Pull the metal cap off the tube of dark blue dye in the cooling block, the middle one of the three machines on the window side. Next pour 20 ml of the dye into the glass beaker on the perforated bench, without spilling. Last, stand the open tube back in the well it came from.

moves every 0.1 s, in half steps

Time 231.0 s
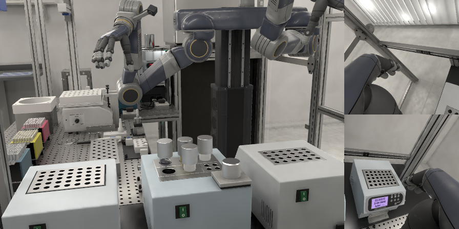C514 R462521495510594468450477416096t515488623i521606624m504606625r487607622l472604602e460551561 L596504450495599491413500550096t515512623i521394624m504394625r487393622l472396602e580508525

R502498504 L502498504
hold
Ri501500500r500489501l500498501
Ri502500500m501500500r500458494l502476507
Rm502500500r502436467l506446496
Rm502500500r503448447l507438468
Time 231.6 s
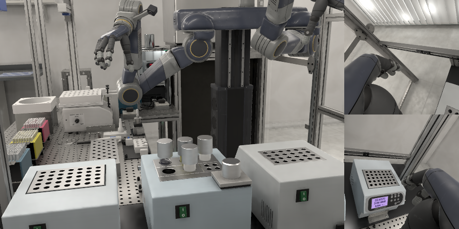C514 R462521495510594468450477416096t515488623i523605624m505606625r488564614l474578609e460551561 L596504450495599491413500550096t515512623i521394624m504394625r487393622l472396602e580508525

Ri501500500r502475456l504461454
Rl502488462
Rl500500484
Rr500501495l501500495
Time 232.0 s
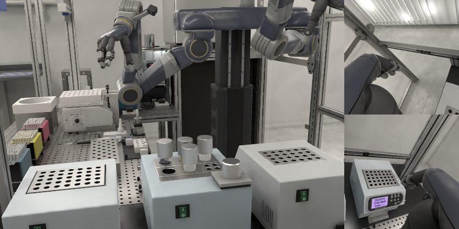C514 R462521495510594468450477416096t515488623i524605624m506606625r490539571l479539562e460551561 L596504450495599491413500550096t515512623i521394624m504394625r487393622l472396602e580508525

hold
Li501500500r500511501l500502501
Rl500501499 Li502500500m501500500r500542494l502524507
Lm502500500r502564467l506554496
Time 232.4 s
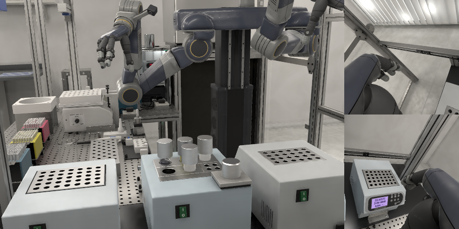C514 R462521495510594468450477416096t515488623i524605624m506606625r490540567l479539560e460551561 L596504450495599491413500550096t515512623i522395624m504394625r487409622l472402605e580508525

Li502500500r503552448l507562468
Lr502525456l504539454
Ll502512462
Lr500500495l500500484
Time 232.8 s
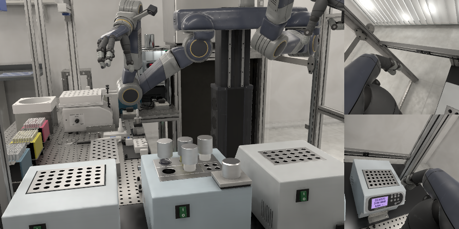C514 R462521495510594468450477416096t515488623i524605624m506606625r490540566l479539560e460551561 L596504450495599491413500550096t515512623i524395624m506394625r490461571l478462565e580508525

Rt500501500i500499500m500499500 Lt500499500i500501500m500501500r500499495l501499494
R504500498t500509501i500488501m500491500 L497504505499502502500t500491501i500512501m500509500
R507504493499500497500t500512501i500492501m500488500 L488510511497506505500t500489501i500515501m500512500
R511510486499500494500t500507501i500494500m500488500 L474518519494512510500t500485501i500513500m500512500e469526528
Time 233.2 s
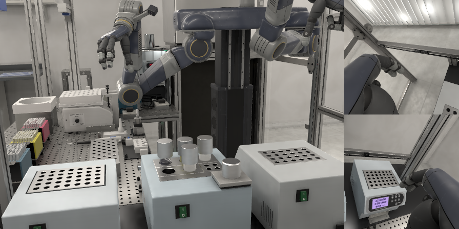C514 R462522494510594468450477416087t515495624i524596625m506599625r490540566l479539560e460551560 L594506451493599490415499552086t515505624i524405626m506401625r490460567l479461559e579510525

R517516477500502493500t500504500i500496500m500495500e506510494 L461528528489518514500t500487500i500511500m500512500e454534544
R523522467499502490500t500501500i500498500m500499500e511516479 L447538535487522518500t500487500i500512500m500512500e450548554
R528526456499502487500t500512501i500494501m500496500r500500498l500500499e516522470 L441544538487524520500t500493500i500506500m500512500e456556555
R530530448499502487500t500502500i500499500m500499500r500500499l501500500 L438546539486526522500t500494500i500505500m500505500
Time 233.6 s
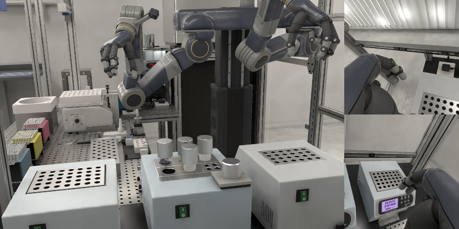C514 R467527486517593467447481417077t515501625i524593626m506593625r490540566l479539559e462555556 L583513457478596483424494565057t515490624i524419625m506416625r490460567l479461559e569520536

R534532446500502486500t500509501i500495501m500495500r500500499l500500499 L438546539485526521500t500501500i500501500
R534534446500502486500t500496500i500501500m500501500r500500501l500500501 L440546540485526521500t500490499i499506499m500503499r500500498l500500499
R533534447498504485500 L438546539486528522500t500497500i500501500m500503500r500500499l500500501
R533534447498504485500t500495499i500502499 L437548541486528522500t500490499i500505499m500505499r500500499l500500499
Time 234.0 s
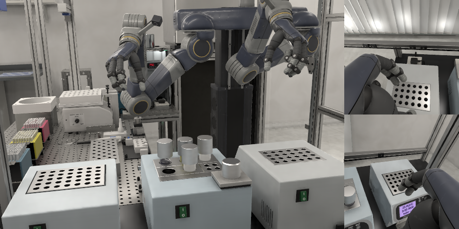C514 R474535474527590467444487418073t515503625i524591626m506591625r490540566l478539560e467560550 L568524465458589479441491580047t515484624i523423625m506420625r490460566l479461559e563533550

R534534446498502485500t500498499 L438548539486526522500t500502500i500498500m501500500r500500501l500500501
R534534446500502486500e522518481 L437546536486526522500i500498500
R534534446500502486500e521516482 L436546538486526522500i500497501
R531532446498504485500e523518482 L438548539485526521500
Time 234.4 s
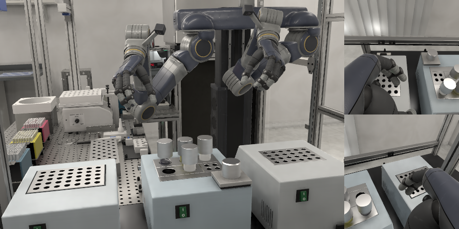C514 R482542461537587466442493419076t515501624i524592625m506592625r490540566l478539560e472564545 L552534473441578480460492591049t515485624i524421625m507421625r490460566l478461560e563546563

R532532449497504486500e523516482 L436548538484528521500
R528528456497502489500 L440544536486526522500e532564546
R522522464499502490500 L447540533487522520500e537558539
R519516474498502492500 L458534526490518515500e529542532
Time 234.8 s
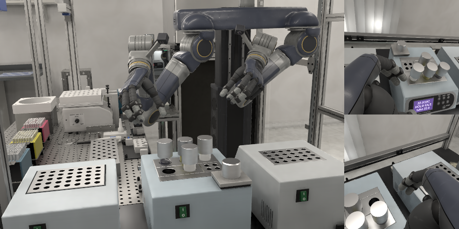C514 R488549451545582465440499420076t515501624i524592625m506592625r490540566l478539560e476567541 L538543480426566485479498598050t515485624i524421626m507420625r490460566l478461560e570560574

R512510484499502494500 L471522520494514510500
R507506493 L485512512496508507500
hold
L501500503
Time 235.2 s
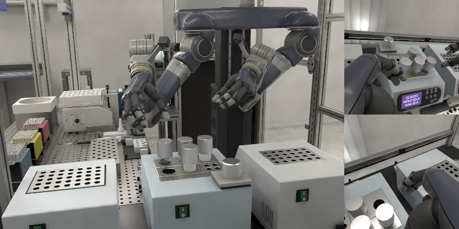C514 R489551448546581464439500421076t515501624i524592625m506592625r490540566l478539560e478567540 L534547483422561488485500599050t515485624i524421626m507420625r490460566l478461560e573564577

hold
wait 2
R502496504
R504494505 L504496505
hold
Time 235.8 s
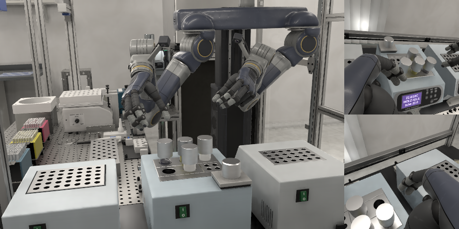C514 R489550448546581464439500421076t515501624i524592625m506592625r490540566l478539560e478567540 L534546483422561488485500599050t515485624i524421626m507420625r490460566l478461560e573564577

hold
hold
E503500
E521503
E551507
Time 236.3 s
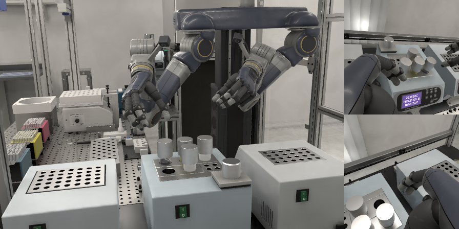C514 R489550448546581464439500421076t515501624i524592625m506592625r490540566l478539560e478567540 L534546483422561488485500599050t515485624i524421626m507420625r490460566l478461560e573564577

E582512
E601515
E600515
E579511
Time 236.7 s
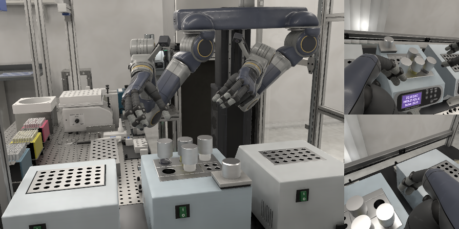C514 R489550448546581464439500421076t515501624i524592625m506592625r490540566l478539560e478567540 L534546483422561488485500599050t515485624i524421626m507420625r490460566l478461560e573564577

hold
hold
hold
hold
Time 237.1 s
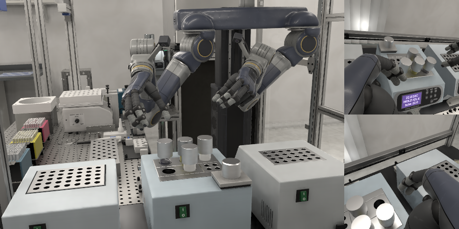C514 R489550448546581464439500421076t515501624i524592625m506592625r490540566l478539560e478567540 L534546483422561488485500599050t515485624i524421626m507420625r490460566l478461560e573564577

hold
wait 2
R502506499t500506500i500494500m500495500
R505514496
R510524489t500506500i500494500m500495500
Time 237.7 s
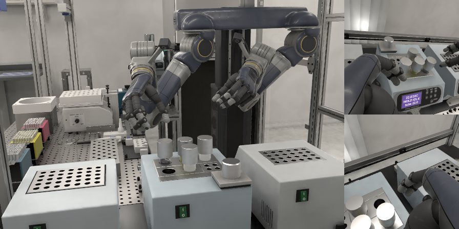C514 R490552447546581464439500421066t515506624i524587625m506588625r490540566l478539560e479568541 L534546483422561488485500599050t515485624i524421626m507420625r490460566l478461560e573564577

R512534483499500498500t500505500i500494500m500495500
R514540482t500505500i500495500m500495500
R515538484t500505500i500495500m500495500
R514532487t500505500i500495500m500495500
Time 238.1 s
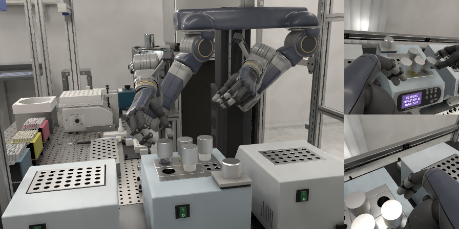C514 R493561443547581464439500421055t515512624i524581625m506582625r490540566l478539560e483572541 L534546483422561488485500599050t515485624i524421626m507420625r490460566l478461560e573564577

R514524491t500504500i500495500m500495500
R511516495t500504500i500495500m500495500
R508508498t500504500i500495500m500495500
R504502500t500504500i500495500m500495500
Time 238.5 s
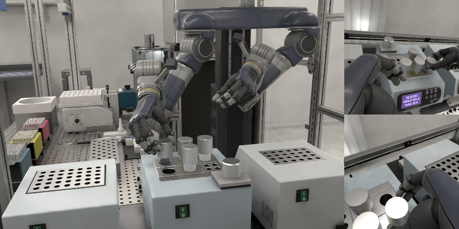C514 R494564441547581464439500421044t515516624i523574625m506576625r490540566l478539560e485574542 L534546483422561488485500599050t515485624i524421626m507420625r490460566l478461560e573564577

Rt500504500i500496500m500495500
Rt500504500i500496500m500495500
Rt500504500i500496500m500495500
Rt500504500i500496500m501495500
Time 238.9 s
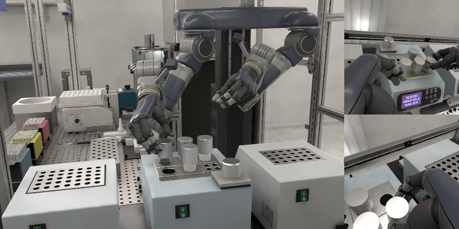C514 R494565441547581464439500421035t515520624i524570625m506570626r490540566l478539560e485574542 L534546483422561488485500599050t515485624i524421626m507420625r490460566l478461560e573564577

Rt500499500i501500500m501495500
Rt500505499i500498499m500498499
Rt501514498i499495499m499495498r500500497l501500498
Rt502523495i499491498m499492496
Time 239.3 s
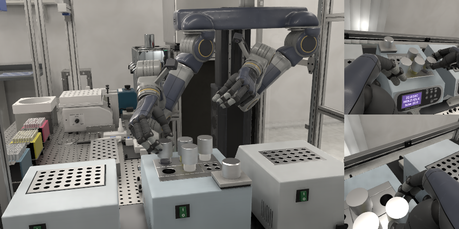C514 R494565441547581464439500421033t515521624i524569625m506569625r490540565l479539559e485574542 L534546483422561488485500599050t515485624i524421626m507420625r490460566l478461560e573564577

Rt502522495i499490498m500490496r500500497l501500497
Rt501522494i499488497m500488496r500500497l501500497
Rr500500497
Rr500500497l501500498
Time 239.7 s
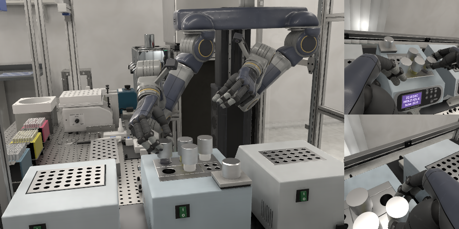C514 R494565441547581464439500421032t515522624i524568625m506569625r490540561l479539556e485574542 L534546483422561488485500599050t515485624i524421626m507420625r490460566l478461560e573564577

Rr500500497l500500498
hold
Rr500501497l500500498
hold
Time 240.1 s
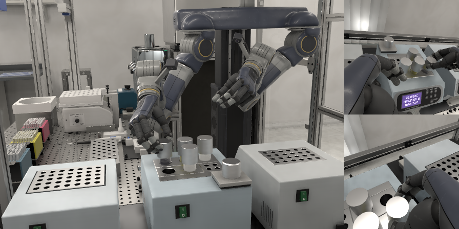C514 R494565441547581464439500421032t515522624i524568625m506569625r490540558l479539553e485574542 L534546483422561488485500599050t515485624i524421626m507420625r490460566l478461560e573564577

R502490504
R502482504t502521494r500501499l500501499
R503468501
R503454501e475476481
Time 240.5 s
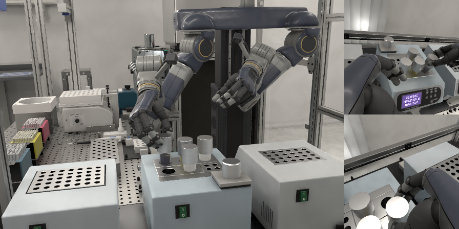C514 R494560441547580464439500421032t515522624i524568625m506569625r490541557l478540552e484572540 L534546483422561488485500599050t515485624i524421626m507420625r490460566l478461560e573564577

R502446504r499501499l500501499e472470478
R502444504500498500500e474468477
R502442504
R502444504r500502499l500501499 L501500502
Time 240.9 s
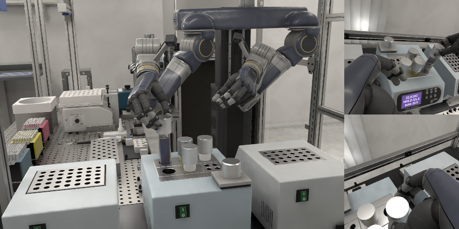C514 R494548441547580464440500420032t515522624i524568625m506569625r490542556l478541551e478565535 L534546483422561488485500599050t515485624i524421626m507420625r490460566l478461560e573564577

R503450505 L498502496501500502500
R502460513 L494504492500500504500
R500472529 L488510484499500507500
R504484547 L483514477498500510500
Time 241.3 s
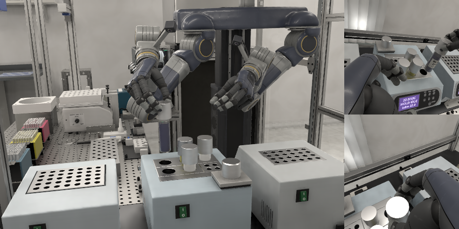C514 R494541445547580464440500420032t515522624i524568625m506569625r490543556l478542551e475561532 L532548480420558488485500599050t515485624i524421626m507420625r490460566l478461560e573564576

R512494558 L478516473497500512500
R524498564e502518528 L475518470497500512500
R536500562e505518524 L474520468499498512500
R547500557e510518515 L475520470499498512500
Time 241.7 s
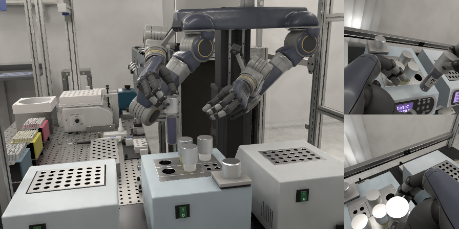C514 R500541458547580464439500421032t515522624i524568625m506569625r490543556l478542551e476565538 L525552472415551487485499599050t515485624i524421626m507420625r490460566l478461560e574565574

R552502553e511516510 L474518477498500510500
R549502547e510512506 L472518482496500506500
R535500536 L468518489
R523500525 L467516496
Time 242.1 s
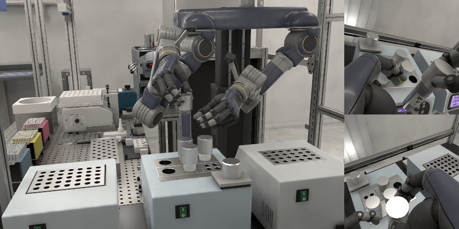C514 R509541467547580464439500421032t515522624i524568625m506569625r490543556l478542551e479568540 L518556468413547487485500599050t515485624i524421626m507420625r490460566l478461560e574564572

R512500512 L468516498
L471514499
L480510501
L489506501
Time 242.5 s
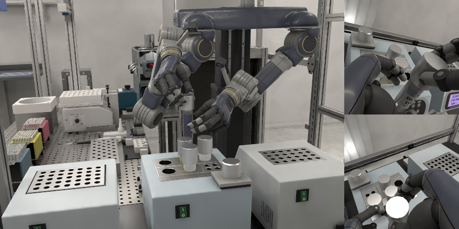C514 R510542468548580464440500420032t515522624i524568625m506569625r490543556l478542551e479568539 L513559468413547487485500599050t515485624i524421626m507420625r490460566l478461560e573563572

R502496504
L501498502
hold
hold
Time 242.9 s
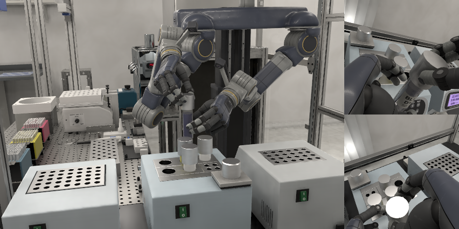C514 R510541468548580464440500420032t515522624i524568625m506569625r490543556l478542550e479568539 L512560468413547487485500599050t515485624i524421626m507420625r490460566l478461560e573563572

Lt500495501i500504500m500503501
Li500505500m500504501
Lt500495500i500505500m500505500
Lt500495500i500506500m500506500
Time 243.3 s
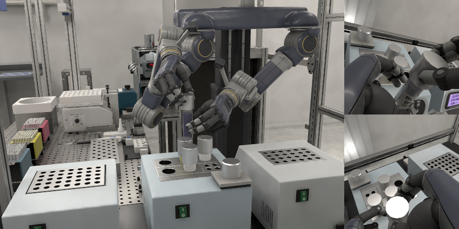C514 R510541468548580464440500420032t515522624i524568625m506569625r490543556l478542551e479568539 L512560467413547487485500599040t515480625i524426626m507425625r490460566l478461560e573563572

Lt500495500i500506500m500506500
Lt500496500i500506500m500505500
Lt500495500i500506500m500506500
Lt500495500i500506500m500506500
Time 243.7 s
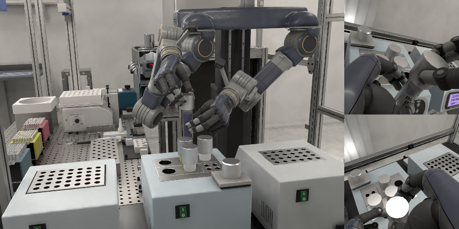C514 R510541468548580464440500420032t515522624i524568625m506569625r490543556l478542551e479568539 L512560467413547487485500599028t515475625i524433626m507432626r490460566l478461560e573563572

Lt500495500i500506500m500505500
Lt500500499i500501500m500506500
Lt500498499i500503499m500501499
Lt500489497i499506498m499504498r500500499l500500499
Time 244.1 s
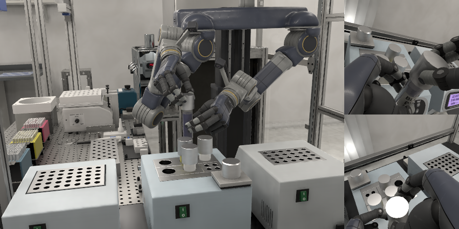C514 R510541468548580464440500420032t516522624i524568625m506569625r490543556l478542551e479568539 L512560467413547487485500599025t515475624i524435626m507436625r490460566l478461560e573563572

Lt501480495i499509497m499506497r500500497l501500497
Lt502475493i498512496m499510496
Lt502477493r500500497
Lr500500497l501500498
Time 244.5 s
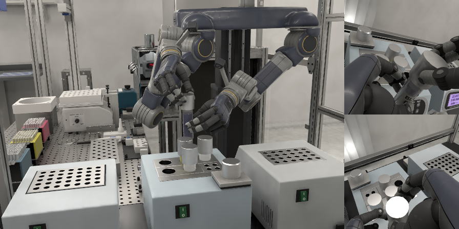C514 R510541468548580464440500420032t516522624i524568625m506569625r490543556l478542551e479568539 L512560468413547487485500599022t515473624i523436625m506436625r490460563l479461557e573563572

Ll501500498
Lr500500497l500500498
Lr500500497l500500498
hold
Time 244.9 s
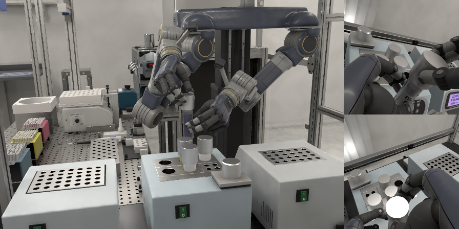C514 R510541468548580464440500420032t516522624i524568625m506569625r490543556l478542551e479568539 L512560467413547487485500599022t515472624i523436625m506436625r490460560l479460554e573563572

R502494504 Lr500499497l500499498
R502490504
R503484501
R501476502 Lr500499499l500499498
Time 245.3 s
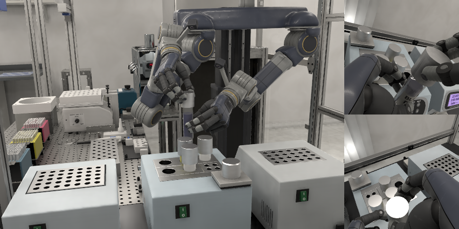C514 R510539468547580464440500420032t515522624i524568625m506569625r490543556l478542551e478567538 L512560468413547487485500599022t515472624i523436625m506436625r490459558l478459552e573563572

R502468504e472468487 L502498504501500502500
R504464503e460456490
R502466504e465458492 Lr499499499
R502474504e476470496
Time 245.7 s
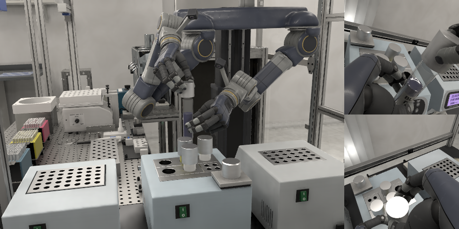C514 R510532468547580464440500420032t515522624i524568625m506569625r490543556l478542551e471558535 L512560468413547487485500599022t515472624i523436625m506436625r490458557l478459551e573563572

R502486504e488484499
R504494503e496496500
hold
Rt503521495
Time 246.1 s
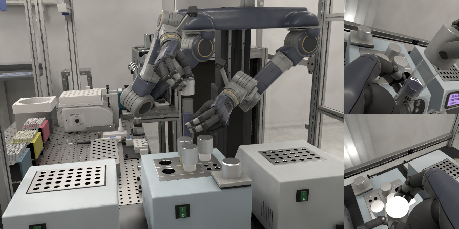C514 R510531468547580464440500420032t515522624i524568625m506569625r490543556l478542551e469556535 L512560468413547487485500599022t515472624i523436625m506436625r490458556l478459551e573563572

R500498500
R499498489e491494504
R496500473e484484508
R490504452e490486498
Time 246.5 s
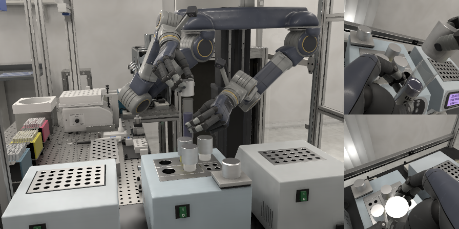C514 R509532463548581465440500420032t517522624i524568625m506568625r490543556l478542550e468554535 L512560468413547487485500599022t515472624i523436625m506436625r490458556l478459551e573563572

R487508431e501492484
R486520416e510500480
R484530410e518508478 L503498501
R484542410t500522494e526518476
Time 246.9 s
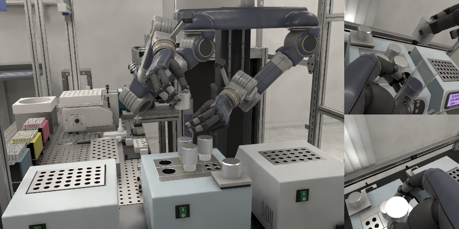C514 R505537444548581465440501420032t517522624i524568625m506568625r490543556l478542550e469553531 L512560467413547487485500599022t515472624i523436625m506436625r490458556l478459551e573563572

R484548410e526516476
R485550412e522508476
R485550412e519502475
R486552416e518500474
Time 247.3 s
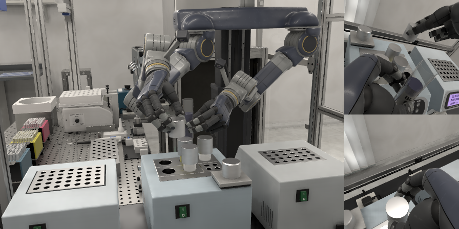C514 R501548424548581465440501420031t516522624i524568625m506568625r490543556l478542550e474554525 L512560468413547487485500599022t515472624i523436625m506436625r490458556l478459551e573563572

R487554422e519498475
R493556435
R498558450
R502556468
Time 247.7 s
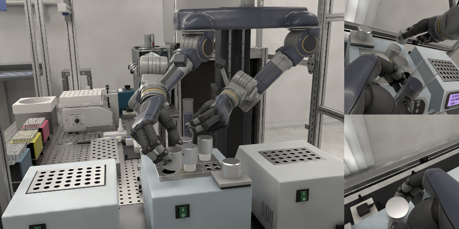C514 R500561411548581465440501420031t516522624i524568625m506568625r490543556l478542550e478554521 L512560467413547487485500599022t515472624i523436625m506436625r490458556l478459551e573563572

R505548482
R505536491
R504524498
R503512501
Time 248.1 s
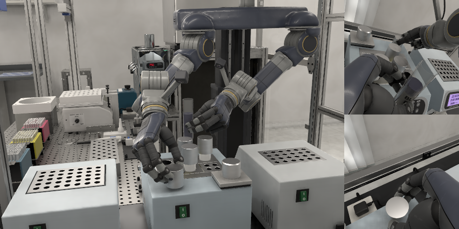C514 R500569408548580464440500420031t516522624i524568625m506568625r490543556l478542550e481557521 L512560468413547487485500599022t515472624i523436625m506436625r490458556l478459551e573563572

R502506504
R502502504
hold
hold
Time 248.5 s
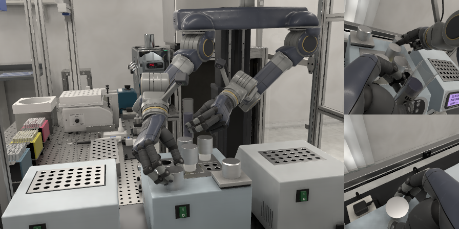C514 R500569409547580464440500420031t516522624i524568625m506568625r490543556l478542550e481558521 L512560468413547487485500599022t515472624i523436625m506436625r490458556l478459551e573563572

Rt500511498i499495499m500494498
Rt500501500i500499500m500499500
Rt500499500i500502500m500502500
Rt500498500i500503500m500503500
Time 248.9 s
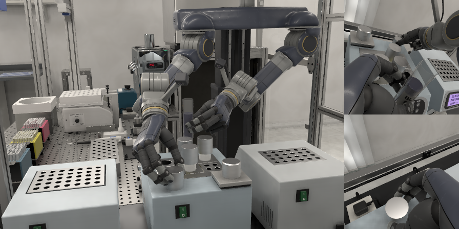C514 R500569409547580464440500420035t516519624i525569625m506570626r490543556l478542550e481558521 L512560468413547487485500599022t515472624i523436625m506436625r490458556l478459551e573563572

Rt500497500i500504500m500504500
Rt500493500i500509500m500509500r500499502l500499501
R503498501t500486500i500516500m500516500r500496504l501497503
Rt500489500r500499505l501498504
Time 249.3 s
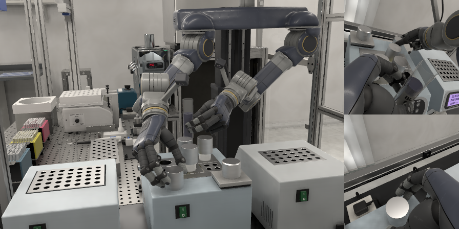C514 R500569408548580464440500420057t516510625i525582625m506582626r490541558l478540552e481558521 L512560468413547487485500599022t515472624i523436625m506436625r490458556l478459551e573563572

Ri499509500r500497505l501499506
R502498504r500500506l501500505
hold
Rr500501503l500500502
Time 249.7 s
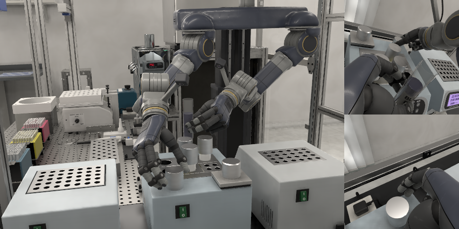C514 R500569408547580464440500420067t516506624i524587625m506587625r490540565l479540558e481558521 L512560468413547487485500599022t515472624i523436625m506436625r490458556l478459551e573563572

Rr500500502
Rl500500501
R502494504
R498488505
R495478507
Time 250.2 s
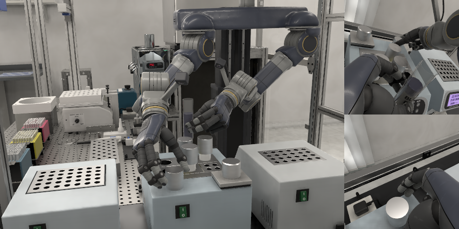C514 R500569409548580464440500420067t516506624i524587625m506587625r490540566l479540559e481558521 L512560468413547487485500599022t515472624i523436625m506436625r490458556l478459551e573563572

R490468511e485486501
R487454519e481484502
R486440527e479482503
R488432539e478482506
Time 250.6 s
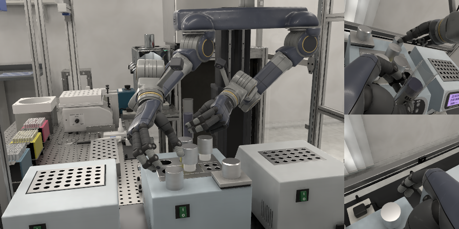C514 R497560412547580464439500420067t516506624i524587625m506587625r490540566l479540559e478555522 L512560468413547487485500599022t515472624i523436625m506436625r490458556l478459551e573563572

R492428553e477484513
R499432567e478492519
R507442579e480500527
R513452587500500500500e482506531
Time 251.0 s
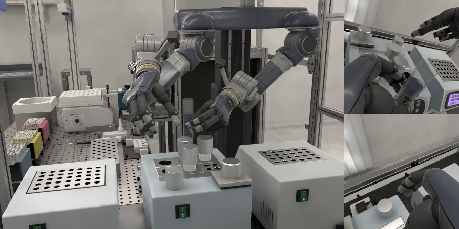C514 R496546426547580464439500421067t516506624i524587625m506587625r490540566l479540559e473553526 L512560468413547487485500599022t515472624i523436625m506436625r490458556l478459551e573563572

R515456592e483508535
R517462596e485508534
R520464597e487508533
R518472593496498497500e494518538
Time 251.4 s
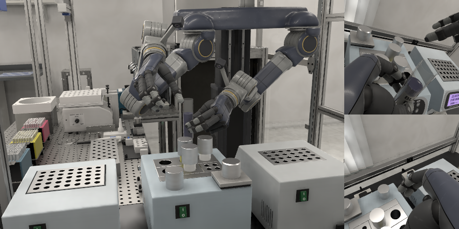C514 R499537446547580463439499421067t516506624i524587625m506587625r490540566l479540559e470555534 L512560468413547487485500599022t515472624i523436625m506436625r490458556l478459551e573563572

R514482589490498494500e504534549
R509498584486498489500e519556564
R507512581480496485500e545578580
R506518573476496483500
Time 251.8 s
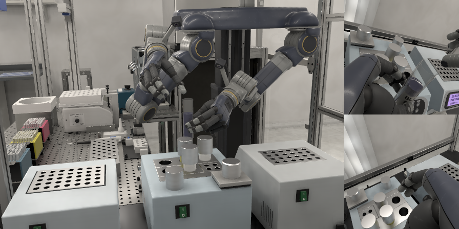C514 R501536464553572455440495420067t516506624i524587625m506587625r490540566l479540559e474567548 L512560468413547487485500599022t515472624i523436625m506436625r490458556l478459551e573563572

R504518564477498484500
R504514549481500489500
R503508534488500493500
R503504521493498495500
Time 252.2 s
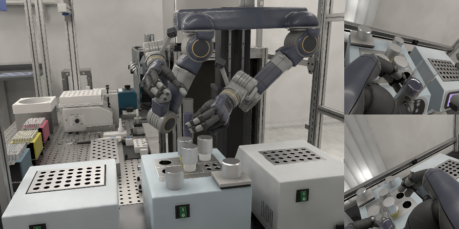C514 R502539474559560446439489421067t516506624i524587625m506587625r490540566l479540559e491581560 L512560468413547487485500599022t515472624i523436625m506436625r490458556l478459551e573563572

hold
hold
R501500502
hold
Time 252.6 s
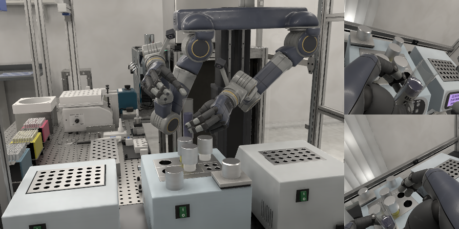C514 R502539475560558446440489421067t516506624i524587625m506587625r490540566l479540559e493582561 L512560468413547487485500599022t515472624i523436625m506436625r490458556l478459551e573563572

hold
E492494
E469478
E436454
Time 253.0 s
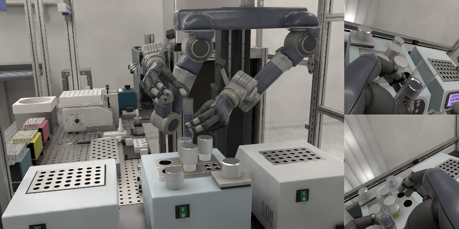C514 R502539475560558446440489421067t516506624i524587625m506587625r490540566l479540559e493582561 L512560468413547487485500599022t515472624i523436625m506436625r490458556l478459551e573563572

E405431
E387418
E387418
E405431
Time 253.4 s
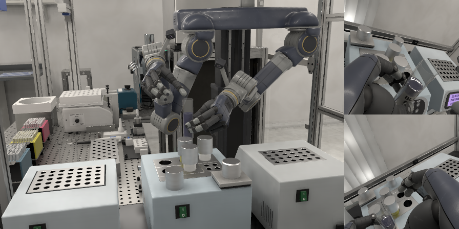C514 R502539475560558446440489421067t516506624i524587625m506587625r490540566l479540559e493582561 L512560468413547487485500599022t515472624i523436625m506436625r490458556l478459551e573563572

E437454
hold
hold
hold
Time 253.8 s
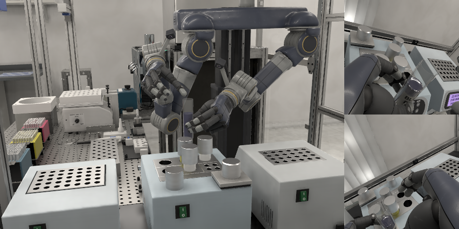C514 R502539475560558446440489421067t516506624i524587625m506587625r490540566l479540559e493582561 L512560468413547487485500599022t515472624i523436625m506436625r490458556l478459551e573563572

hold
hold
hold
R507504499t499503500i500498500m500497500
R514512493t499505500i500495500m500495500
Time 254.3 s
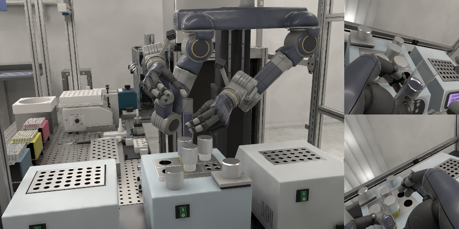C514 R503540474560558446440489421064t515507624i524587625m506586626r490540566l479540559e494582561 L512560468413547487485500599022t515472624i523436625m506436625r490458556l478459551e573563572

R522520486m500495500
R526526481502500501500t500505500i500495500m500495500
R526528481t500504500i500495500m500495500
R523524484t500504500i500495500m500495500
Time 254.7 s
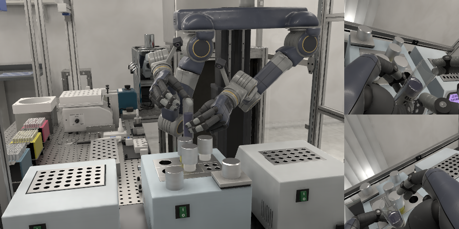C514 R508546470560559446440489421052t515513624i524580625m506580626r490540566l479540559e500584561 L512560468413547487485500599022t515472624i523436625m506436625r490458556l478459551e573563572

R518514489t500504500i500495500m500495500
R511508494t500504500i500495500m500494500
Rt500504500i500495500m500495500
Rt500504500i500495500m500494500 Lt503478493i498513496r500499499
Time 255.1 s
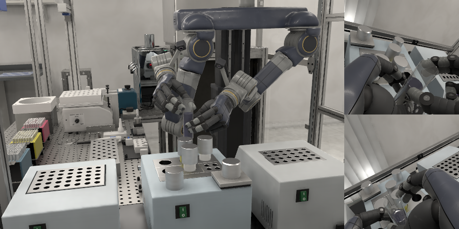C514 R509548468560559446440489421041t515517624i523574625m506573626r490540566l479540559e503585561 L512560468413547487485500599022t515472624i523436625m506436625r490458556l478459551e573563572

Rt500504500i500495500m500494500
Rt500504500i500495500m500494500
Rt500504500i500495500m500494500
Rt500505500i500495500m500494500
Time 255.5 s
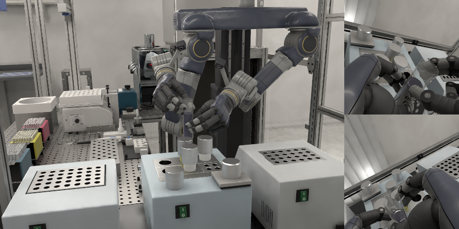C514 R509548468560559446440489421030t515522624i524568625m506566626r490540566l479540559e503585561 L512560468413547487485500599022t515473624i523436625m506436625r490457556l478459551e573563572

Rt500505500i500495500m500494500
Rt500505500i500495500m500494500
Rt500501500i500495500m500497500
Rt500506499i500498499m500497498
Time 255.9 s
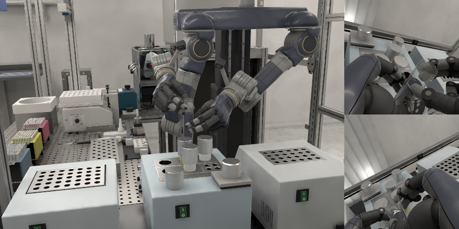C514 R509548468560559446440489421024t515523625i524564626m506562626r490540566l479540559e503585561 L512560468413547487485500599022t515473624i523436625m506436625r490457556l478459551e573563572

Rt501515497i499495498m500494497r500500497l500500498
Rt502523493i499492496m499491495
Rt502522493i498490497m499490495r500500497l501500497
Rt502523493i498488497m499488495r500500497
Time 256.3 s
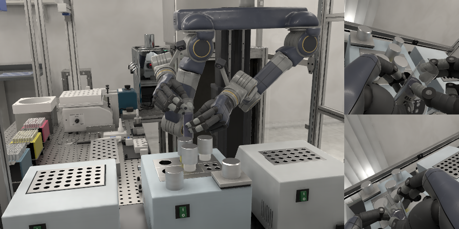C514 R509548468560559446440489421021t515526624i524564625m506561625r490540563l479540557e503585561 L512560468413547487485500599022t515473624i523436625m506436625r490457556l478459551e573563572

Rt502522494r500500497l501501498
Rr500500497l500501498
Rt502522493r500500497l500500498
Rl500500498
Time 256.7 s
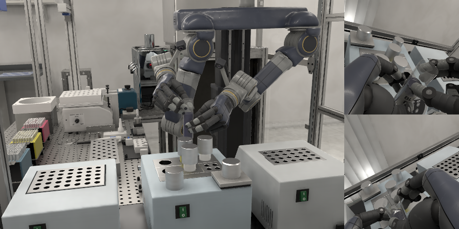C514 R509548468560559446440489421021t515526624i523563626m506561625r490540560l479540554e503585561 L512560468413547487485500599022t515473624i523436625m506436625r490457556l478459551e573563572

Rm500490496r500501497l500501498 Lt502483495i499510497m500507497
Lt501494499i500503499m500502499
Lt500501500i500499500m500499500
Rm499489495r500501499l500501498 Lt500502500i500498500m500498500
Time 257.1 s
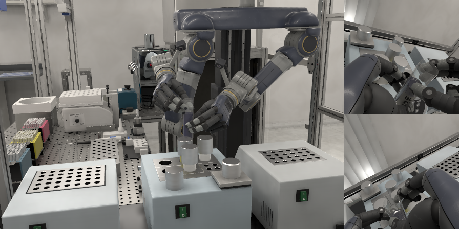C514 R509548468560559446440489421021t515526624i523563626m506561626r490541557l478541552e503585561 L512560468413547487485500599025t515474624i523434626m506434625r490457556l478459551e573563572

Lt500503500i500497500m500497500
Lt500504500i500496500m500496500
Rr499501499 Lt500511500i500488500m500488500r500501504l500500503
Lt500515500i500484500m500484500l500501503
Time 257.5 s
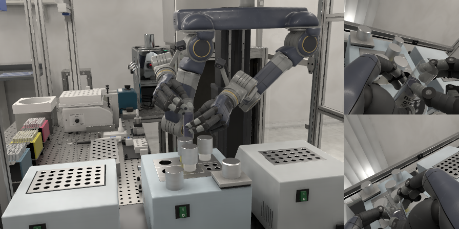C514 R509548468560559446440489421021t515526624i523563626m506561625r490542556l478542551e503585561 L512560468413547487485500599040t514481625i523426626m506426625r490458558l478459552e573563572

Lr500502507l501502506
Lr500500504l500501503
Lr500500504
Lr500500502l500500502
Lr500500502
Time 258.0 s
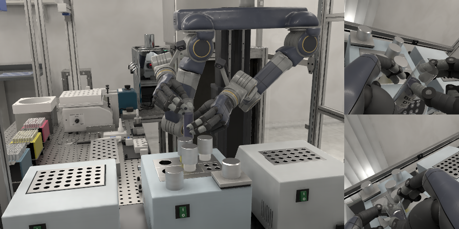C514 R509548468560559446440489421021t515526624i523563626m506561625r490542556l478542551e503585561 L512560468413547487485500599060t514491624i523416626m506416625r490459564l478460557e573563572

Lr500500502
Ll501500502
L507496503r500501501
L514492504
R497498503 L522488506
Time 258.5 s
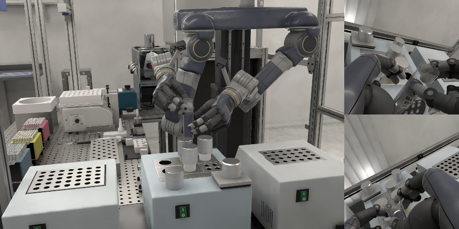C514 R509548468560559446440489421021t515526624i523563626m506561625r490542556l478542551e503585561 L513559468413547487485500599060t514491624i523416626m506416625r490460566l479460559e573564572

R487498505 L529484509
R474498508501502503500 L537476515500500496500
R460498510503502503500 L543472522501500494500
R442500515505502504500 L545468532501500489500e495496511
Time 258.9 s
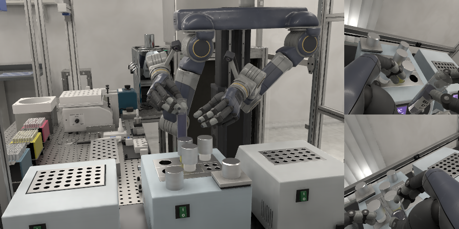C514 R504548469559560446439489421021t515526624i523563626m506561625r490542556l478542551e501585561 L521555470414549487485500599060t514491624i523416626m506416625r490460566l479460559e574565573

R427502520506502507500e475490497 L546466539502500486500
R417502524507504508500e473490492 L543468541503500484500
R411502527511506509500e468486488 L537472539503502484500
R407504530512506512500e466484489 L526478530501502487500
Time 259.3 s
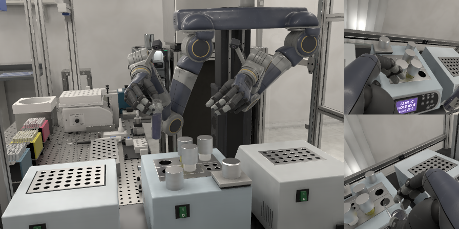C514 R485549474554567448437491423021t515526624i523563626m506561625r490542556l478542551e495582560 L530549478420559488485500599060t514491624i523416626m506416625r490460566l479460559e572564576

R407504530512506512500t501522493m500490496r500501500 L518484519502500492500
R406506536512506512500e464482497 L510492511
R410506543512506512500e469484495
R414508549512506512500
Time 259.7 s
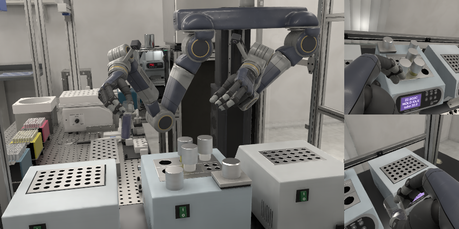C514 R464551481546576453435492424021t514526624i523563626m506561626r490543556l478542551e487578559 L532547481422562488485500599060t514491624i523416626m506416625r490460566l479460559e572563576

R417508552513506515500
R418508555513508515500e477484503
R419510557514508513500e480486500
R422512561514506513500e479484508
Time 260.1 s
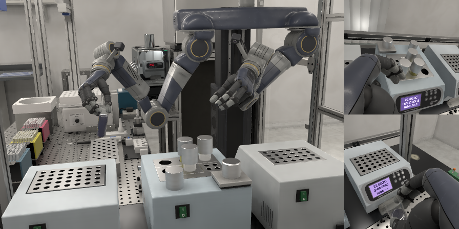C514 R445554493536584459432493427021t514526624i523563626m506561626r490543556l478542551e482575560 L532547481422562488485500599060t514491624i523416626m506416625r490460566l479460559e572563576

R423512564515506516500e480486504
R430514567513508515500e484490501
R435516569514508513500e489494499
R441516576514506513500e493494497
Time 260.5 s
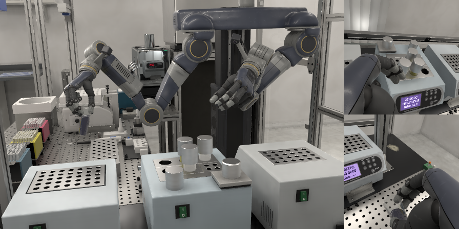C514 R428558508525591466429493430021t514526624i523563626m506561626r490543556l478542551e479573561 L532547481422562488485500599060t514491624i523416626m506416625r490460566l479460559e572563576

R446518581514506513500e495494498
R450520585514506513500e496498498
R452520586512506512500e495498498
R454520587512506512500e494496493
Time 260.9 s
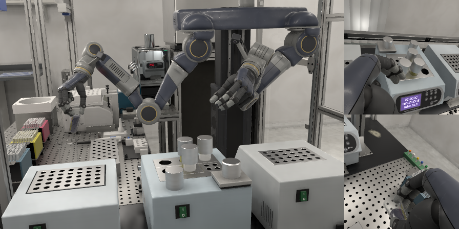C514 R416563526515595474427493432021t514526624i523563626m506561626r490543556l478542551e478572560 L532547481422562488485500599060t514491624i523416626m506416625r490460566l479460559e572563576

R454520587514506513500e494494495
R455520583514506513500e492492494
R460520578512506512500e489492495
R466516566508504510500e489490491
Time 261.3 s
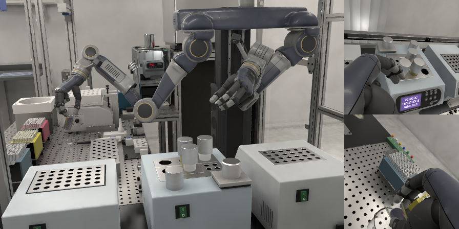C514 R406568544505598483424493435021t514526624i523563626m506561626r490543556l478542551e476570559 L532547481422562488485500599060t514491624i523416626m506416625r490460566l479460559e572563576

R473512554507504508500t503522494i499488496e489488486
R481508537506504505500e493492492
R489504524505502504500
R496500514
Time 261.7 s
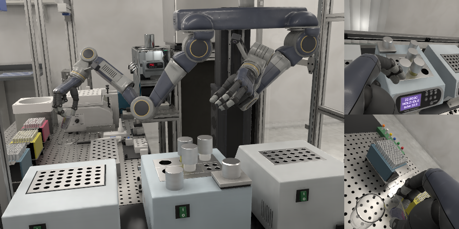C514 R401570553501599487423492436021t514526625i524563625m506561626r490543556l478542551e474569558 L532547481422562488485500599060t514491624i523416626m506416625r490460566l479460559e572563576

hold
hold
hold
hold
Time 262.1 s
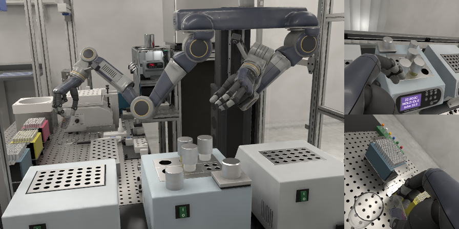C514 R400570553500599487423492436021t514526625i524563625m506561626r490543556l478542551e474569558 L532547481422562488485500599060t514491624i523416626m506416625r490460566l479460559e572563576

hold
R502498501t504523493
hold
hold
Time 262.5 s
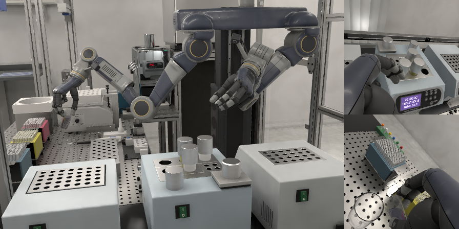C514 R400570553500599487423492436021t515526625i524563625m506561626r490543556l478542551e474569558 L532547481422562488485500599060t514491624i523416626m506416625r490460566l479460559e572563576

R501504498502500501500
R499510497505502502500
R496516494507502503500
R493524490511502505500
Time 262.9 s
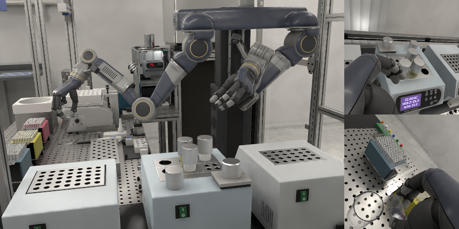C514 R400572552499600490423493437021t515526625i524563625m506561626r490543556l478542551e475570558 L532547481422562488485500599060t514491624i523416626m506416625r490460566l479460559e572563576

R493532486514504508500
R491536485516504509500
R491534485516504509500
R495532487517502510500
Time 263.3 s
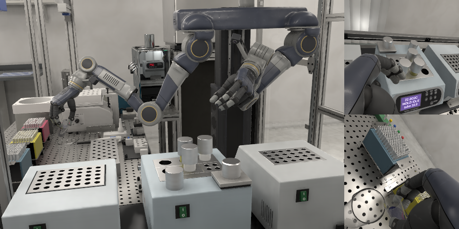C514 R397580549493600502421495438021t515526625i524563625m506561626r490543556l478542551e481574556 L532547481422562488485500599060t514491624i523416626m506416625r490460566l479460559e572563576

R497526492519502511500
R500520496517502512500
R503514497515500511500
R503508499514500508500
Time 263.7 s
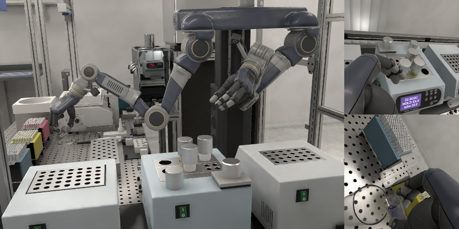C514 R396585548485598515421497439021t515526625i524563625m506561626r490543556l478542551e486577555 L532547481422562488485500599060t514491624i523416626m506416625r490460566l479460559e572563576

R503504499510500507500
R502504501506500505500
hold
hold
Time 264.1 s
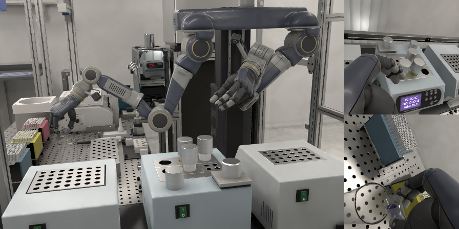C514 R396586548482596520421498438021t515526625i524563625m506561626r490543556l478542551e488579555 L532547481422562488485500599060t514491624i523416626m506416625r490460566l479460559e572563576

hold
hold
hold
hold
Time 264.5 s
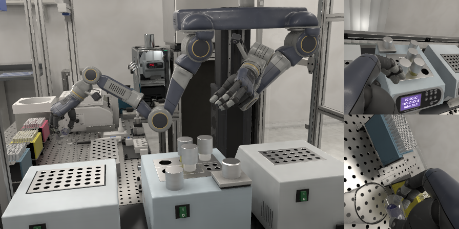C514 R396586548482596520421498438021t515526625i524563625m506561626r490543556l478542551e488579555 L532547481422562488485500599060t514491624i523416626m506416625r490460566l479460559e572563576

hold
hold
R503498503505498504500
R504498502508496510500
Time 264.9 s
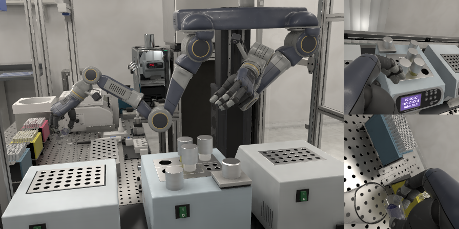C514 R396586548480596521422498438021t515526625i524563625m506560626r490543556l478542551e489579555 L532547481422562488485500599060t514491624i523416626m506416625r490460566l479460559e572563576

R504498500512496512500
R504500500511498509500
R503500499510500507500
R503500499507500503500
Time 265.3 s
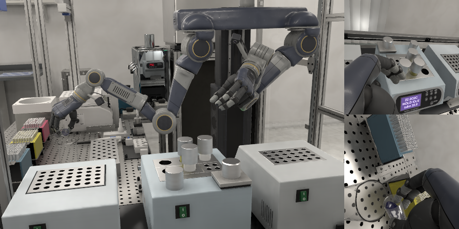C514 R396586548473592528423497436021t515526625i524563625m506560626r490543556l478542551e492581555 L533547481422562488485500599060t514491624i523416626m506416625r490460566l479460559e572563576

R502498501505500504500
R504498502503500503500
R504498502504500502500
R504498502505500502500
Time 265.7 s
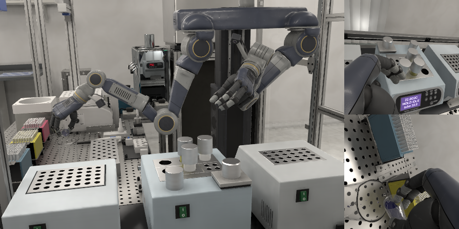C514 R397586548471591531423498436021t515526625i524563625m506560626r490543556l478542551e493581555 L532547481422562488485500599060t514491624i523416626m506416625r490460566l479460559e572563576

R502500501505500504500
R502500501505500504500
R502498501505500504500
R502498501
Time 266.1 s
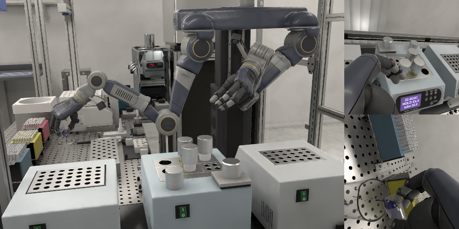C514 R397587548469588535423498436021t515526625i524563625m506560626r490543556l478542551e495582555 L532547481422562488485500599060t514491624i523416626m506416625r490460566l479460559e572563576

R503498499504500502500
R504498500505500502500
R504498502505500504500
R501500503505500504500
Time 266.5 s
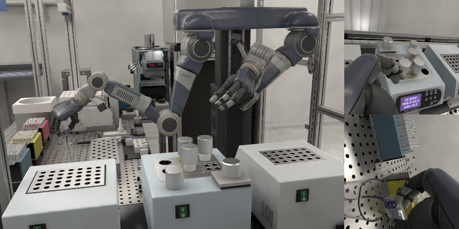C514 R397586547467587538423498436021t515526625i524563625m506560626r490543556l478542551e496582555 L532547481422562488485500599060t514491624i523416626m506416625r490460566l479460559e572563576

R502500501505500504500
R502500501505500504500
R502498501505500504500
R504498502504500502500
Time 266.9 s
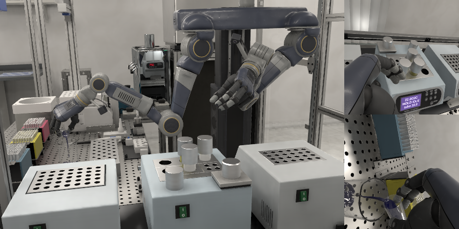C514 R397587547464584541423498436021t515526625i524563625m506560626r490543556l478542551e498583555 L532547481422562488485500599060t514491624i523416626m506416625r490460566l479460559e572563576

R504498502504500502500
R502498501505500502500
hold
R502500501
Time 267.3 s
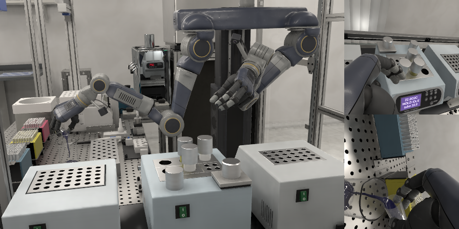C514 R397587547463582543423499436021t515526625i524563625m506560626r490543556l478542551e498583555 L532547481422562488485500599060t514491624i523416626m506416625r490460566l479460559e572563576

hold
hold
hold
hold
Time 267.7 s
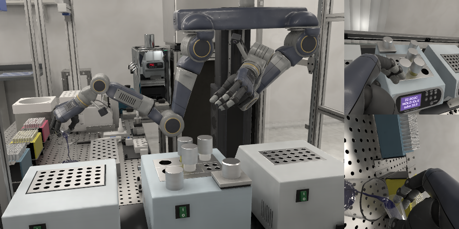C514 R397587547463582543423499436021t515526625i524563625m506560626r490543556l478542551e498583555 L532547481422562488485500599060t514491624i523416626m506416625r490460566l479460559e572563576

R500496504495500498500
R500496504489500495500
R499496506484500491500
R498494508482500487500
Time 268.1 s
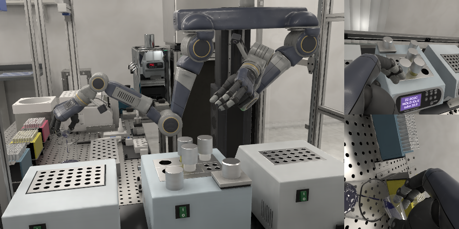C514 R397587547467587537423498436021t515526625i524563625m506560626r490543556l478542551e496582555 L533547481422562488485500599060t514491624i523416626m506416625r490460566l479460559e572563576

R498494508480500486500
R499494506478500486500
R498494508480500486500
R497494507482500487500
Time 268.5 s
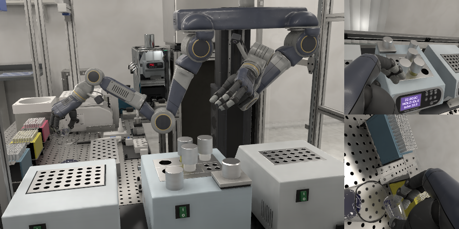C514 R396586548477594523423497437021t515526625i524563625m506560626r490543556l478542551e490580555 L532547481422562488485500599060t514491624i523416626m506416625r490460566l479460559e572563576

R498492505483500488500
R500488504484500491500
R502490505490500493500
Rt504523493i497488496m500491496
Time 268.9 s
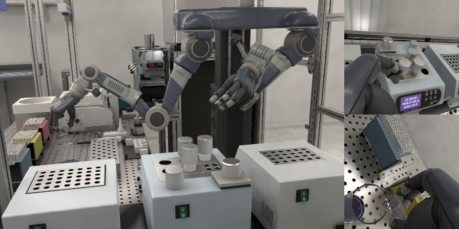C514 R396585548484598513423496437021t515526625i524563625m506560626r490543556l478542551e486577555 L532547481422562488485500599060t514491624i523416626m506416625r490460566l479460559e572563576

hold
hold
hold
hold
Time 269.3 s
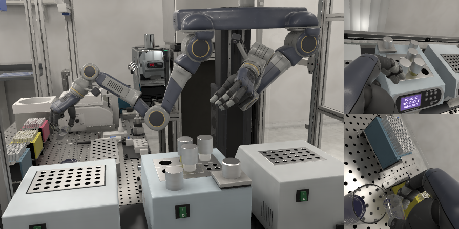C514 R396585548484598513423496437021t517526625i523563625m507560625r490543556l478542551e486577555 L532547481422562488485500599060t514491624i523416626m506416625r490460566l479460559e572563576

hold
hold
Rt501523493
hold
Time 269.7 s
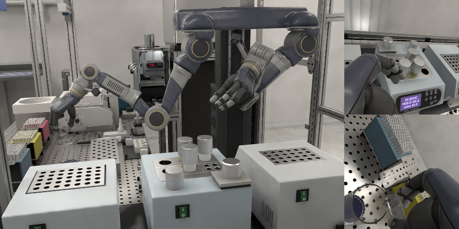C514 R396585548484598513423496437021t517526625i523563625m507560625r490543556l478542551e486577555 L532547481422562488485500599060t514491624i523416626m506416625r490460566l479460559e572563576

hold
hold
R500502500504498506500
R501506498508496510500
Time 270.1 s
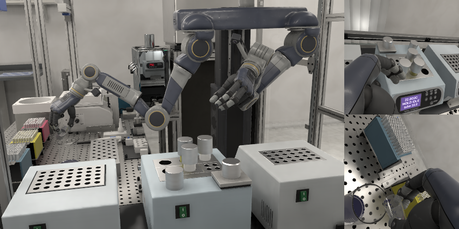C514 R396585548482597514423495436021t516526625i523563625m507560626r490543556l478542551e487578555 L532547481422562488485500599060t514491624i523416626m506416625r490460566l479460559e572563576

R503508497512498512500
R504506500513500510500
R504502500513500510500
R504500500513500510500
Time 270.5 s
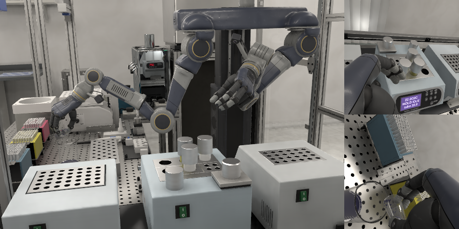C514 R396587548475594523424495435021t516526625i523563625m507560626r490543556l478542551e491580555 L533547481422562488485500599060t514491624i523416626m506416625r490460566l479460559e572563576

R503500499514500508500
R503500499512500508500
R503500497511500509500
R505500498513500510500
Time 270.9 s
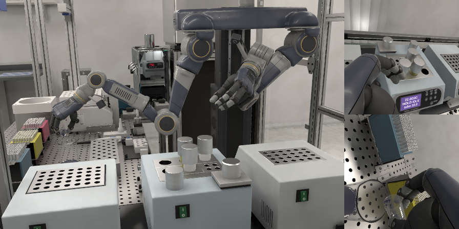C514 R396587547468589532424496435021t516526625i523563625m507560626r490543556l478542551e495582555 L532547481422562488485500599060t514491624i523416626m506416625r490460566l479460559e572563576

R504500500514500508500t500523493m499492497
R504500500512500508500
R503500499508500506500
R502498501505500504500
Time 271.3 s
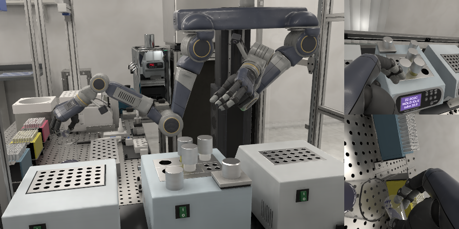C514 R397587547463584539424498435021t514526625i523563625m506561626r490543556l478542551e498583555 L533547481422562488485500599060t514491624i523416626m506416625r490460566l479460559e572563576

R502498501505500504500
hold
hold
hold
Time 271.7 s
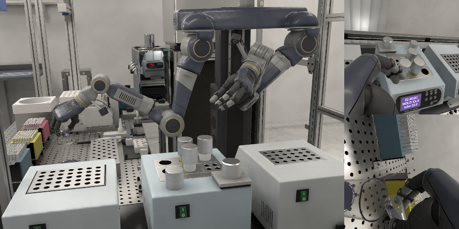C514 R396587547462583541424498435021t514526624i523563625m506561626r490543556l478542551e499583555 L532547481422562488485500599060t514491624i523416626m506416625r490460566l479460559e572563576

hold
Rt503523493i499489496m500490496
hold
hold
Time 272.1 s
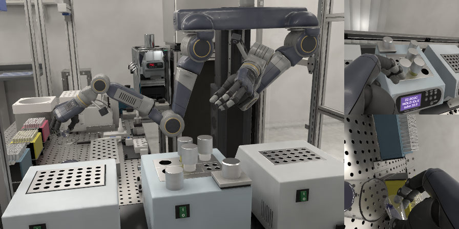C514 R396587547462583541424498434021t514526625i523563625m507561626r490543556l478542551e499583555 L532547481422562488485500599060t514491624i523416626m506416625r490460566l479460559e572563576

R503498503497500497500
R500498504490500493500
R499496506484500491500
R498494508482500487500
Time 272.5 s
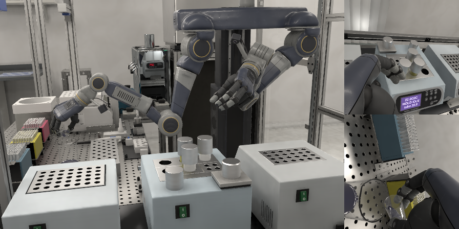C514 R397587547466587536424497435021t514526625i523563625m507561626r490543556l478542551e496582555 L532547481422562488485500599060t514491624i523416626m506416625r490460566l479460559e572563576

R497494507480500486500
R497494507478500486500
R498494508482500487500
R499494506484500491500
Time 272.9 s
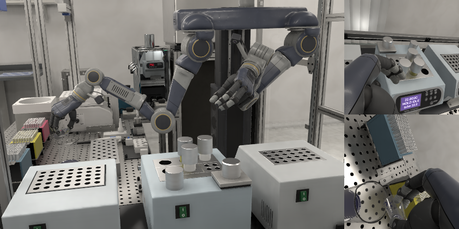C514 R396586548476594522424496435021t514526625i523563625m507561626r490543556l478542551e490580555 L532547481422562488485500599060t514491624i523416626m506416625r490460566l479460559e572563576

R500492504484500491500
R499490506486500492500
R500492504492500494500
Rt504523493
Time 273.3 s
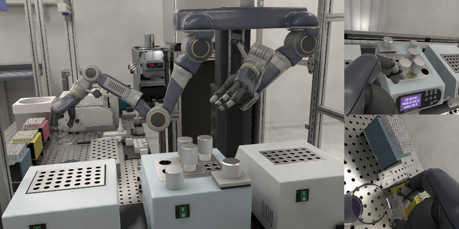C514 R396585548481597513424494436021t514526625i523563625m507561626r490543556l478542551e487578555 L532547481422562488485500599060t514491624i523416626m506416625r490460566l479460559e572563576

hold
hold
hold
hold
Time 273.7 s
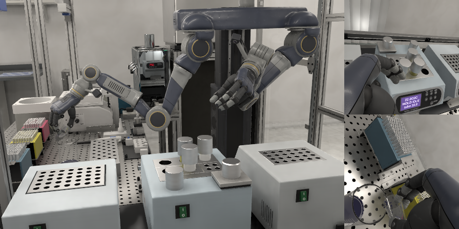C514 R396585548482597513424494436021t516526625i523563625m507560626r490543556l478542551e487578555 L533547481422562488485500599060t514491624i523416626m506416625r490460566l479460559e572563576

hold
hold
hold
R502498501501500503500
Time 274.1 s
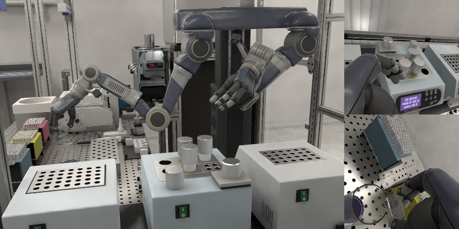C514 R396585548482597513424494436021t516526625i523563625m507560626r490543556l478542551e487578555 L532547481422562488485500599060t514491624i523416626m506416625r490460566l479460559e572563576

R502498501503500503500
R504500502506500505500
R504502502508500506500
R503502499510500507500
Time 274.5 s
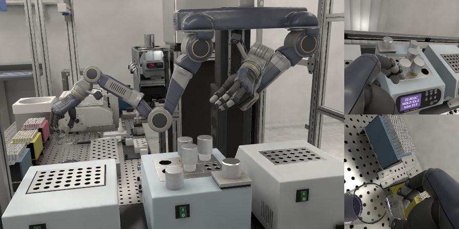C514 R396586548478596517424494435021t516526625i523563625m507560626r490543556l478542551e489579555 L532547481422562488485500599060t514491624i523416626m506416625r490460566l479460559e572563576

R503502499512500508500
R504504500514500508500
R504502500515500511500
R503502499515500511500
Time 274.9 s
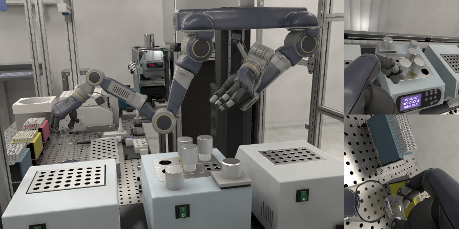C514 R396586548472592527424496435021t516526625i523563625m507560626r490543556l478542551e492581555 L532547481422562488485500599060t514491624i523416626m506416625r490460566l479460559e572563576

R503502499514502508500
R504500500514502508500
R505500498513500510500
R503500499511500509500
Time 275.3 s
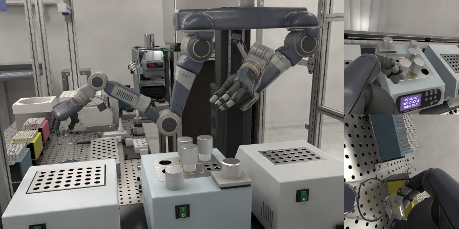C514 R396587548466587536424497435021t516526625i523563625m507560626r490543556l478542551e496582555 L532547481422562488485500599060t514491624i523416626m506416625r490460566l479460559e572563576

R504500500508500506500
R502498501506500505500
R502498501
R502500501502500501500
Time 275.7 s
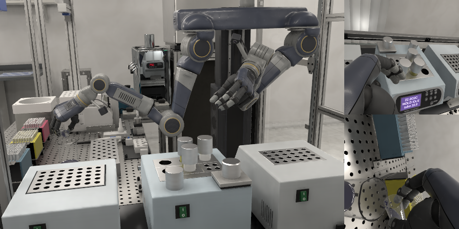C514 R396587547463583541424498435021t516526625i523563625m507560626r490543556l478542551e498583555 L532547481422562488485500599060t514491624i523416626m506416625r490460566l479460559e572563576

hold
hold
hold
hold
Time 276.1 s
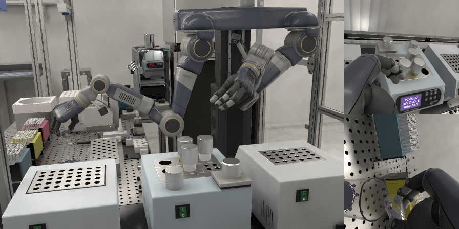C514 R396587547463583541424498435021t516526625i523563625m507560626r490543556l478542551e498583555 L532547481422562488485500599060t514491624i523416626m506416625r490460566l479460559e572563576

Rt501523492i499490497m499490495
hold
hold
hold
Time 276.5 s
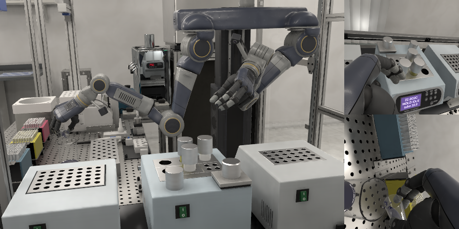C514 R396587547463583541424498435021t515526624i524563625m507561626r490543556l478542551e498583555 L532547481422562488485500599060t514491624i523416626m506416625r490460566l479460559e572563576

hold
hold
hold
hold
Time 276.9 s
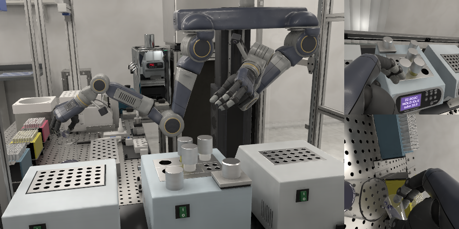C514 R396587547463583541424498435021t515526624i524563625m507561626r490543556l478542551e498583555 L532547481422562488485500599060t514491624i523416626m506416625r490460566l479460559e572563576

hold
hold
R503498503
R503498503502500501500
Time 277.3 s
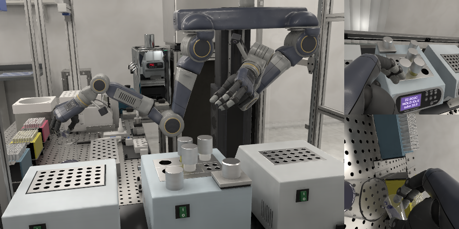C514 R397587547463583541424498435021t515526624i524563625m507561626r490543556l478542551e498583555 L532547481422562488485500599060t514491624i523416626m506416625r490460566l479460559e572563576

R503498503504502502500
hold
R502498501504500502500t503522493m499489495
R502498501503500503500
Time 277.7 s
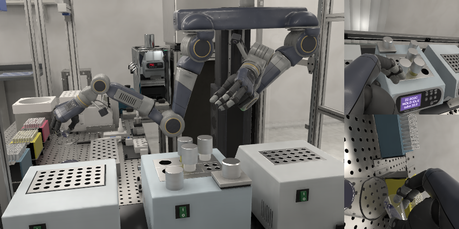C514 R397587547462582543424499435021t515526624i524563625m507561626r490543556l478542551e499583555 L532547481422562488485500599060t514491624i523416626m506416625r490460566l479460559e572563576

hold
hold
R501498503
hold
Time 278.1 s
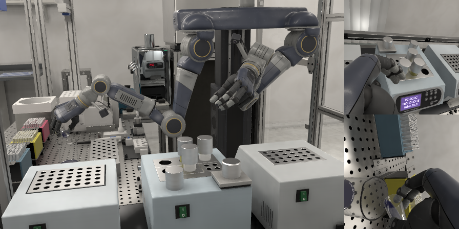C514 R397587547461581544424498436021t515526624i524563625m507561626r490543556l478542551e499584555 L532547481422562488485500599060t514491624i523416626m506416625r490460566l479460559e572563576

hold
hold
R500498504497500497500
R500496504490500493500
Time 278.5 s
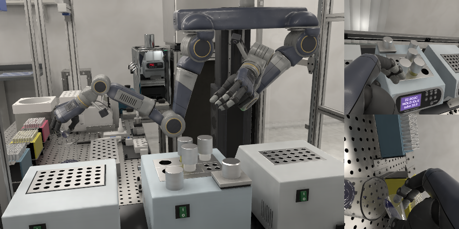C514 R397587548462582543424499436021t516526624i524563625m507561626r490543556l478542551e499583555 L533547481422562488485500599060t514491624i523416626m506416625r490460566l479460559e572563576

R499496506484500491500
R498496508483500488500
R499494506480498486500e471488506
R499494506478500486500
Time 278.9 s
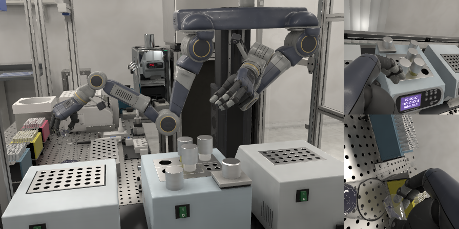C514 R396587548470590532424497435021t516526624i524563625m507561626r490543556l478542551e494582555 L532547481422562488485500599060t514491624i523416626m506416625r490460566l479460559e572563576

R498496508480500486500
R499496506483500488500
R500492504484500491500
R498488505486500492500
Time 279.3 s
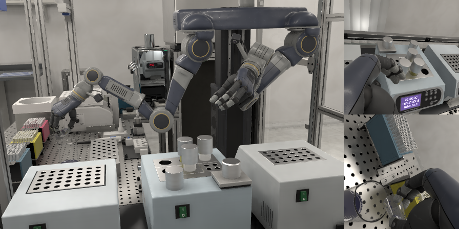C514 R396586548478596519423495436021t516526624i524563625m507561626r490543556l478542551e489579555 L532547481422562488485500599060t514491624i523416626m506416625r490460566l479460559e572563576

R500492504492500494500
hold
hold
hold
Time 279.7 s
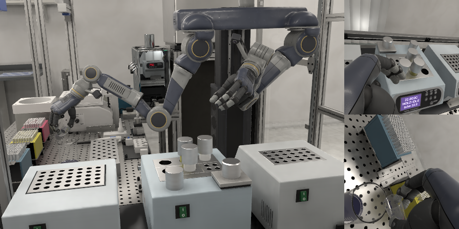C514 R396585549481597516423495436021t516526624i524563625m507561626r490543556l478542551e487578555 L532547481422562488485500599060t514491624i523416626m506416625r490460566l479460559e572563576

hold
hold
hold
hold
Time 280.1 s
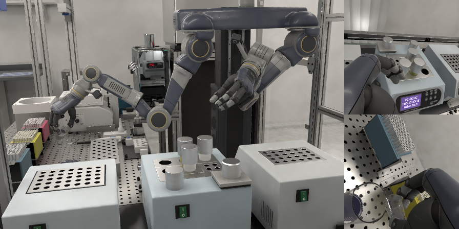C514 R396585549481597516423495436021t516526624i524563625m507561626r490543556l478542551e487578555 L532547481422562488485500599060t514491624i523416626m506416625r490460566l479460559e572563576

hold
hold
R501494503496500498500
R501488503494500495500
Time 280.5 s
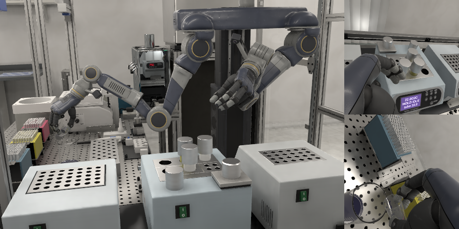C514 R396585548481597515423495436021t516526624i524563625m507561626r490543556l478542551e487578555 L532547481422562488485500599060t514491624i523416626m506416625r490460566l479460559e572563576

R500480504490500493500
R501474503485500489500
R504468502480500486500
R506464496476498485500
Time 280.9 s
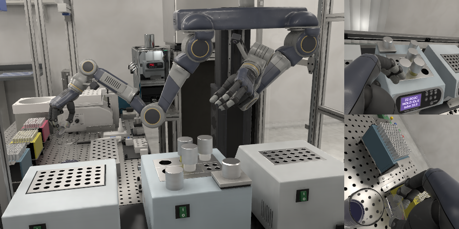C514 R396580548489599505423494437021t516526624i524563625m507561626r490543556l478542551e481574555 L532547481422562488485500599060t514491624i523416626m506416625r490460566l479460559e572563576

R518462484477498483500
R531458470481498485500
R545458455484496486500
R555458442486494487500
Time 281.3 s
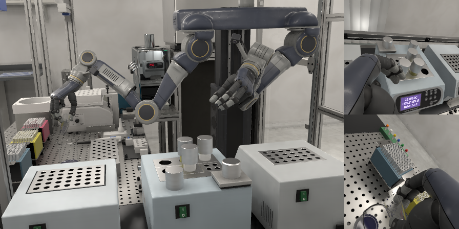C514 R403572541500599489423494436021t516526624i524563625m507561626r490543556l478542551e478571553 L532547481422562488485500599060t514491624i523416626m506416625r490460566l479460559e572563576

R563458434488494488500
R565458431488494488500
R567458431488492488500
R567458431488492488500
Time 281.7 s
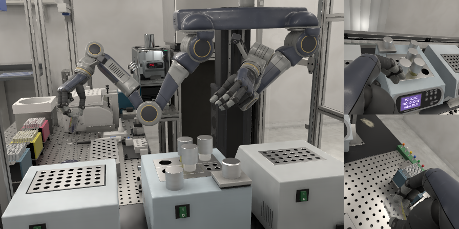C514 R417563525510598481426494433021t515526624i524563625m507561626r490543556l478542551e479571547 L533547481422562488485500599060t514491624i523416626m506416625r490460566l479460559e572563576

R566458429488492488500
R566458429488494488500e503498484
R567460430488494488500e500502504
R568464432488492488500e502502505
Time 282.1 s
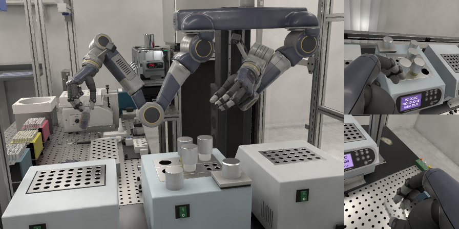C514 R432554509519594474429495430021t516526624i524563625m507561626r490543556l478542551e480571543 L532547481422562488485500599060t514491624i523416626m506416625r490460566l479460559e572563576

R567468430486492487500e504502500
R569476426486492487500e506506507
R570484424486492487500e512510503
R571490427486492487500e523512488
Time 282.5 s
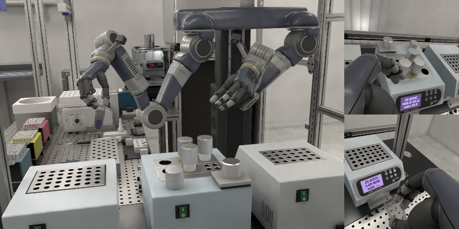C514 R447549492530589466433495426021t515526624i524563625m507561626r490543556l478542551e482572544 L532547481422562488485500599060t514491624i523416626m506416625r490460566l479460559e572563576

R572494425486492487500e530514478
R572496425486492487500
R572496423484492486500
R572496425484494486500
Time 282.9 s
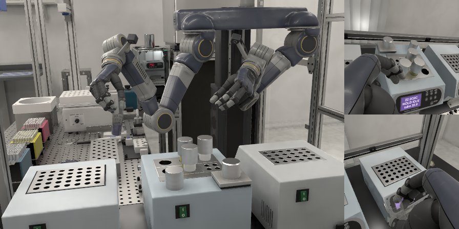C514 R463548475541582460437493423021t516526624i524563625m507561626r490543556l478542551e489575539 L533547481422562488485500599060t514491624i523416626m506416625r490460566l479460559e572563576

R572496425486494487500
R572496425486492487500
R571498427486492487500
R567498430488494488500
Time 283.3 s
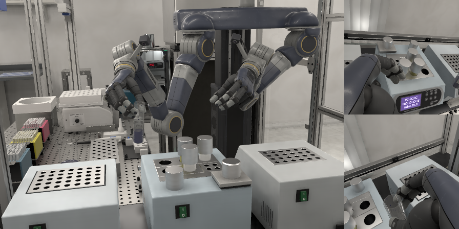C514 R479547457551573455441492420021t515526624i524563625m507561626r490543556l478542551e496577535 L533547481422562488485500599060t514491624i523416626m506416625r490460566l479460559e572563576

R560502437490494489500
R550506448491496491500
R540510461494498495500
R530512472495498498500
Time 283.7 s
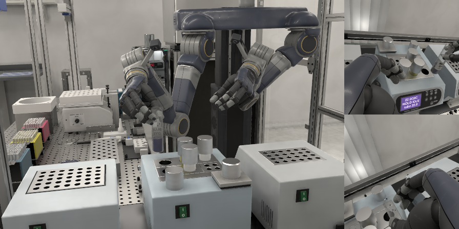C514 R490548445557567452443491419021t515526624i524563625m507561626r490543556l478542551e501578533 L533547481422562488485500599060t514491624i523416626m506416625r490460566l479460559e572563576

R521514483
R513514491
R508510497
R504506500
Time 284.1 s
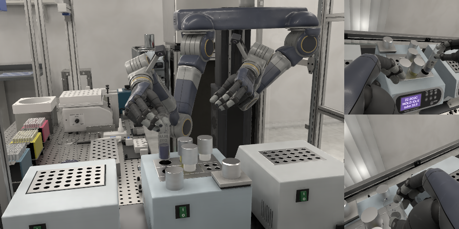C514 R493552442558566452443490418021t515526624i524563625m507561626r490543556l478542551e503579534 L532547481422562488485500599060t514491624i523416626m506416625r490460566l479460559e572563576

hold
R502498501
hold
hold
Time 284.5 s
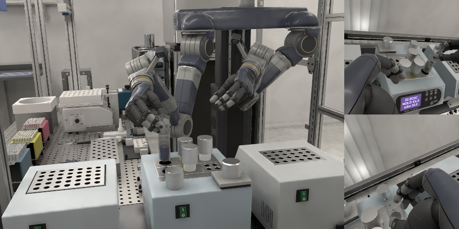C514 R494552441558566452443490418021t516526624i524563625m507561626r490543556l478542551e504579534 L532547481422562488485500599060t514491624i523416626m506416625r490460566l479460559e572563576

R503498503
R503500508498502499500
R502502510495502498500
R503504508
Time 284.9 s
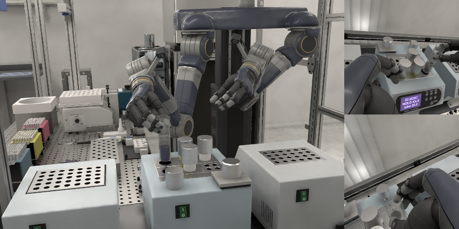C514 R494552442558565450442489419021t516526624i524563625m507561626r490543556l478542551e505580536 L532547481422562488485500599060t514491624i523416626m506416625r490460566l479460559e572563576

R503506503
R502506501
R501508503
R501510503
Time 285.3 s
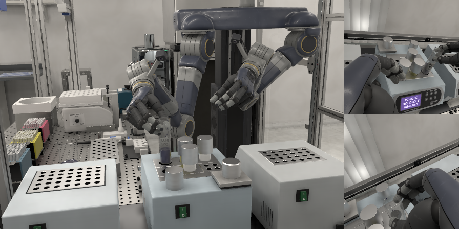C514 R494554442558564450442489419021t516526624i524563625m507561626r490543556l478542551e506581537 L532547481422562488485500599060t514491624i523416626m506416625r490460566l479460559e572563576

R501510503
R503510503
R503508503
hold
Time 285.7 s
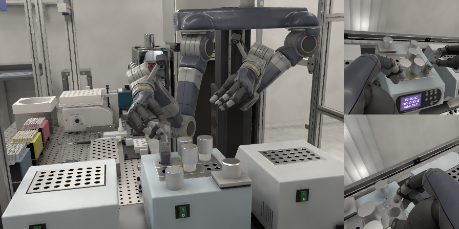C514 R494557442558564450442489419021t515526624i524563625m507561626r490543556l478542551e507582539 L532547481422562488485500599060t514491624i523416626m506416625r490460566l479460559e572563576

hold
R501498503
hold
R501500503
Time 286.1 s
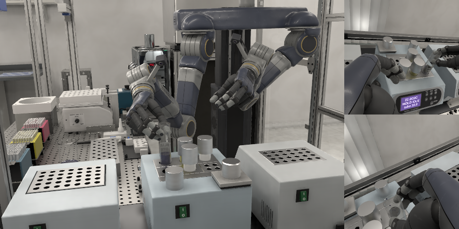C514 R494557442558564450442489419021t515526624i524563625m507561626r490543556l478542551e507582539 L532547481422562488485500599060t514491624i523416626m506416625r490460566l479460559e572563576

R501506503
R502514501499500502500
R502526501
R501536503
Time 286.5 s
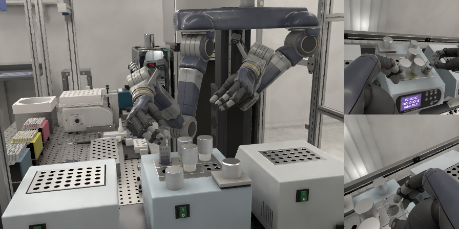C514 R494561442558564450442488419021t516526624i524563625m507561626r490543556l478542551e508583541 L532547481422562488485500599060t514491624i523416626m506416625r490460566l479460559e572563576

R501538503500498500500
R501536503
R501528503499500502500
R502520501
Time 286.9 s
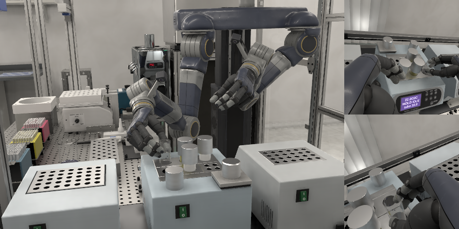C514 R493569442558565450443488419021t516526624i524563625m507561626r490543556l478542551e511585544 L532547481422562488485500599060t514491624i523416626m506416625r490460566l479460559e572563576

R502514501
R501508503
hold
hold
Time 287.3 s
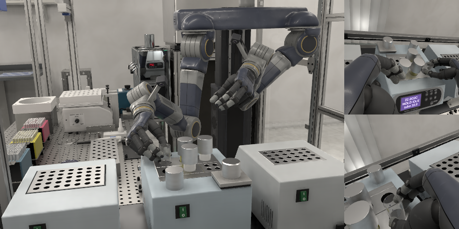C514 R493571442558565450443488419021t516526624i524563625m507560626r490543556l478542551e512585545 L533547481422562488485500599060t514491624i523416626m506416625r490460566l479460559e572563576

Rt501522494i498489497
hold
Rt501517496i498491498m499492497
Rt500506499i500497499m500497499
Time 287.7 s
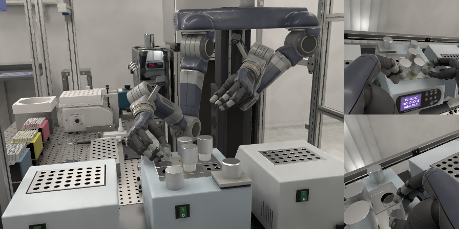C514 R493571442558565450443488419021t515526624i524563626m506560626r490543556l478542551e512585545 L533547481422562488485500599060t514491624i523416626m506416625r490460566l479460559e572563576

Rt500499500i500501500m500501500
Rt500498500i500502500m500502500
Rt500497500i500503500m500503500
Rt500496500i500504500m500504500
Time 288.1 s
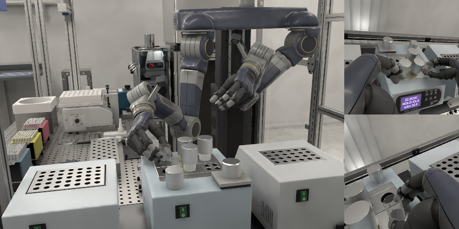C514 R493571442558565450443488419026t516523625i524566626m506563626r490543556l478542551e512585545 L532547481422562488485500599060t514491624i523416626m506416625r490460566l479460559e572563576

Rt500490499i500511499m500515499r500498503l500498503
Rt500487500i500515500m500519500r500499503
Rt500491500r500498507l501498506
Rm500507500r500500504l501499503
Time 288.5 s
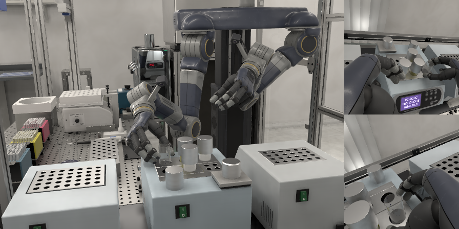C514 R493571442558565450443488419054t515512625i524580626m506581626r490541560l478540554e512585545 L532547481422562488485500599060t514491624i523416626m506416625r490460566l479460559e572563576

Rr500500504
Rr500500502l500500502
Rr500500502
Rr500500502
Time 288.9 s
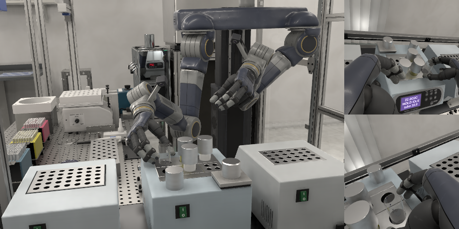C514 R493571442558565450443488419056t515511625i524582626m507582626r490541564l478539557e512585545 L532547481422562488485500599060t514491624i523416626m506416625r490460566l479460559e572563576

Rl500500502
Rr500499501
Rr500499501
R500494504t500501500l501500501
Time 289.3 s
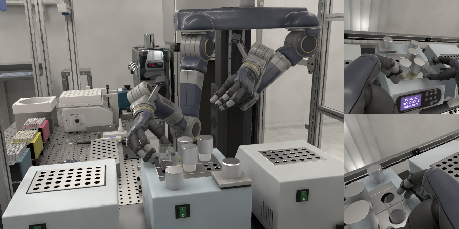C514 R493571442558565450443488419056t515511625i524582626m507582626r490541566l478539559e512585545 L532547481422562488485500599060t514491624i523416626m506416625r490460566l479460559e572563576

R494490508
R487482514
R483476519
R478468525
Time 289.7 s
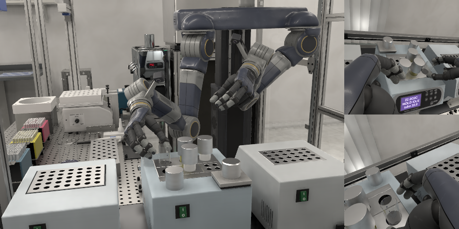C514 R491568444558565450443488419056t515511625i524582626m507582626r490540566l479539560e511585544 L532547481422562488485500599060t514491624i523416626m506416625r490460566l479460559e572563576

R472460531e475492493
R468450536
R466446540
R469446539
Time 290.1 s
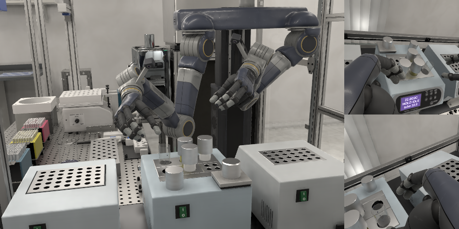C514 R484558452557565450443487419056t515511625i524582626m507582626r490540566l479539560e505583542 L532547481422562488485500599060t514491624i523416626m506416625r490460566l479460559e572563576

R473452534
R480464524
R488476517
R496488509
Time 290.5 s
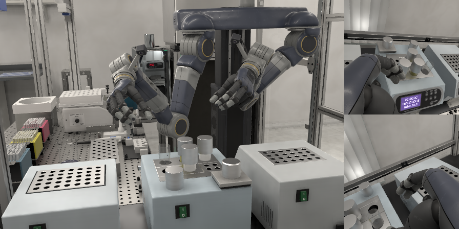C514 R479550457557565450443488419056t515511625i524582626m507582626r490540566l479539560e500580539 L532547481422562488485500599060t514491624i523416626m506416625r490460566l479460559e572563576

hold
R501498503
hold
hold
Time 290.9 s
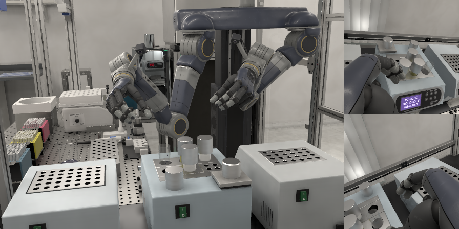C514 R479550457558565450443488419056t515511625i524582626m507582626r490540566l479539560e500580539 L533547481422562488485500599060t514491624i523416626m506416625r490460566l479460559e572563576

hold
hold
hold
hold
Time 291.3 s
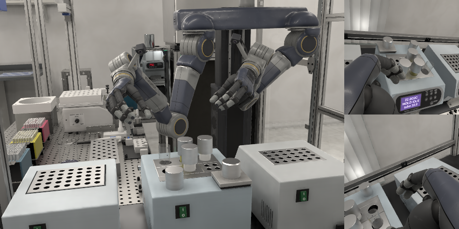C514 R479550457558565450443488419056t515511625i524582626m507582626r490540566l479539560e500580539 L532547481422562488485500599060t514491624i523416626m506416625r490460566l479460559e572563576

hold
hold
hold
hold
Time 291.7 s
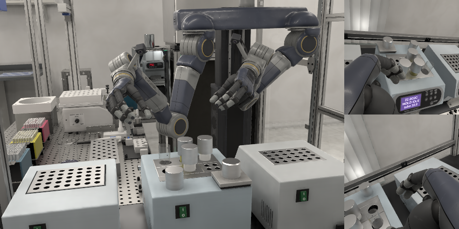C514 R479550457558565450443488419056t515511625i524582626m507582626r490540566l479539560e500580539 L532547481422562488485500599060t514491624i523416626m506416625r490460566l479460559e572563576

hold
hold
hold
hold
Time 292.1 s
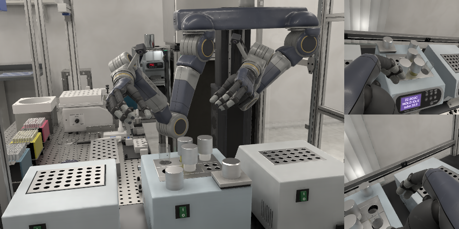C514 R479550457558565450443488419056t515511625i524582626m507582626r490540566l479539560e500580539 L532547481422562488485500599060t514491624i523416626m506416625r490460566l479460559e572563576

done
